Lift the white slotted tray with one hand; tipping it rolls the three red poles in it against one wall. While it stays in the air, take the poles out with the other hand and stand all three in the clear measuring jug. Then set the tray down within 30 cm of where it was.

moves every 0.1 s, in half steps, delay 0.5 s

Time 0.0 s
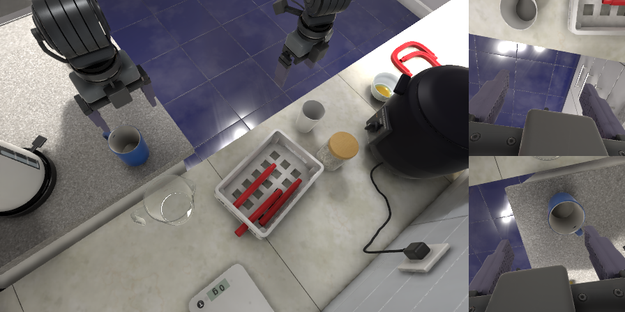C568 R453620319500600500420500440094e410576399 L546633361500600500420500440094e518575447

hold
B500504495
B500514483
B500526466
B499538451
B497546441
B495550435
B493550434
B491546437
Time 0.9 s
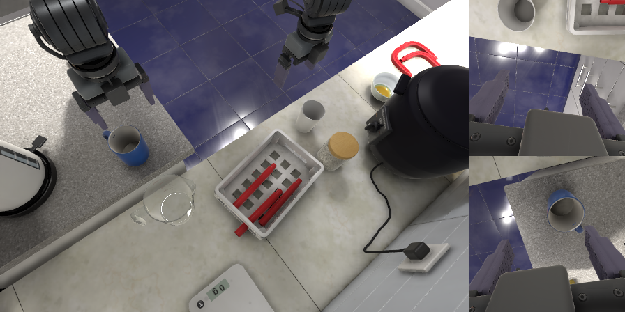C568 R451620323500600500417500445094e413576405 L547634359500600500417500445094e524575447

B490539446
B491529459
B494517474
hold
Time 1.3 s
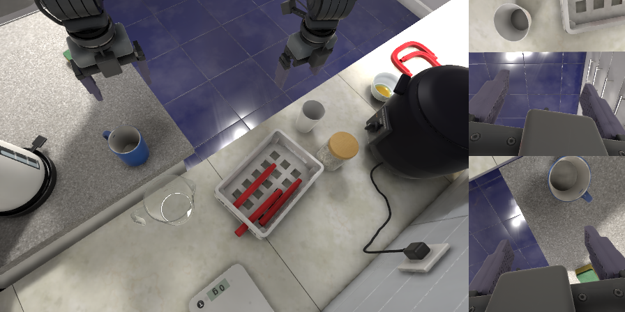C568 R447620338500600500409500460094e421576421 L547634358500600500409500460094e537575448

hold
hold
hold
hold
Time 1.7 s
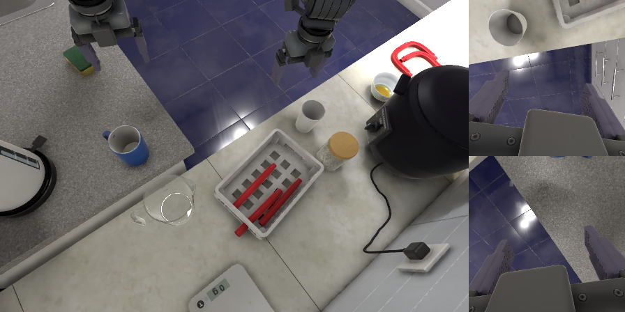C568 R444620354500600500403500474094e432576442 L546634358500600500403500474094e551575448

hold
R507496497498504500460 L495500493496504499460
R513492494498508498460 L489498484494510501460
R525484488497516495460 L483498472487520502460
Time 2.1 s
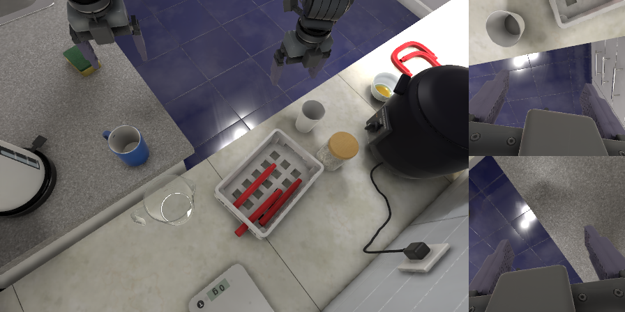C568 R443620354500600500403500474094e433576443 L545633357500600500403500474094e551575448

R538478482493522495500 L477496461484526501500
R546474482493526495500 L473496457481528503500
R549472478493530493460 L470496454479530502460
R549470476491532492462 L469498456479530502468
R549470476491530492500 L469496456479530502500
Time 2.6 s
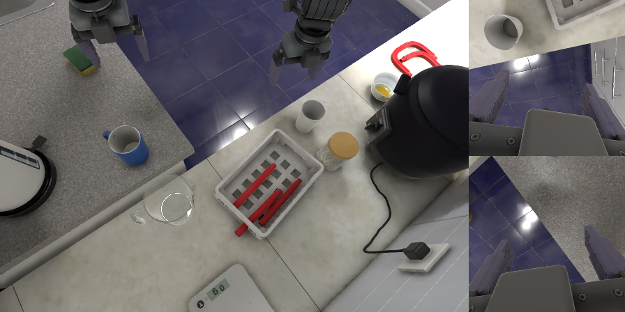C568 R445619353501600499402501479094e434576442 L544633355500600496402499480094e551575447

R549470478491530492500 L469496456479532502500
R551470477491530492500 L469496458479532502500
R549472478491530492500 L469496458479530502500
R549470476491530492500 L469494458479530502500
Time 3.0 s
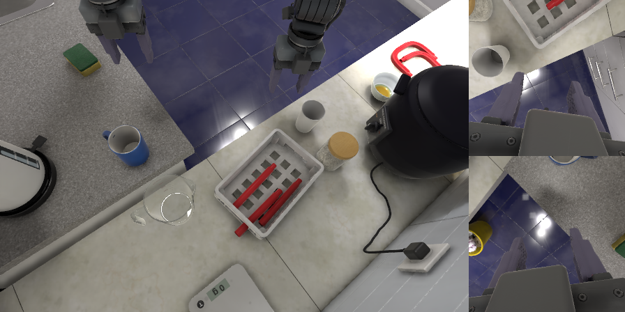C568 R456613349505600493400505500044e433577439 L538633345496598482400497503044e551574445

R549470476493530493500 L469494456479530502500
R549470476493530493500 L469496458479530502500
R549470478491530492500 L469494458479530502500
R547470478491530492500 L469494460482530501500
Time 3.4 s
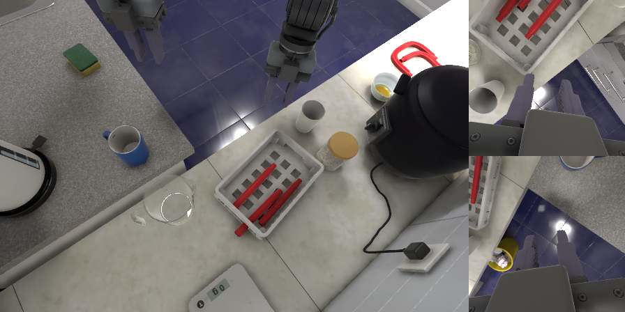C568 R466607345508599485403511520027e432577435 L532632337490595470403497524034e550573442

R542472479493528493500 L469494460482530501500
R540474481493524493500 L471494460481528503500
R529484487495518495500 L479496472486520501500
R518490493496512497500 L487498483492514501500
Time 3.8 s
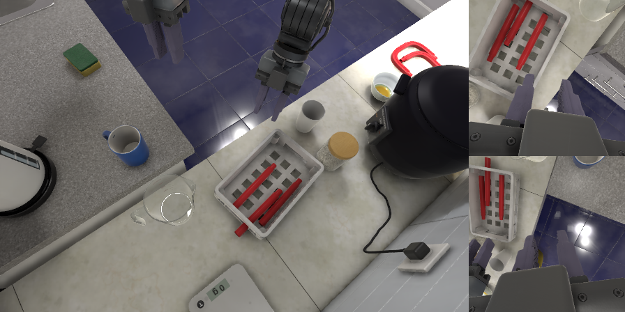C568 R476600339509597478411517541027e430576426 L525631327481589459411502546034e551572437

R507494497 L493500493496506501500
R502498498 L498500498
hold
hold
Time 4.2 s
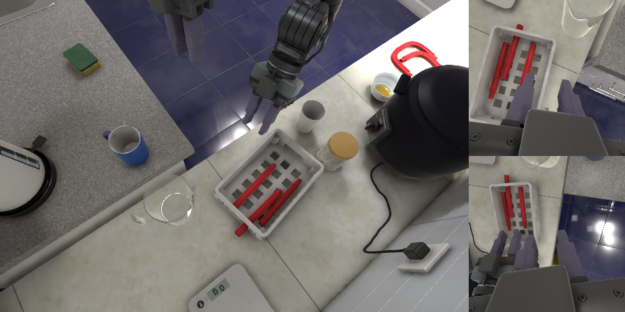C568 R486594335508595470423525558027e428574416 L518630318470583452424509564034e552569430

hold
R500506500e502508500 L500506500e500506500
R500518500e502520500 L500518500e500518500
R500532500e500532500 L500532500e500532500
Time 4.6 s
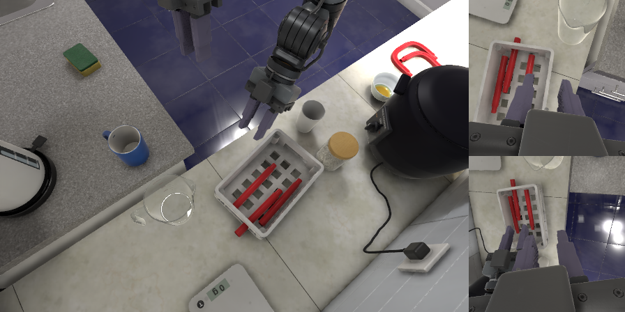C568 R489592334508594468426527562027e428574413 L516630316467580451428512568034e553568428

R500542500e500540500 L500542500e500538498
R500550500e499542504 L500550500e500540498
R500550500e499542504 L500550500e500540498
R500544500e500542502 L500544500e500540500
R500538500e500540500 L500538500e500540500
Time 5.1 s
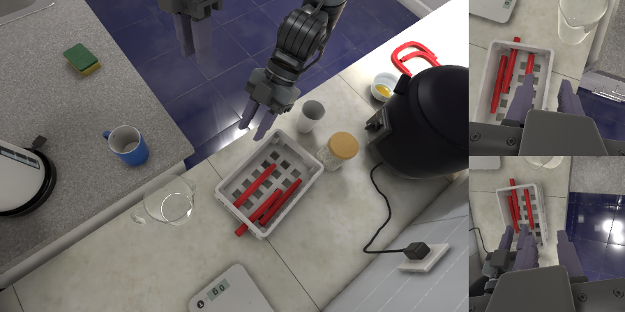C568 R489594334508594468426527562027e428576413 L516631315467580451428512568034e553570428

R500538500e500540500 L500538500e500540500
R500540500e500540500 L500540500e500540500
R498540500e500540500 L500540500e500540500
R500538500e500540498 L500538500e500540500
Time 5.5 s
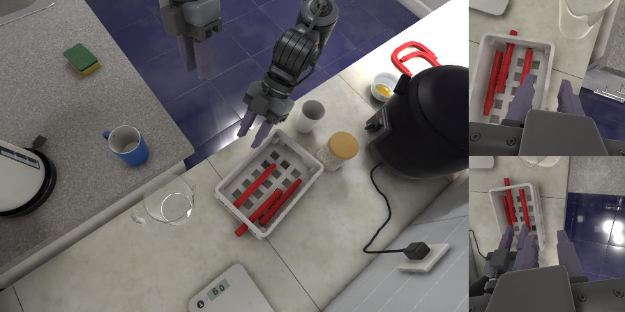C568 R489606334508595468426527562027e428587414 L516643316467580451428512568034e553581427

R500540500e500540498 L500538500e500540500
R500540500e500540498 L500538500e500540500
R500538500e500540500 L500538500e500540500
R500536500e500540498 L500538500e500540500
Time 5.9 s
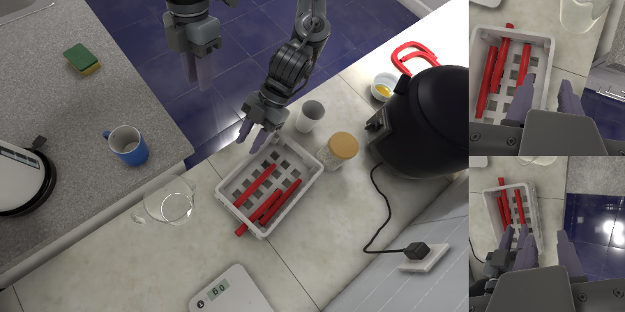C568 R489614334508594468426527562027e428594414 L516651316467580451428512568034e553587428

R500532500e501540496 L500534500e500540502
R500522500e501532494 L500522500e500536502
hold
L500502500
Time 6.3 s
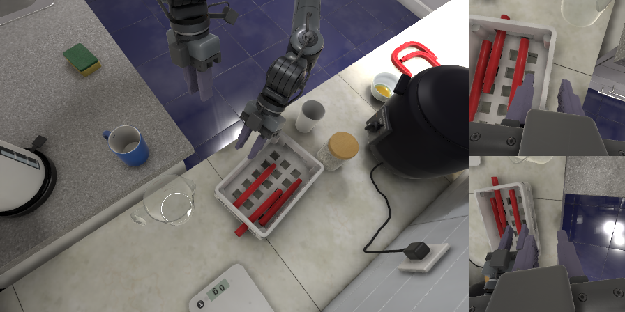C568 R489624334508595468426527562027e428605414 L516661315467580451428512568034e553599428

hold
hold
hold
L502512498
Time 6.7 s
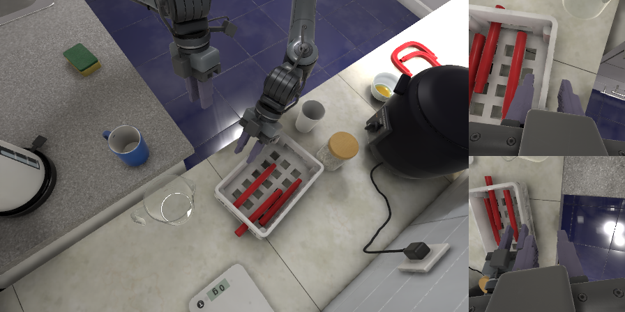C568 R489630334508594468426527562027e428611413 L516667316467580451428512568034e553605428

L502528498
L503548496500502500500
L503562494
L505566495
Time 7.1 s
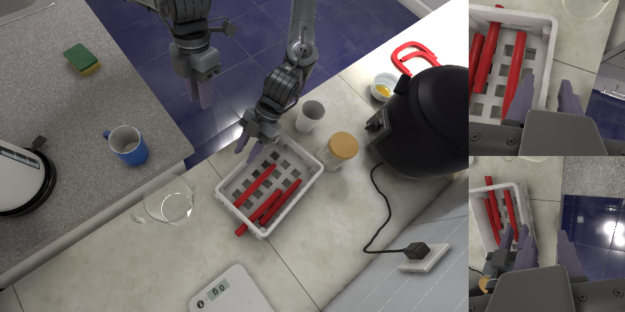C568 R489630334508594468426527562027e428611413 L516667316467580451428512568034e553605428

L505560495
L503546496
L502530498
L502516500
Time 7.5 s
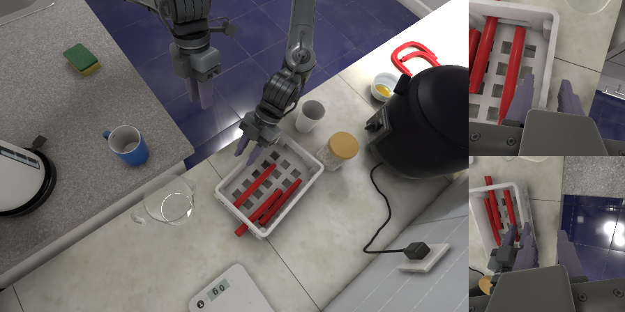C568 R489630334508594468426527562027e428611413 L517673315466580451428512568034e553604426

hold
hold
L500500500500500500466
hold
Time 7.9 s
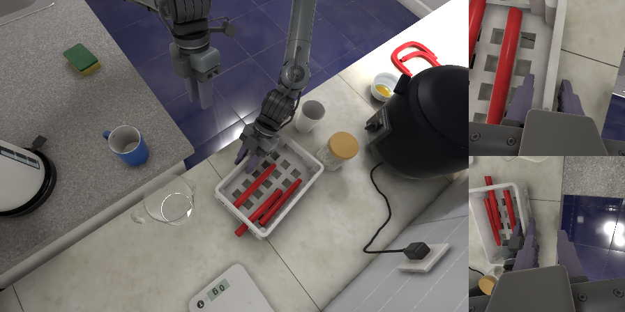C568 R489630334508594468426527562027e428611413 L518686314466580451428512569034e552600418

hold
hold
hold
hold
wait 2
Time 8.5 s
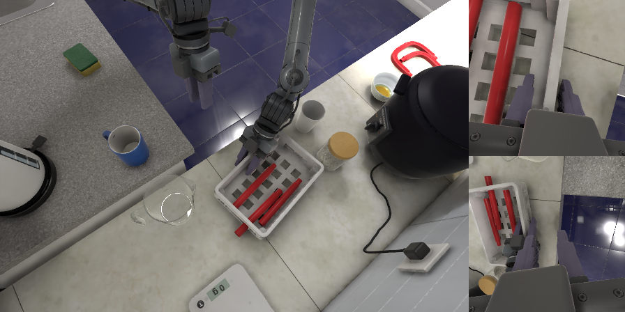C568 R489630334508594468426527562027e428611413 L518688314466580451428512569034e552599417

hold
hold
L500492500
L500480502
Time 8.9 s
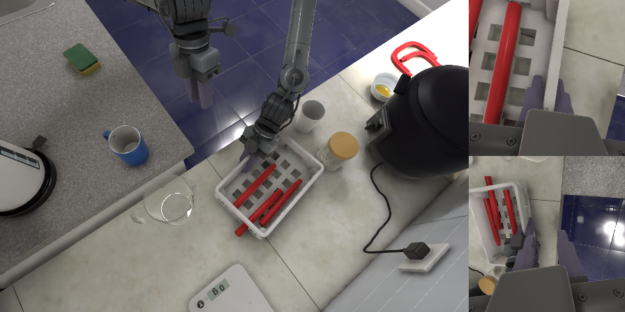C568 R489630334508594468426527562027e428611413 L518688314466580451428512569014e552599417

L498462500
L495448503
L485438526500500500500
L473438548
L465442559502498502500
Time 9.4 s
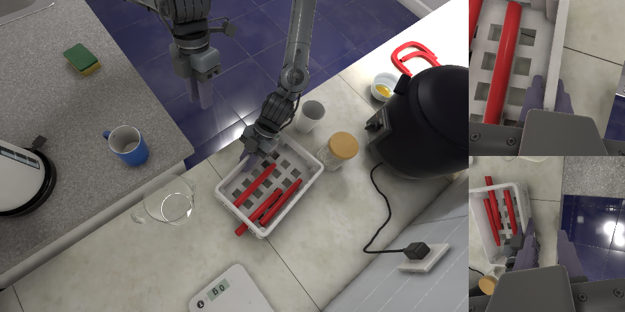C568 R489630334508595468426527562027e428611413 L518687314466580452428511569014e552599417

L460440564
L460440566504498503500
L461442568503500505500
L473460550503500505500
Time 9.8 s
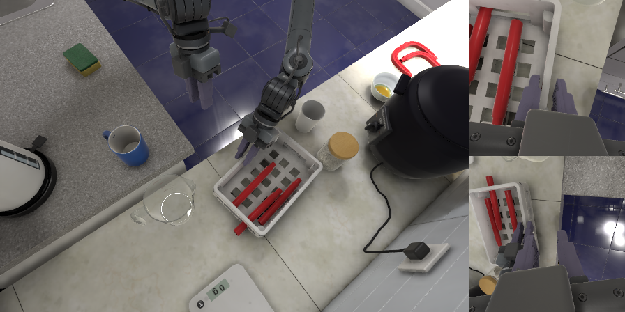C568 R489630334508594468426527562027e428611413 L515673320466581452428511568021e553606430

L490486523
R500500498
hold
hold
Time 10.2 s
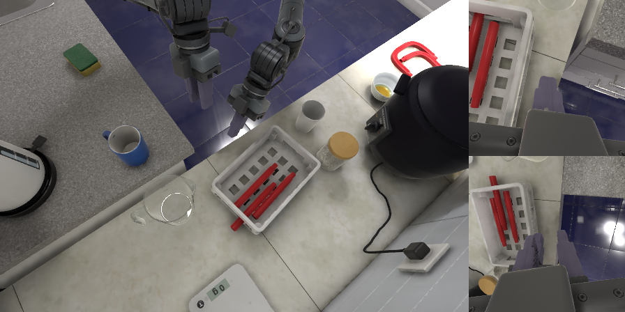C568 R489630334508595468426527562027e428611413 L507661332465581452427508568000e550611442

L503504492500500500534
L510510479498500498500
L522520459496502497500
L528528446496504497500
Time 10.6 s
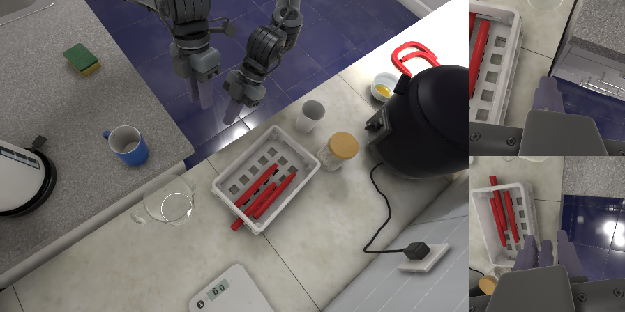C568 R489630334508594468426527562027e428611413 L505658337464581453426506567000e549612448

L531530439497504495500
L529528442497504495500
L522520457
L515512474
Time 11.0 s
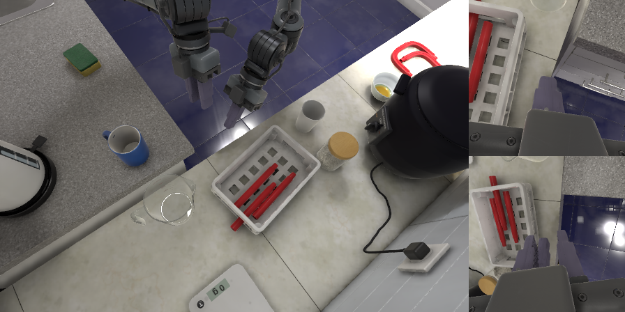C568 R489630334508594468426527562027e428611413 L506660334465581453427507568000e549612446

L506506489
hold
L500500500
hold
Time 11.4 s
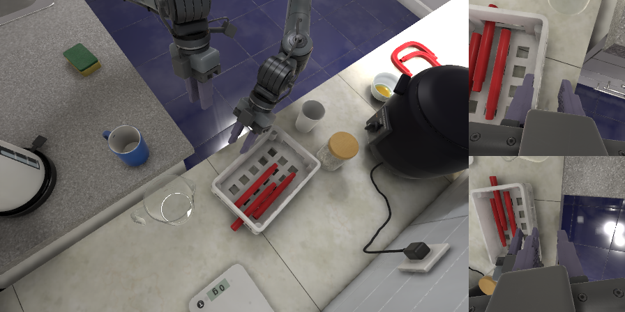C568 R489630334508594468426527562027e428611413 L513666321465580452429511570034e552608434

L500502500
L502512500
L502526498
L505546497
L505562495
L505566495
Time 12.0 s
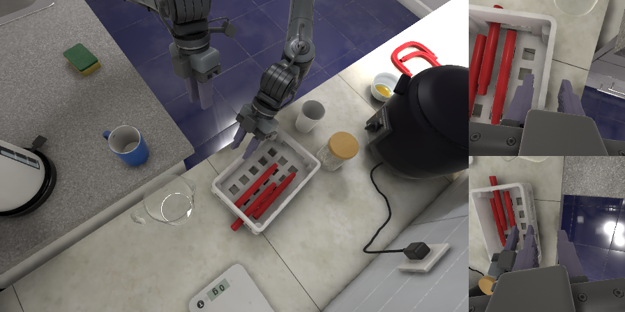C568 R489630334508594468426527562027e428611413 L514667319465580452429511570034e553606430

L505558495
L505544497
L502528498
L502514500
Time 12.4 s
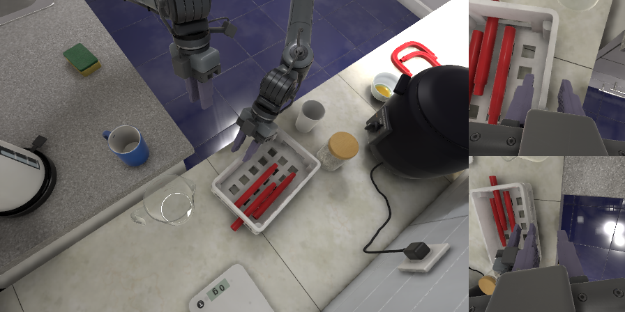C568 R489630334508594468426527562027e428611413 L514673318465580452429511570034e553606428

hold
hold
hold
L500500500498500500466
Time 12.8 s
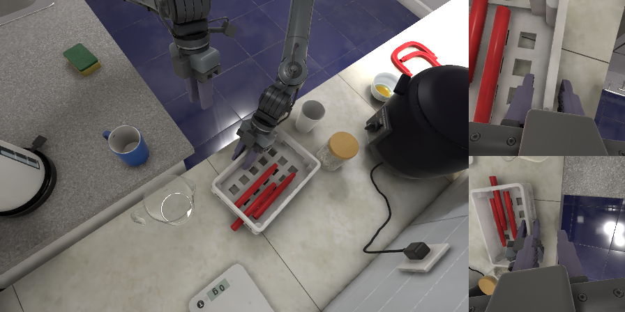C568 R489630334508594468426527562027e428611413 L516686317465580452429511570034e552602422

hold
L500500500
hold
hold
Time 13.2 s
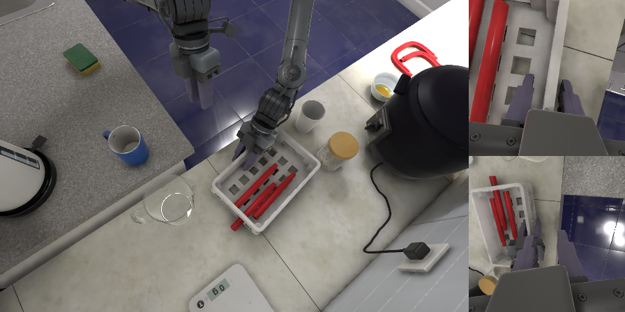C568 R489630334508594468426527562027e428611413 L516688317465580452429511570034e552602421

hold
hold
hold
hold
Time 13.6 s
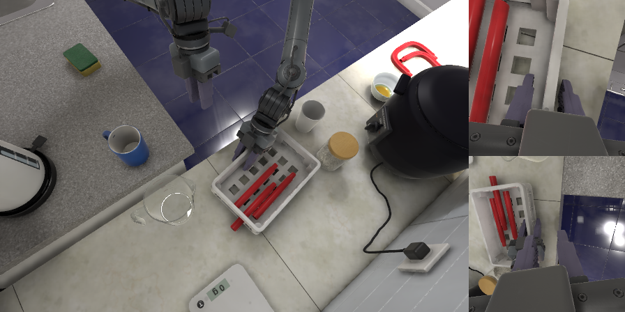C568 R489630334508594468426527562027e428611413 L516688317465580451429512569033e552602421

hold
L500490500
L500478502
L498458502
L492442509
L480430531500500500500
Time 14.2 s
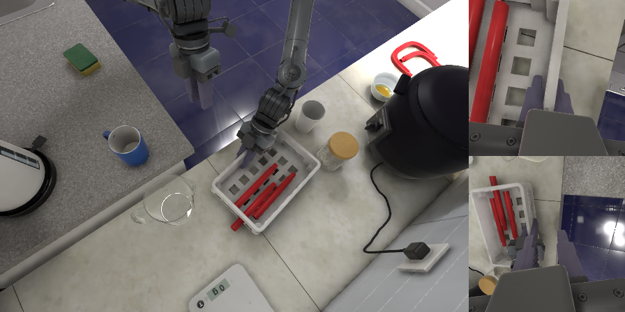C568 R489630334508594468426527562027e428611413 L516688317465580451429512570014e552602421

L468428553502500502500
L460428564502500502500
L457430567502500502500
L461432570501500504500e477518571
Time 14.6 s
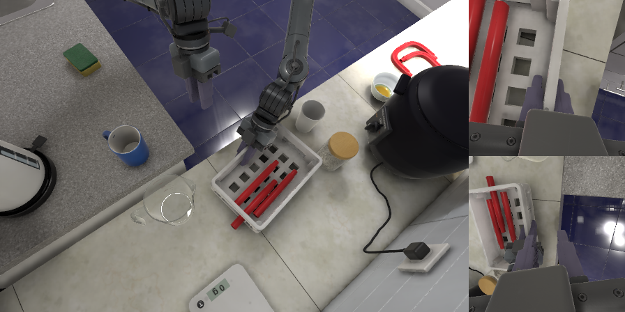C568 R489630334508594468426527562027e428611413 L515681318465580452429511569014e553604425

R502500500 L466438575503498507500e473514572
R509500504500500498500 L475450583507496507500e468512575
R519500509501500494500 L484462589508496510500
R537504519504500491500 L497474593510496514500
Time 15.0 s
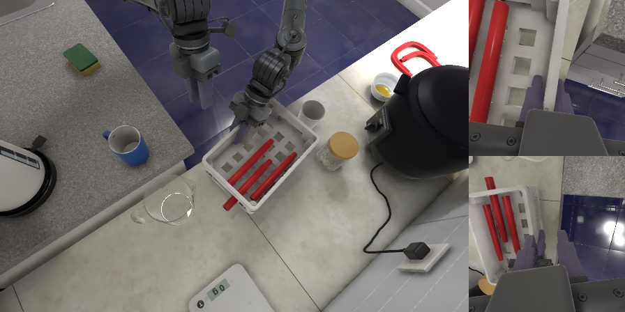C568 R489630334508595468426527562027e428611413 L508666330465581453428508569014e552610439

R556512526506500489500 L506484592512494514500
R566530528510498492500 L510492579512494512500
R566546526515498495500 L507494560508496510500e478492541
R552552518518500501500 L505496542505498505500e508498524
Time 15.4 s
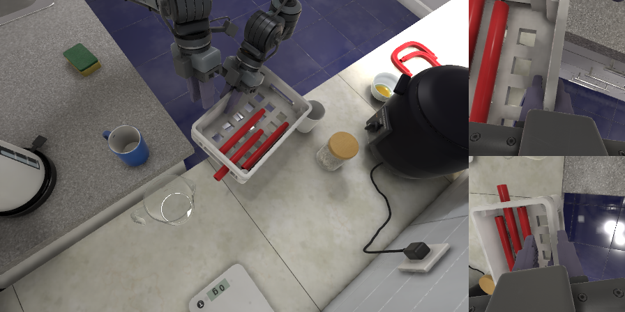C568 R490630335509595469426528562027e428611413 L501654348461581456426501567014e545613455

R537550511517500505500 L506498525504498503500e510500514
R518538503513500506500 L500498510e505500505
R506524501508500503500 Le504502501
R502510500
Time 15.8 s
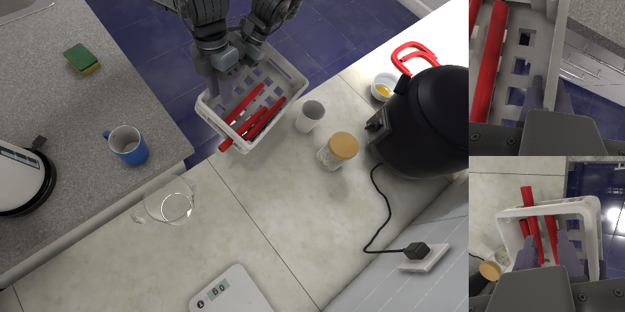C568 R502635341515596475428528563027e435612416 L502651367455580461423487563014e533612471

hold
R500500500
hold
hold
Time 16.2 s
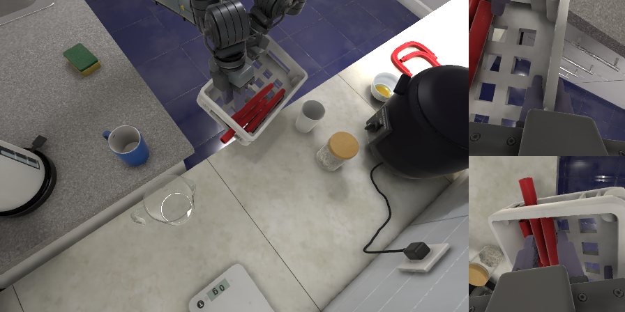C568 R509644343512598486427518566027e444611416 L503650372453580463423483561014e533611475

hold
R501508496 L500498500498500498500
R501520494502500500500
R501532494
R501538492
R501538492
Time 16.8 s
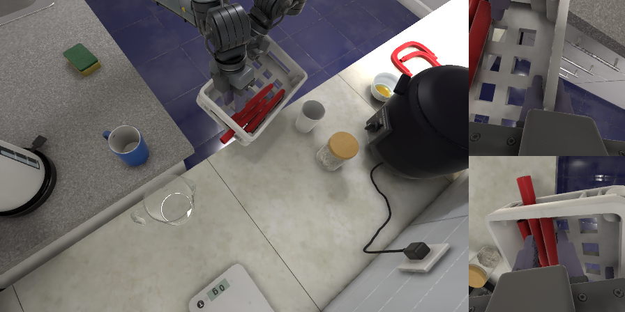C568 R509645343512598487427518566027e445612416 L503650371453580463423483561014e533612475

R501532494 L502496498
R503526496
R503520496
R502510498
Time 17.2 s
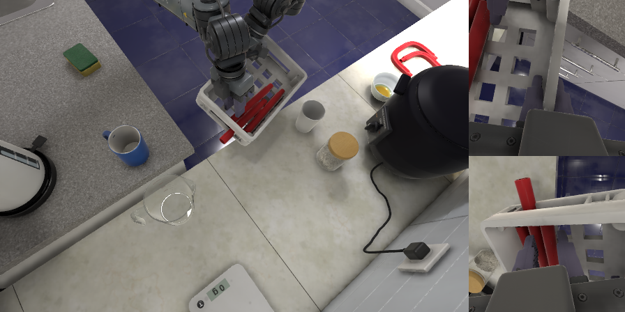C568 R509651342512599488427517566027e446612417 L503650372453580462423483561014e534612475

L502496498496500497500
hold
hold
R498502500500500500472
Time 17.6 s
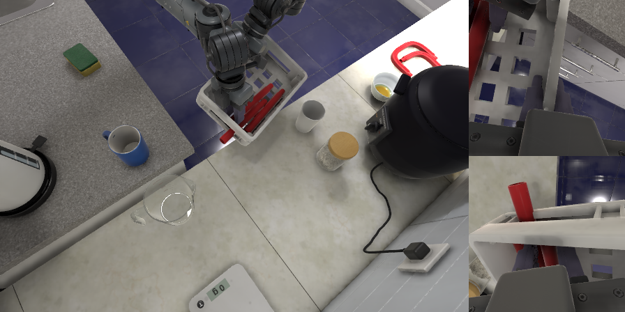C568 R510657341512599488427517566027e448611418 L503650372453580462423483561014e534612475

hold
hold
hold
hold
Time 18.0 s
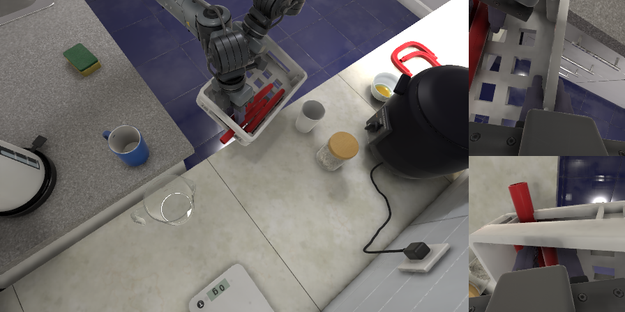C568 R510658341512598487427517566027e448611418 L503651372453580463423483561014e534612475

hold
hold
hold
R504490503
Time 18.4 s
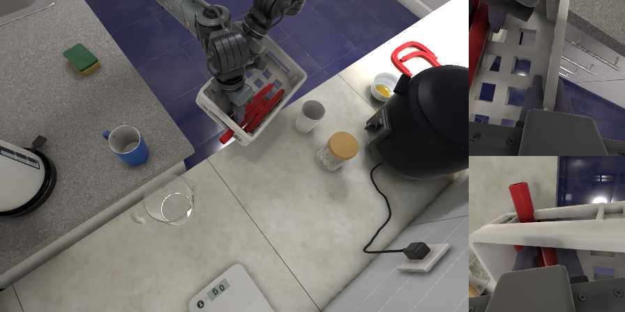C568 R510658341512598487427518566024e448612418 L503651372453580463423483561014e534612475

R503474507
R501450504492498499500
R500428502482496497500
R496412497474492497500
R491402492468490496500
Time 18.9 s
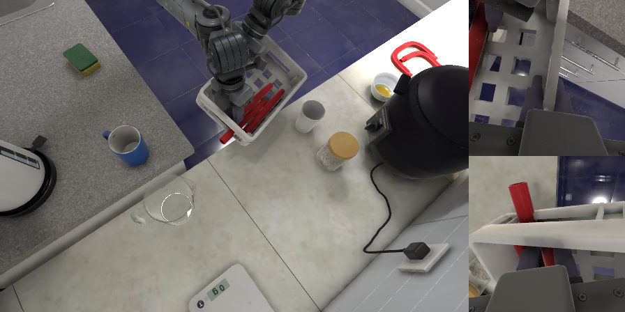C568 R510658341512598487427517566020e448612418 L503650372453580463423483561014e534612475

R484402479467490500500
R474412463469490504500
R460436438472490511500
R450460420476492518500
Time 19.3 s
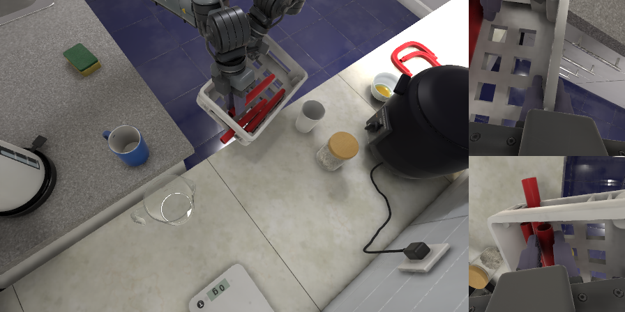C568 R510645342514597478426525563020e443612417 L503650372453580462423484561014e534612475

R445474409478494520500
R444478404478494520500
R446480407478494522500
R446480407477494524500
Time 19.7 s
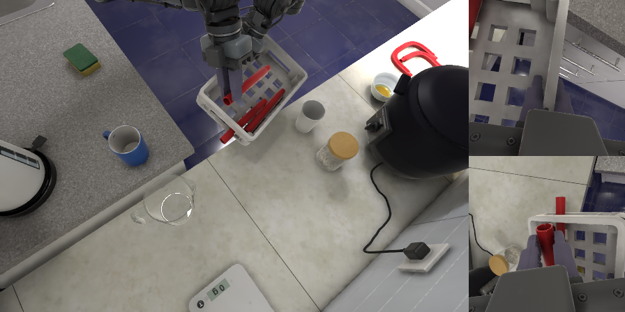C568 R504624333514588454420537547020e427609404 L503650372453580462423484561014e534612475

R446480407477494524500 L500498498496500497500
R444482406477494524500 L500500498494500497500
R446486407475494524500 L502504500493500493500
R448488407475494524500 L502506500492500490500
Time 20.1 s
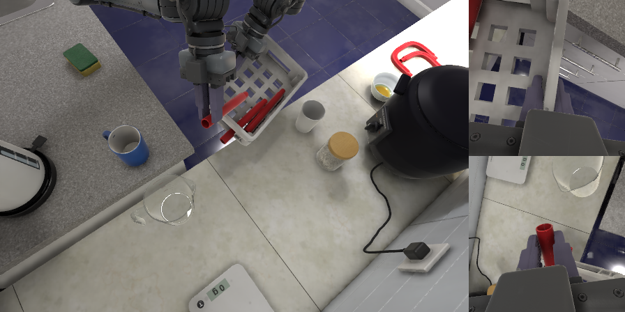C568 R493619315504581442413532538020e422605396 L503650372453580462423484561014e534612475

R449490409475494526500 L500506500490500488500
R451492414477492526500 L500508500488500486500
R453494422480494523500 L502510500488500486500
R463498434482494519500e491460470 L502510500488500488500
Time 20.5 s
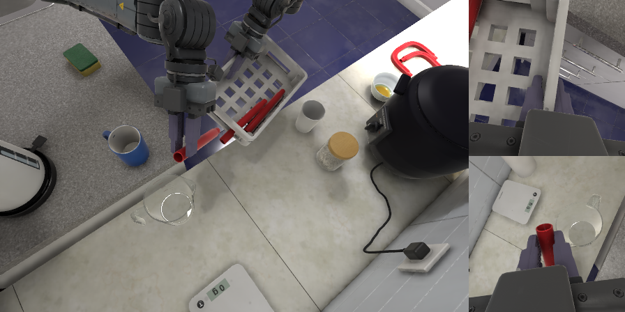C568 R480615291491567427406519529020e412593382 L503651371455580460422488562014e539612477

R476500455485496514500 L502508500490500488500
R485500473491498506500 L502508500492500488500e533498498
R492502488497498504500 L504504499493500493500e519498497
L502502500495500495500
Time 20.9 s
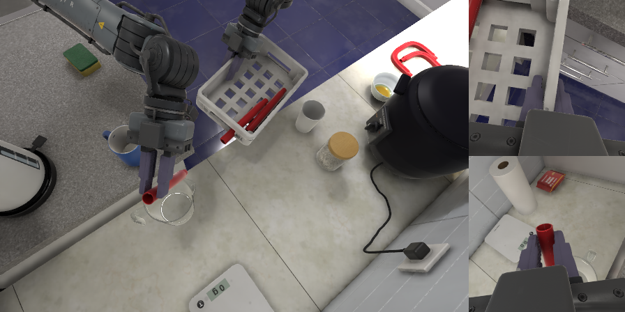C568 R470613274484553416403507522020e407584375 L502653371462581455422498562014e549613480

hold
hold
hold
hold
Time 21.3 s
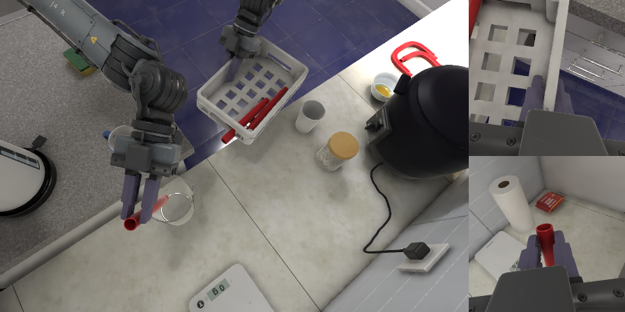C568 R466613265482543411402500520020e406577370 L503655372468581450422508562014e559613480

hold
L502498498
L503498496
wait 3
R500512498
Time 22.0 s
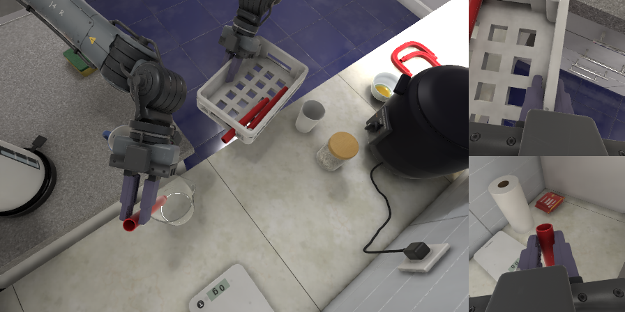C568 R465613265483543412402500519020e406577370 L503656372469580449422509562014e561613480

R500528498
R500554498498500500500
R500576498
R501590504
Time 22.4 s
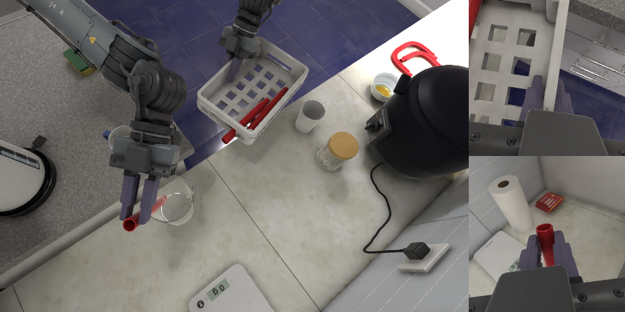C568 R465613265483543412402500519020e406577370 L503656371469580449422509562014e561613480

R502596513e533524508
R504594525e531524508
R506584532498500500500
R507570530
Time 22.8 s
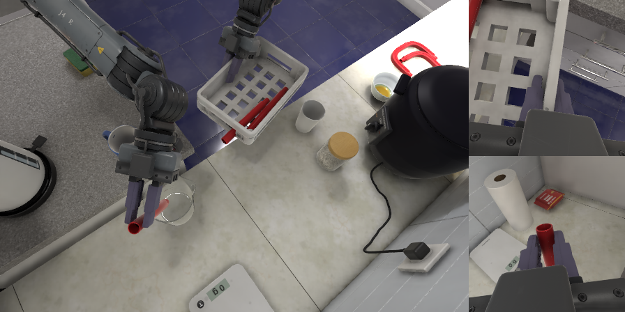C568 R465622264483543411402500519020e408579370 L503656371469580449422509562014e561613480

R506552523
R503534515
R502522511
R501512506
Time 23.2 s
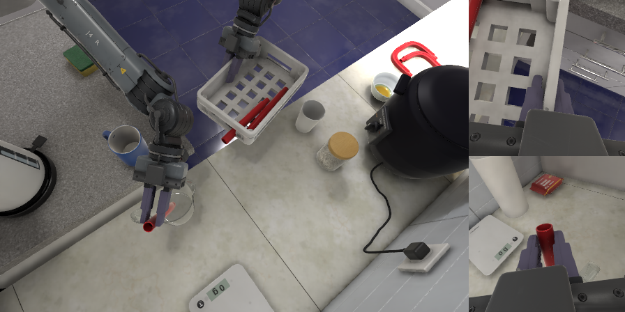C568 R466643268482542411402500519020e415584372 L503656371469580449422509562014e561613480

hold
hold
hold
hold
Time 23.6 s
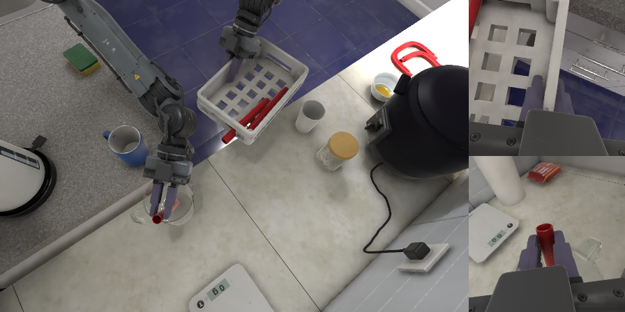C568 R467653273483542411402500519020e420589375 L503656371469580449422509562014e561613480

R500500500500500500510
R500500498500500500508
hold
hold
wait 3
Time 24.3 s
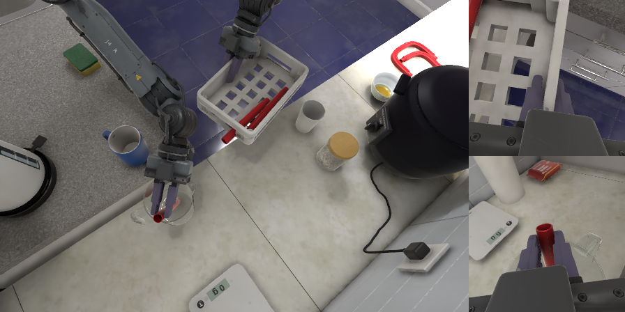C568 R467654273483542411402500519020e420590376 L503656371469580449422509562014e561613480

hold
R502490511
R504480521502502500500
R508470532507504495500
R517464540512508488500
R523466541519512483500
R529472540524514480500
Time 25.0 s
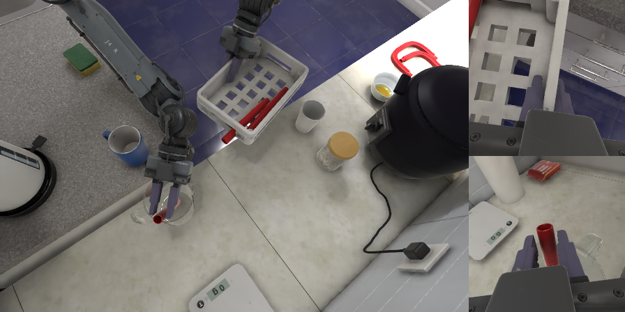C568 R467654273483542411402500519028e420589376 L503656371469580449422509562014e561613480

R535476545526516480500
R540482550528518483500
R547488555527518485500
R554490561529518487500
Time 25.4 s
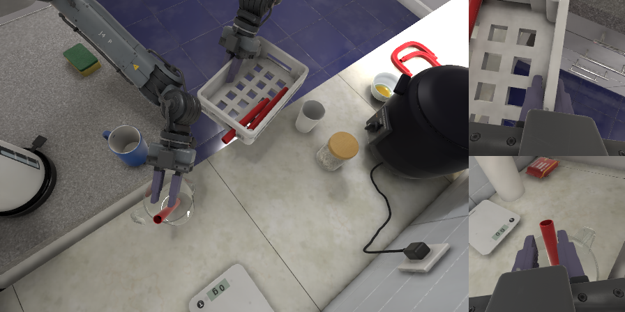C568 R470647281481549415403504524028e413589378 L503656371469580449422509562014e561613480

R556494563531518487500
R558494561529516487500
R556496563530516489500
R552498560530516489500
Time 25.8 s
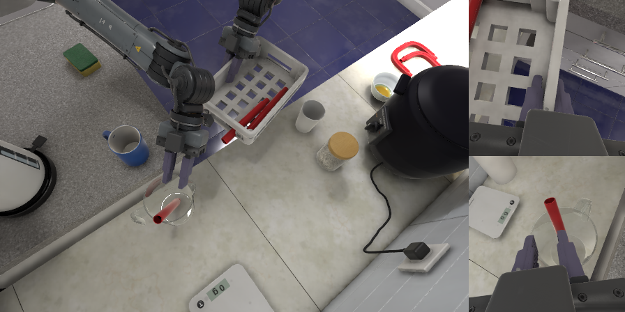C568 R477642292480568430408511537028e418594382 L503656371469580449422509562014e561613480

R546504551531514487500
R537510543531512485500
R532514538531512485500
R527516531531510485500
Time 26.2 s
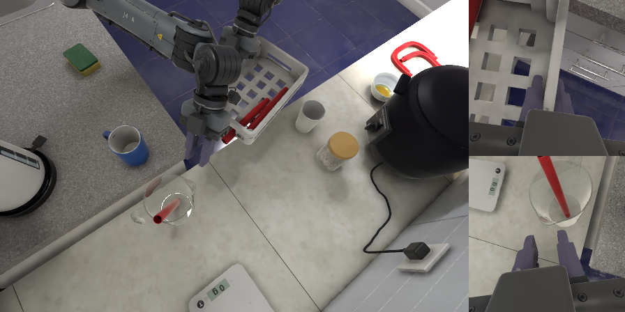C568 R488641304480582447414511550028e427598385 L503656371469580449422509562014e561613480

R522518526530508483500
R516520521528508483500
R511518516523506488500
R508512510516504493500
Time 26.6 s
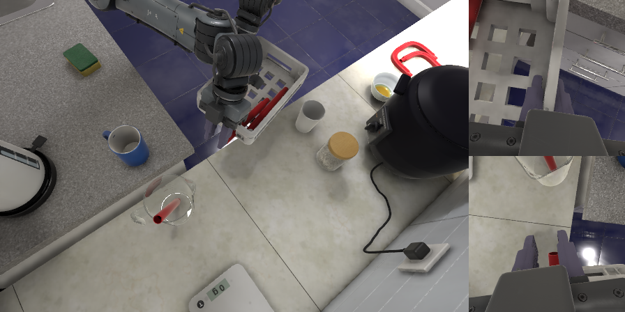C568 R499642317485595473421504562028e443602391 L503656371469580449422509562014e561613480

R503504505507502495500
hold
R500500500500500500500
hold
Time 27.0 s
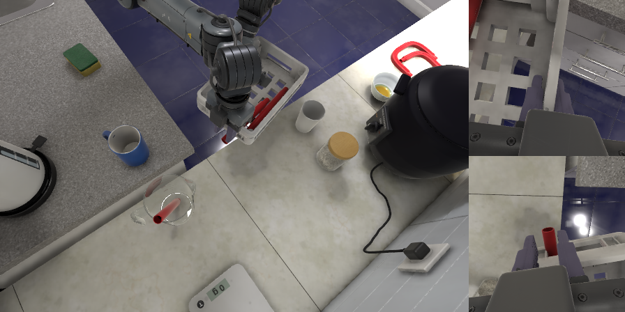C568 R503646323495600496426499567028e453603396 L503656371469580449422509562014e561613480

R500500498
R500508498
R500520500
R502530500500498500500
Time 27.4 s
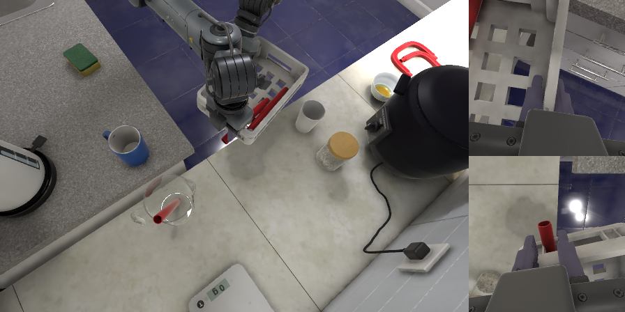C568 R504647324498600502427498568028e455602397 L503656371469580449422509562014e561613480

R502538500
R502536498
R500530500
R498524500
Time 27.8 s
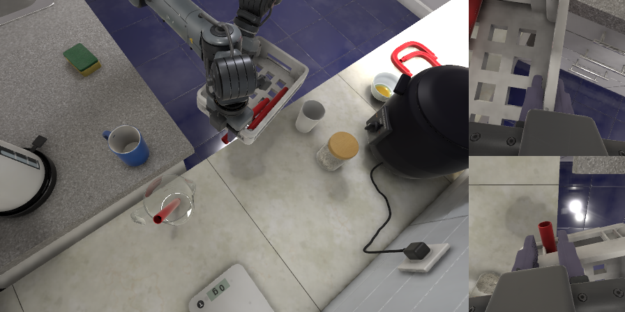C568 R504649324498600502427498568028e455602397 L503656371469580449422509562014e561613480

R498520500
hold
R502502500
hold
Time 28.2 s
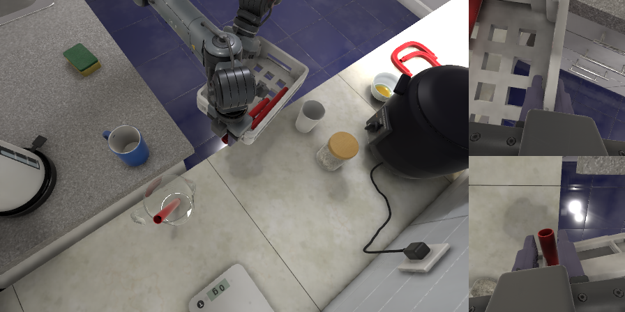C568 R505656324498600502426497567028e457603398 L503656371469580449422509562014e561613480

hold
R500500500500500500472
hold
hold
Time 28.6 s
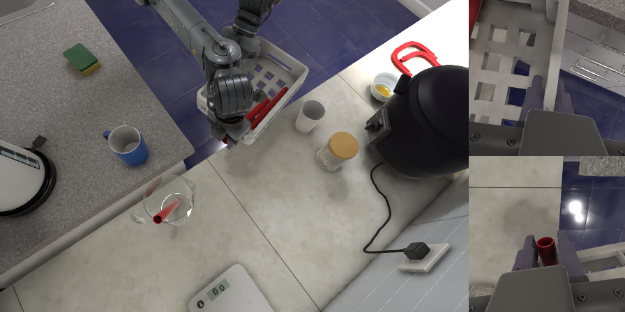C568 R504660324498600502426497567028e457603399 L503656371469580449422509562014e561613480

hold
hold
hold
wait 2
R495498495 L505498505
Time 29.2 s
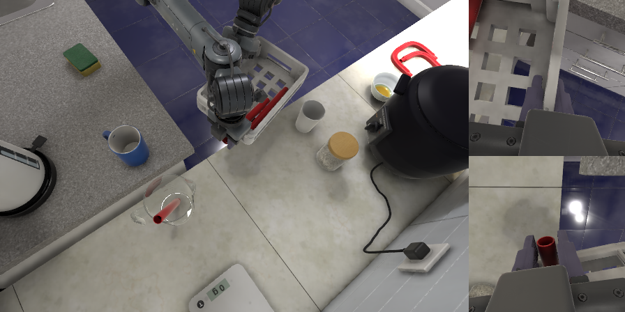C568 R504660324498600502426497567022e457603399 L503656371469580449422509562014e561613480

R490496490 L510498510
R483494483 L517498517
R478496478 L522498524
R478498478 L529498532
R479500480 L532498536
R481500482 L534498539
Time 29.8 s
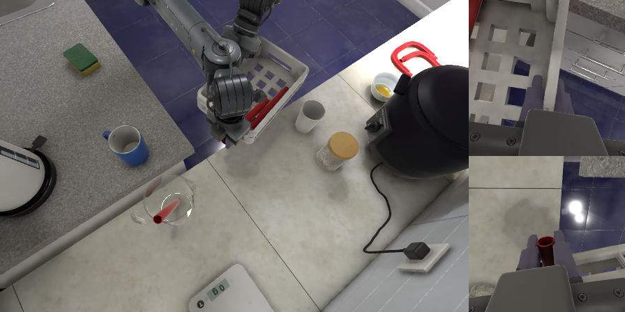C568 R504660324498600502426497567020e457603399 L503656372469580449422509562014e561612480

R479500482 L532498538
R475498479 L528498534
R472498473 L525498529
R467494459498498502500 L519498520
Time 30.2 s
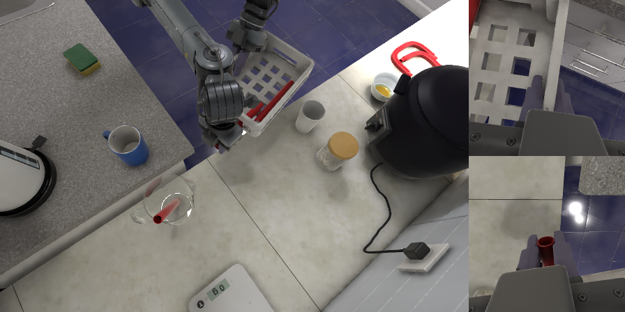C568 R499659319498600502426497567020e456602396 L509656378469580449422509562014e565611486

R465486449493496503500 L512498510
R469468437483490505500 L506498503
R474450432475484506500
R482442432472482507500 L499500494497500495500
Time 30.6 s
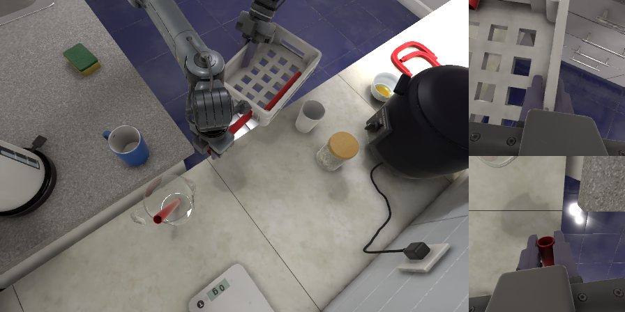C568 R494659315498600502426497567020e455601394 L515655386469580449422509562014e571607495

R485440434470482509500 L494502489495500493500
R487442439470482509500 L487506479492500490500
R486444443470482507500 L481510472490500488500
R488448445470482507500 L474504465492500490500
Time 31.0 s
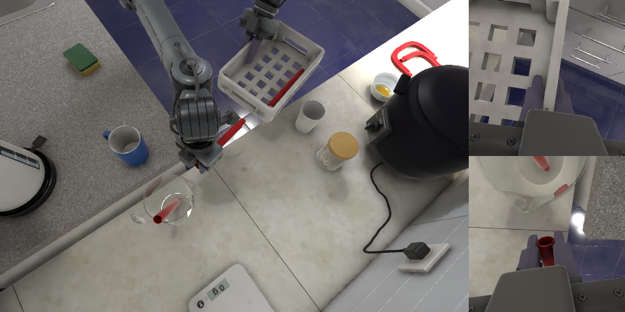C568 R487654303496600493422501563020e453599389 L517655389469580449422509562014e573605498

R489452447470482509500 L470498462498500498500
R491456452470482509500 L468488462506500509500
R490458455472482509500e461498493 L468480462511500516500
R489462459472482509500e458498494 L474486467508500510500
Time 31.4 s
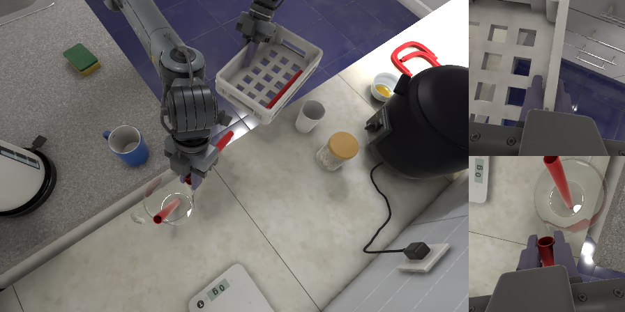C568 R484641289492595470414509550020e447597385 L515657386473580446423515561014e573606496

R491462462470482507500e462498499 L477492469
R492464466470480507500 L486500477495500495500
R492464468470480509500 L492506486492500490500
R491466472470482509500
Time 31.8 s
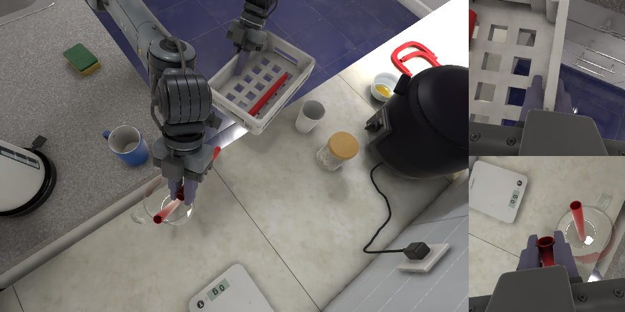C568 R482630277493585448407513535020e440596382 L508656377470580448422511562014e566610488

R490466476470482507500
R488470477472482507500
R487472479472482509500 L500498500498500498500
R487474481470482509500
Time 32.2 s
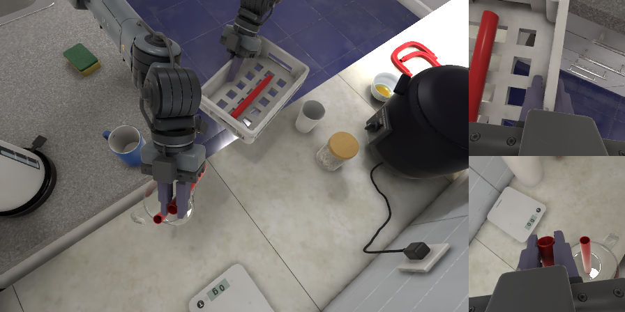C568 R480622269497571429403513518020e432596381 L503655371469580449422510562014e559612482

R488478486470482507500
R490484490479486506500
R495490493485490505500
R497494495
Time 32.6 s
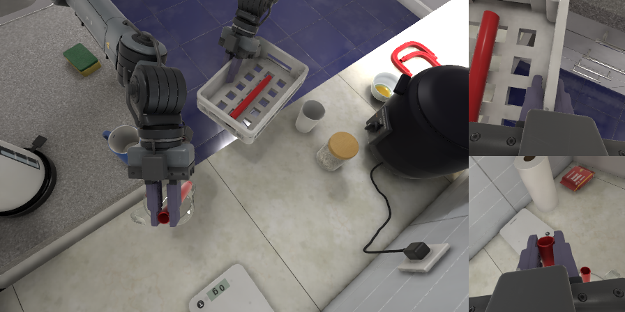C568 R477615263504553415400510502020e422595382 L503656371470580448422512562014e561612480

hold
hold
L502498498
R500502500
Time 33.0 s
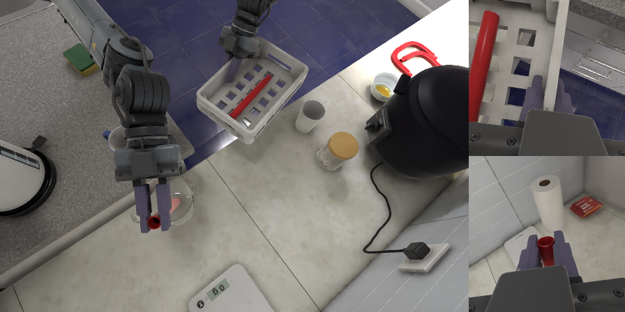C568 R475611261512537408401503489020e414594383 L503656371471580448422512562014e561612480

R502512500
R504528503
R507554507
R510578514
R511592518
R508594522e518514513
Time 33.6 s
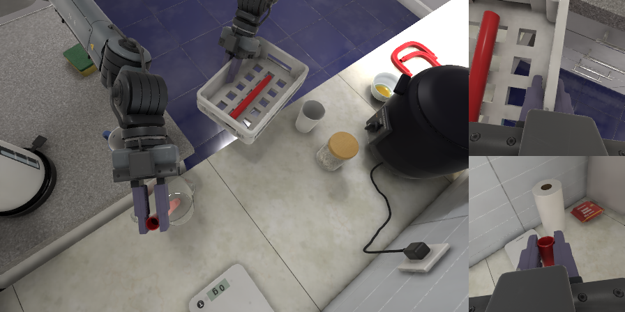C568 R475611260513535407401503487020e413594383 L503656371471580448422512562014e561612480

R505594527
R501588529502500500500
R501574527
R498554520
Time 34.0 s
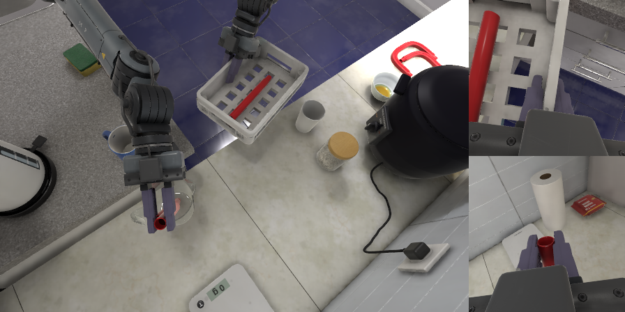C568 R476622262513535407401503487020e416596385 L503656371471580448422512562014e561612480

R499536514
R501524508
R500512502
hold
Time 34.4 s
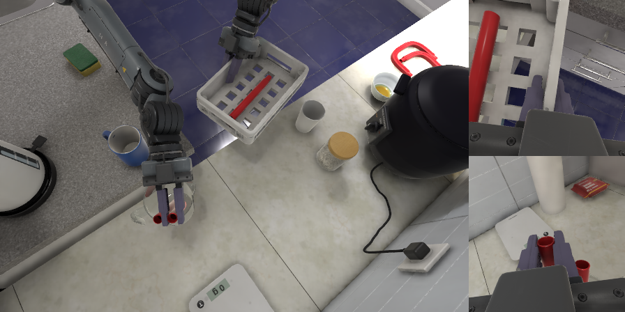C568 R477642268513535407401503487020e420600389 L503656371471580448422512562014e561612480

R500498500
hold
R500500500500500500510
R500500500500500500508
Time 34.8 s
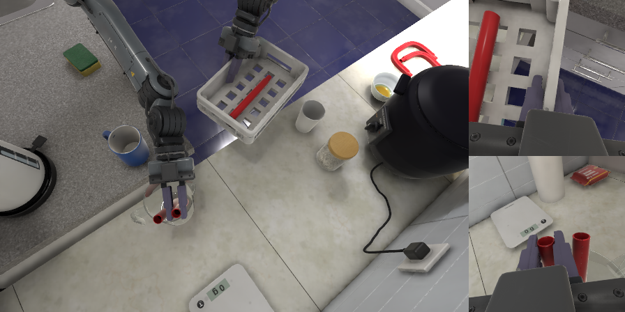C568 R477652271513536407401503487020e423602391 L503656371471580448422512562014e561612480

hold
hold
hold
hold
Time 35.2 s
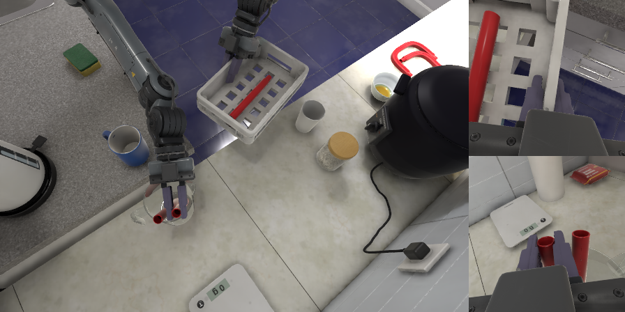C568 R477652271513536407401503487020e423602392 L503656371471580448422512562014e561612480

hold
hold
R499492508
R499482518
R499466530507504497500
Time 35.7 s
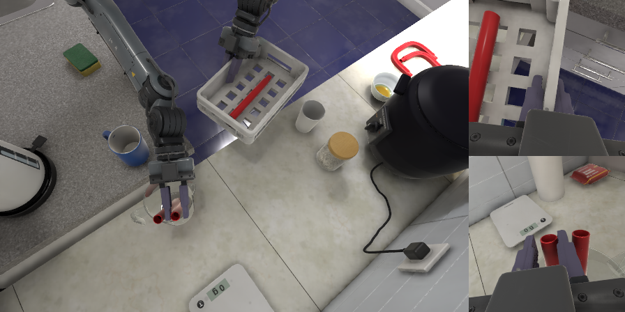C568 R477652271513536407401503487028e423602392 L503656371471580448422512562014e561612480

R501450539514508492500
R505442538521512487500e473502515
R510442534525516486500
R514444533527518487500
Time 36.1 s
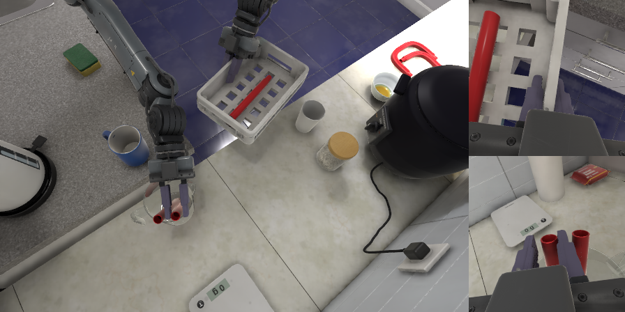C568 R477650273513536408401503487028e421602393 L503656371471580448422512562014e561612480

R519454540529518487500
R524466547531516487500
R529476554531514487500
R534488559531514487500
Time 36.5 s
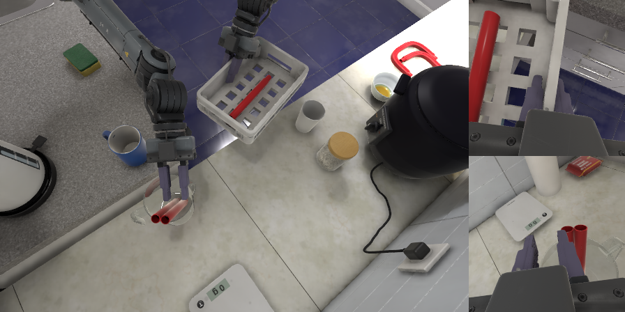C568 R477640281509546412401510495028e415603397 L503656371471580448422512562014e561612480

R537498564531512487500
R541502564533512488500
R543504567533512488500
R543502567533512488500
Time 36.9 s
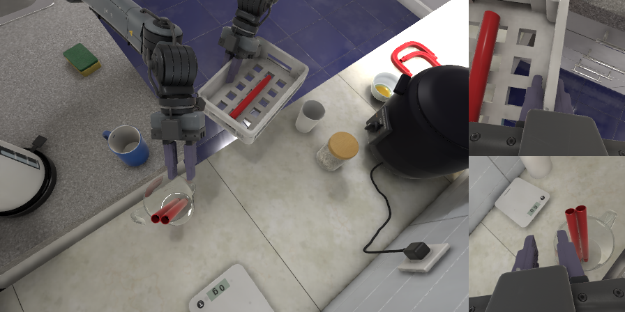C568 R482630292504566425403520513028e420605398 L503656371471580448422512562014e561612480

R540502570533510488500
R540502568533510488500
R540504568533512488500
R541506566532512490500
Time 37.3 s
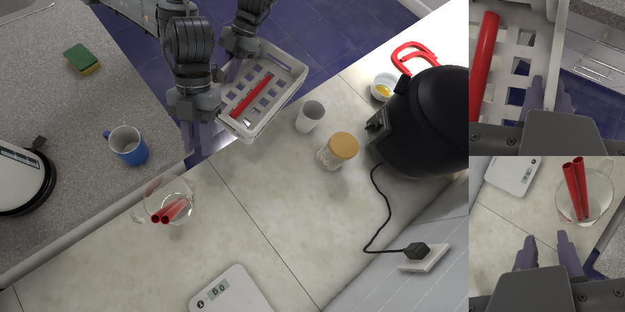C568 R490630305504580441406524525028e426606400 L503656371471580448422512562014e561612480

R539512566532512492500
R536526561531514497500
R530538556532516504500
R520548544529514509500
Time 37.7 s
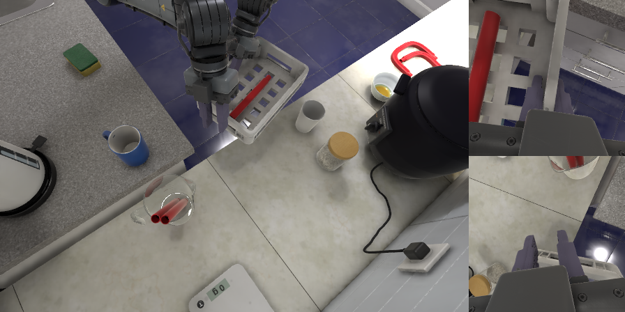C568 R499630321509592462411524539028e435608402 L503656371471580448422512562014e561612480

R512552533522512512500
R505544519514510511500
R503528509509506506500
R502512502
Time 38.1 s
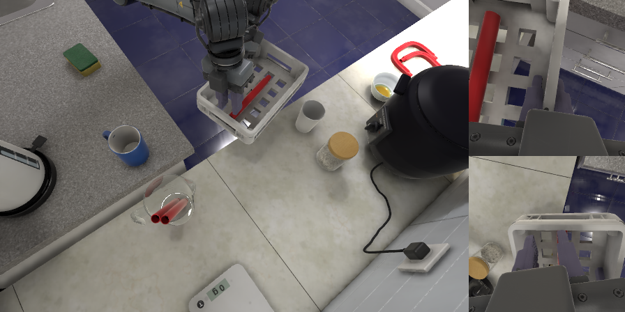C568 R506635335509598484417516553028e443608404 L503656371471580448422512562014e561612480

hold
hold
R500510502
R500520502
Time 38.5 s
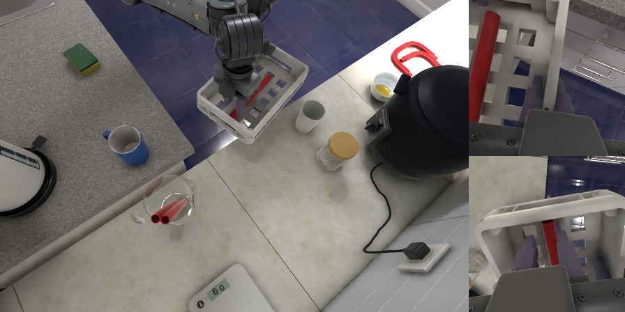C568 R509645342501600499421501562028e448607404 L503656371471580448422512562014e561612480

R502530502
R502538502
R502538502
R500532500
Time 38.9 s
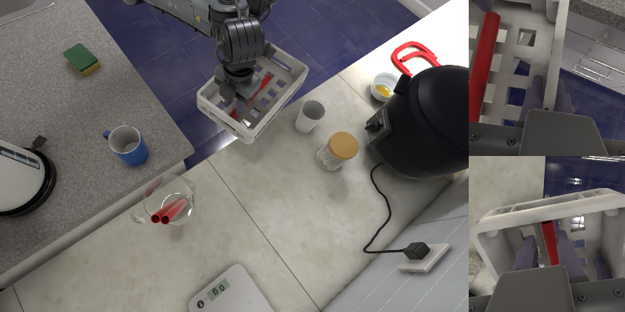C568 R509646342500600500422501562028e449607404 L503656371471580448422512562014e561612480

R500524500
R500518500
R500510500
hold
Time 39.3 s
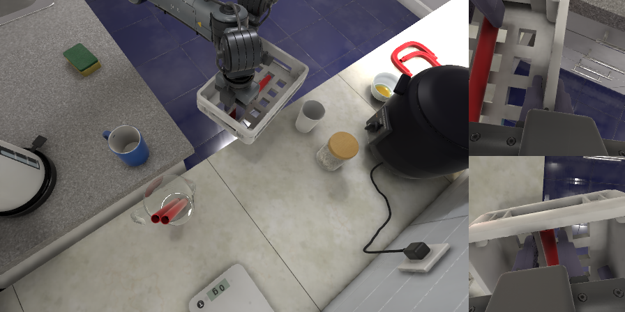C568 R509653343500600500422500562028e450608407 L503656371471580448422512562014e561612480

hold
hold
hold
R500500500500500500472
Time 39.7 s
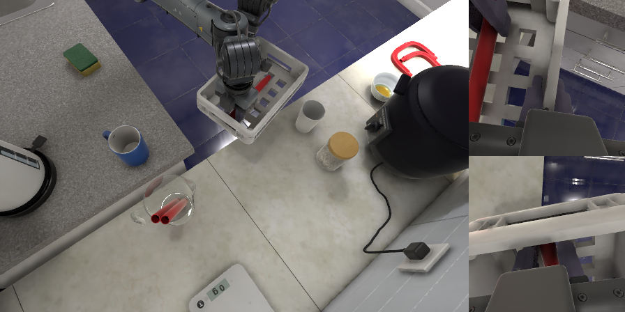C568 R509658343500600500422500562028e451608409 L503656371471580448422512562014e561612480

hold
hold
hold
hold
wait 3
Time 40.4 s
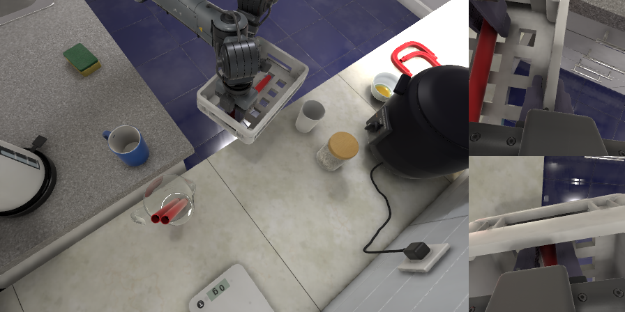C568 R509658343500600500422500562021e451608409 L503656371471580448422512562014e561612480

R500486498
R498468498498500500500
R497446493490500498500
R497426491480498498500
R496410491470498499500
R490400486466498498500
R480402478465498500500
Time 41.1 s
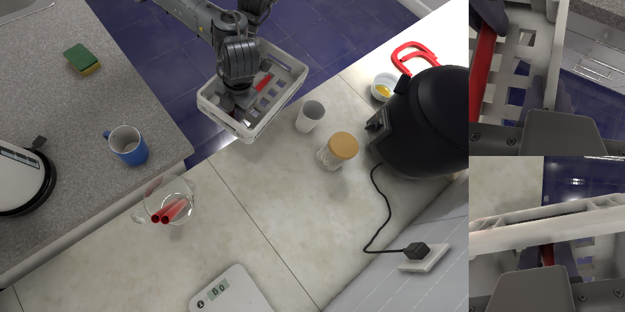C568 R509657343500600500422500562020e451608409 L503656371471580448422512562014e561612480

R470410464465496504500
R454432441469498513500
R441452422474500520500
R435462413476500522500
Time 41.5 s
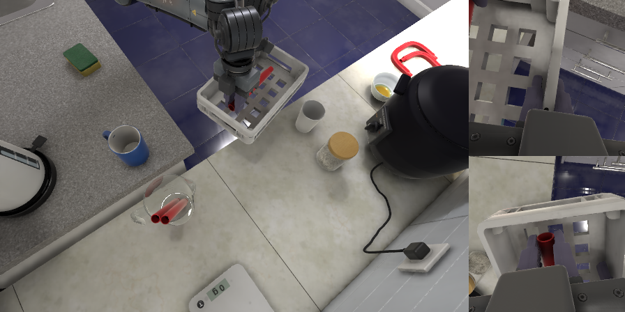C568 R509641341502599484421511560020e441608403 L503656371471580448422512562014e561612480

R435466413476498522500
R433468411475500524500
R433468411475500526500
R435468411473500526500
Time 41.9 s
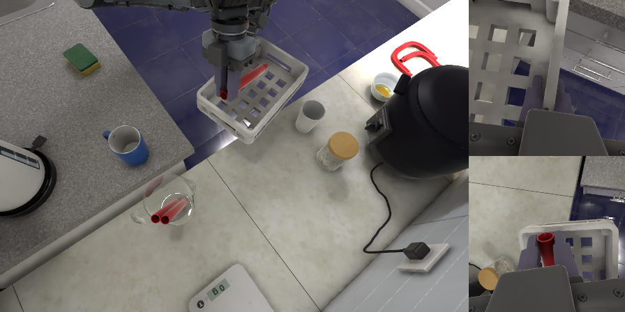C568 R500621330497590457419523554020e424599387 L503656371471580448422512562014e561612480

R435472413473500526500
R436474415473498526500
R440476416473498526500
R442480418473500526500
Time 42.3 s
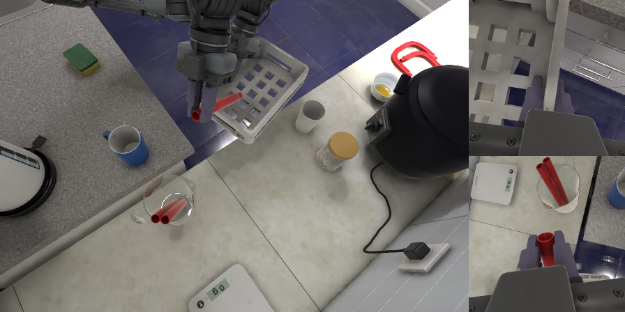C568 R487615313484581443415518550020e417592379 L503656371471580448422512562014e561612480

R443484421473500524500
R450488428476498522500
R454492439478500520500
R467494455485500516500
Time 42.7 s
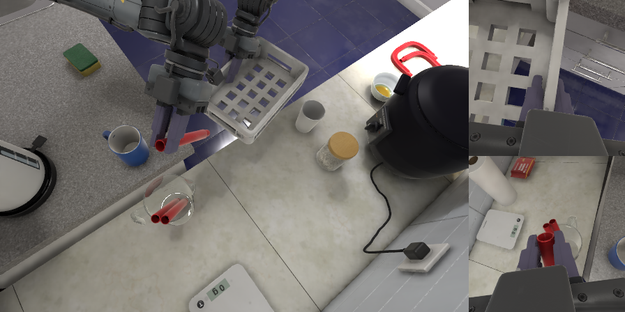C568 R471608291468559426412511546020e407575368 L503656371471580448422512562014e561612480

R483496472490500508500
R494500489495500503500
R498500498
hold
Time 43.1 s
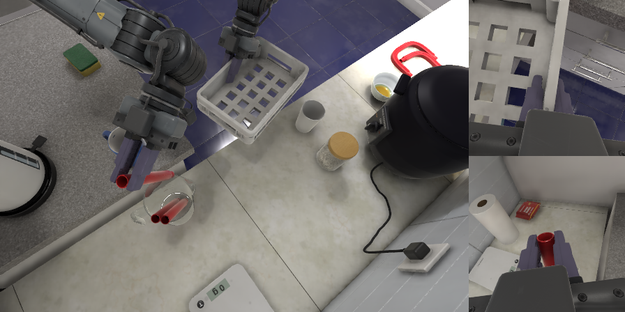C568 R461605276460539417411504545020e405565363 L503656371471580448422512562014e561612480

hold
R500512502 L504498491
R499526504 L506500481498502498500
R499546508 L509502463
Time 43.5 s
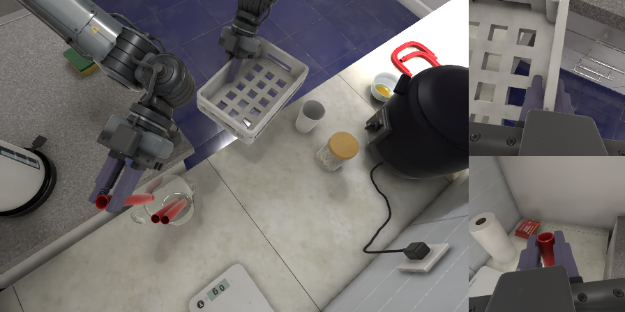C568 R456604269458529414411501545020e407560360 L503656371471580448422512562014e561612480

R496566511 L512502443498502500500
R496582513 L518502424498504500500
R497588514 L520504410498504498500
R501590516 L522504402498504498500
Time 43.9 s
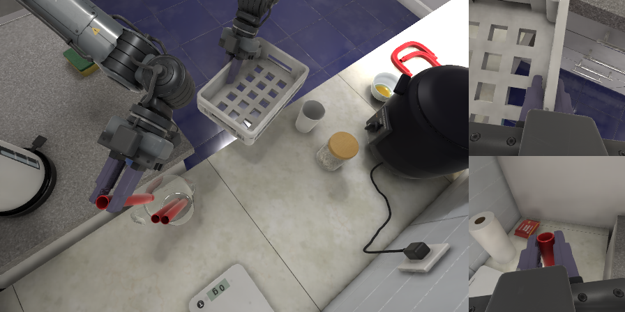C568 R456606269458529414411501545020e407560360 L503656370471580448422512562014e561613480

R505590519 L522506400498504498500
R506586521 L524514403498504498500
R511578520 L523524407498504498500
R509562516 L521536416498504498500
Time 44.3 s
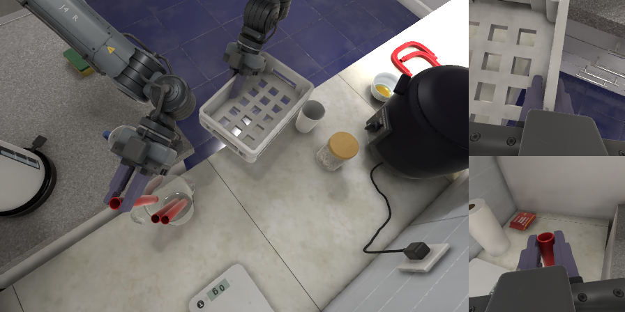C568 R455621272458529414411501545020e410565361 L506658356468580449424511564014e556614471

R508546512 L519546426498502498500
R504532509e515512505 L517550442498502498500
R503522507 L512544457
L509532473
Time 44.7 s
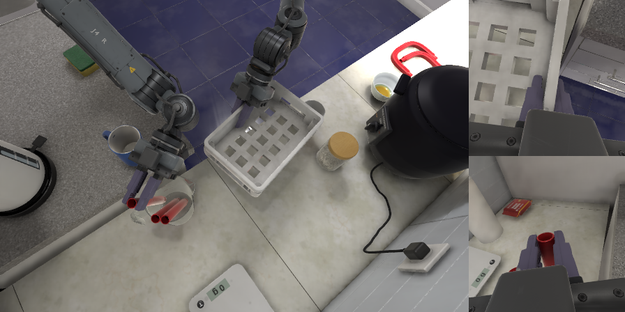C568 R456643276457529414411501545020e420577365 L511662332466580450427511568014e552612445

L507520485
R500500500 L505510495
hold
hold
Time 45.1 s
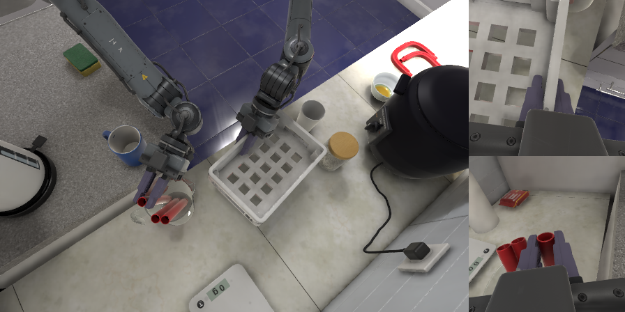C568 R457650278458529414410501545020e424580367 L514671320464580451429510570014e552607433

hold
hold
R500500498500500500510
R500500498500500500508
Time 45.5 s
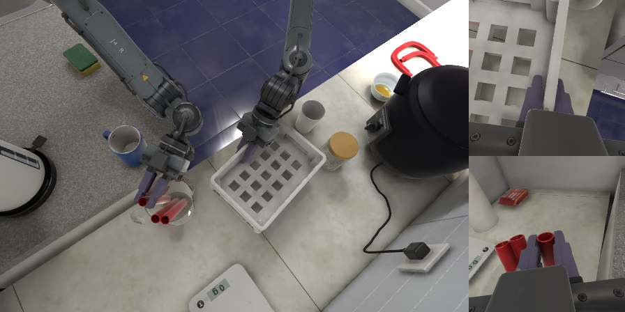C568 R457651279458529414410501545020e424581367 L515675317465580451429511569014e553605427

hold
hold
hold
hold
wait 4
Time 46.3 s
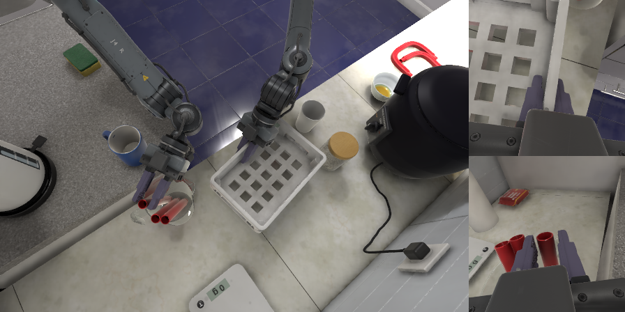C568 R457651278458529414410501545030e424581367 L515675317465580451429511569014e553605427

R501492504 L500508498
R504482509 L500518498
R508466514 L500532498
R513450521 L502542500
R513434527 L502540500
R517428531 L500530498
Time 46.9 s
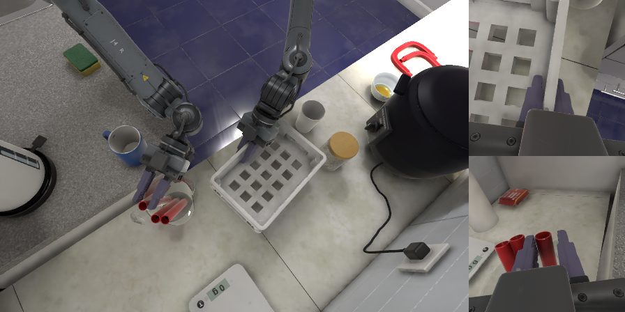C568 R457651278458529414410501545028e424581367 L515675317465580451429511569014e553605427

R515432527 L500522498498500498500
R512442523 L502514498
R509460518 L502506500
R504476509
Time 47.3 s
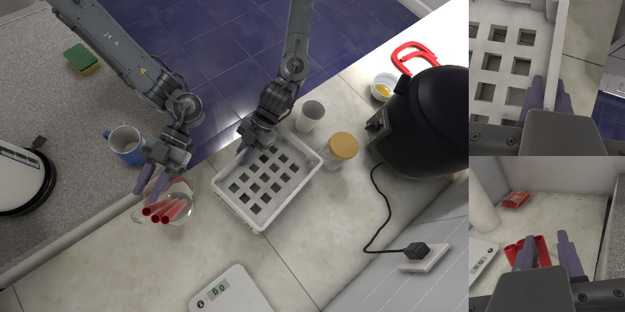C568 R459644282458529414410501544028e420576364 L515682317465580451429511569014e552604424

R501490504
hold
hold
L500506502500500500522
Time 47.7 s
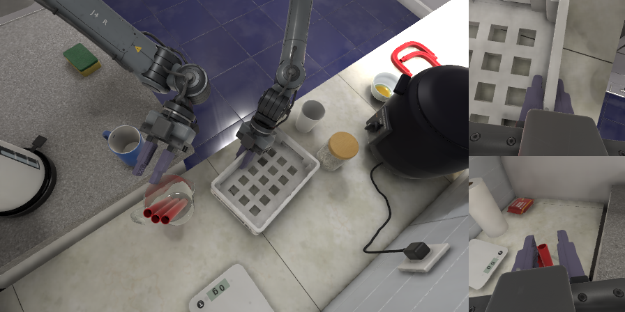C568 R462629288458529414410501544028e416566359 L515688317465580451429512569014e551602421

hold
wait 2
L500504500
hold
hold
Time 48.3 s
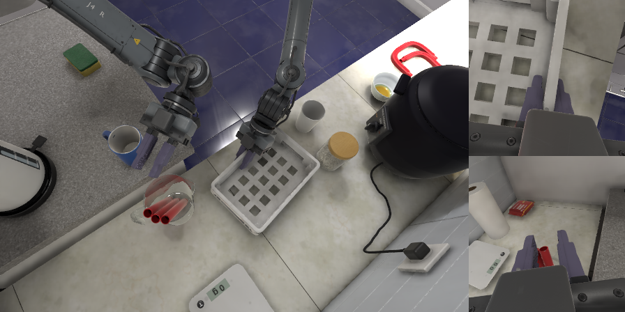C568 R463626290458529414410501545028e416563358 L515688317465580451429511569014e551601421

hold
L498490500
L496476501
L495454503
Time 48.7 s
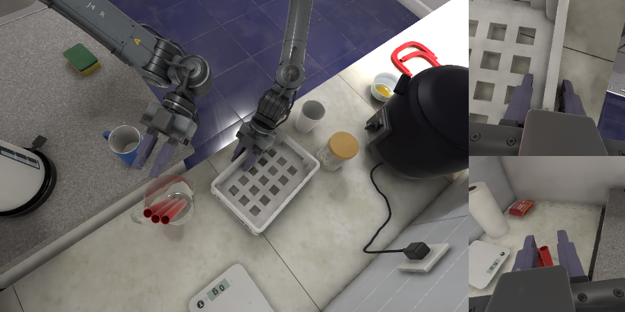C568 R463626290458529414410501545028e416563358 L515688317465580451429512569036e551601421

L495434505
L495418507
L493410507
L493416505
L495428503e487506514
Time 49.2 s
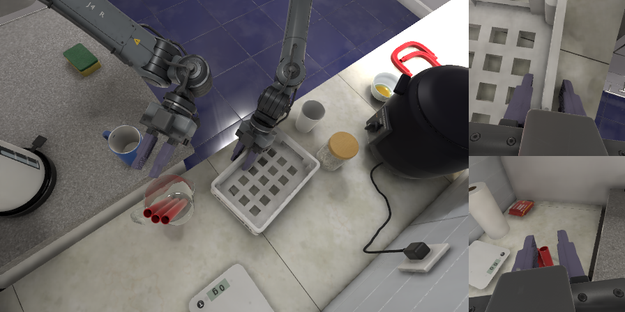C568 R463626290458529414410501545028e416563358 L515683317465580451429512569036e552604425

L495448503
L495468503
L498486502
hold
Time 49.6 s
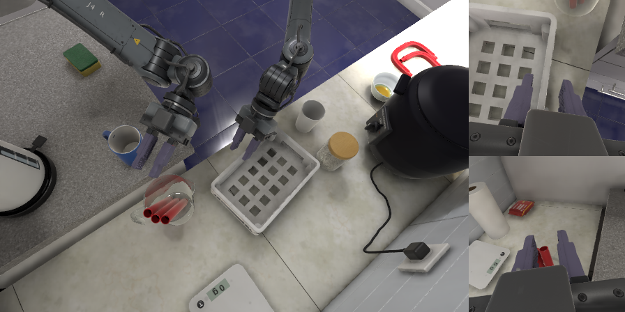C568 R463626290458529414410501545028e416563358 L513666319465580451429512569036e553607430

hold
hold
hold
hold
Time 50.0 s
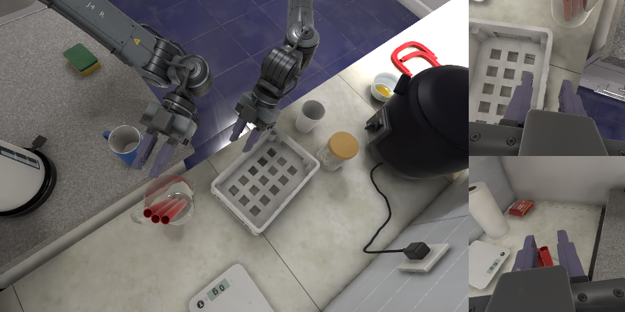C568 R463626290458529414410501545028e416563358 L513656320465580451429512569036e551608433

L498500502
hold
hold
hold
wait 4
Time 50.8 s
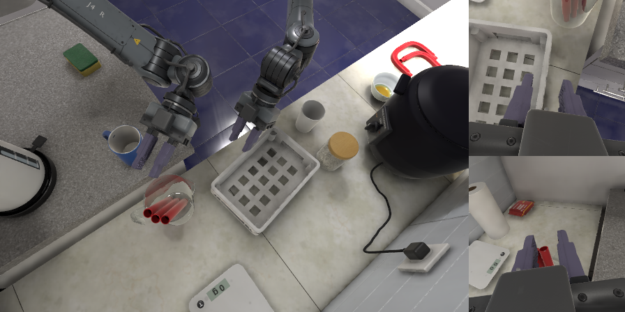C568 R463626290458529414410501545028e416563358 L512656320465580451429512569036e550608433

hold
hold
hold
hold
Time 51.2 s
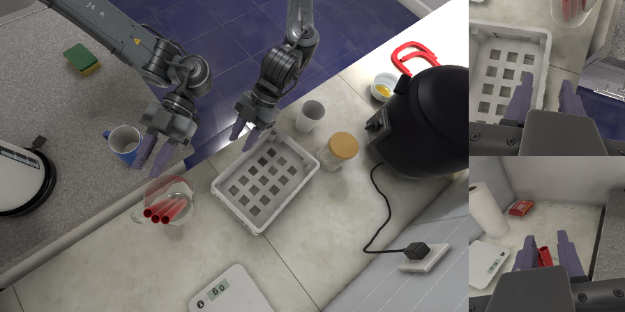C568 R463626290458529414410501545028e416563358 L512656320465580451429512569036e550608433

hold
hold
hold
hold
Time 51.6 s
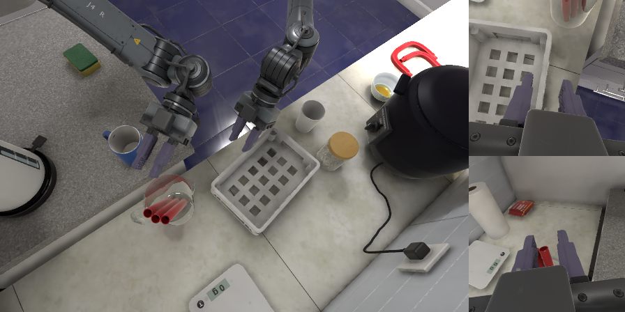C568 R463626290458529414410501545028e416563358 L512656320465580451429512569036e550608433

done
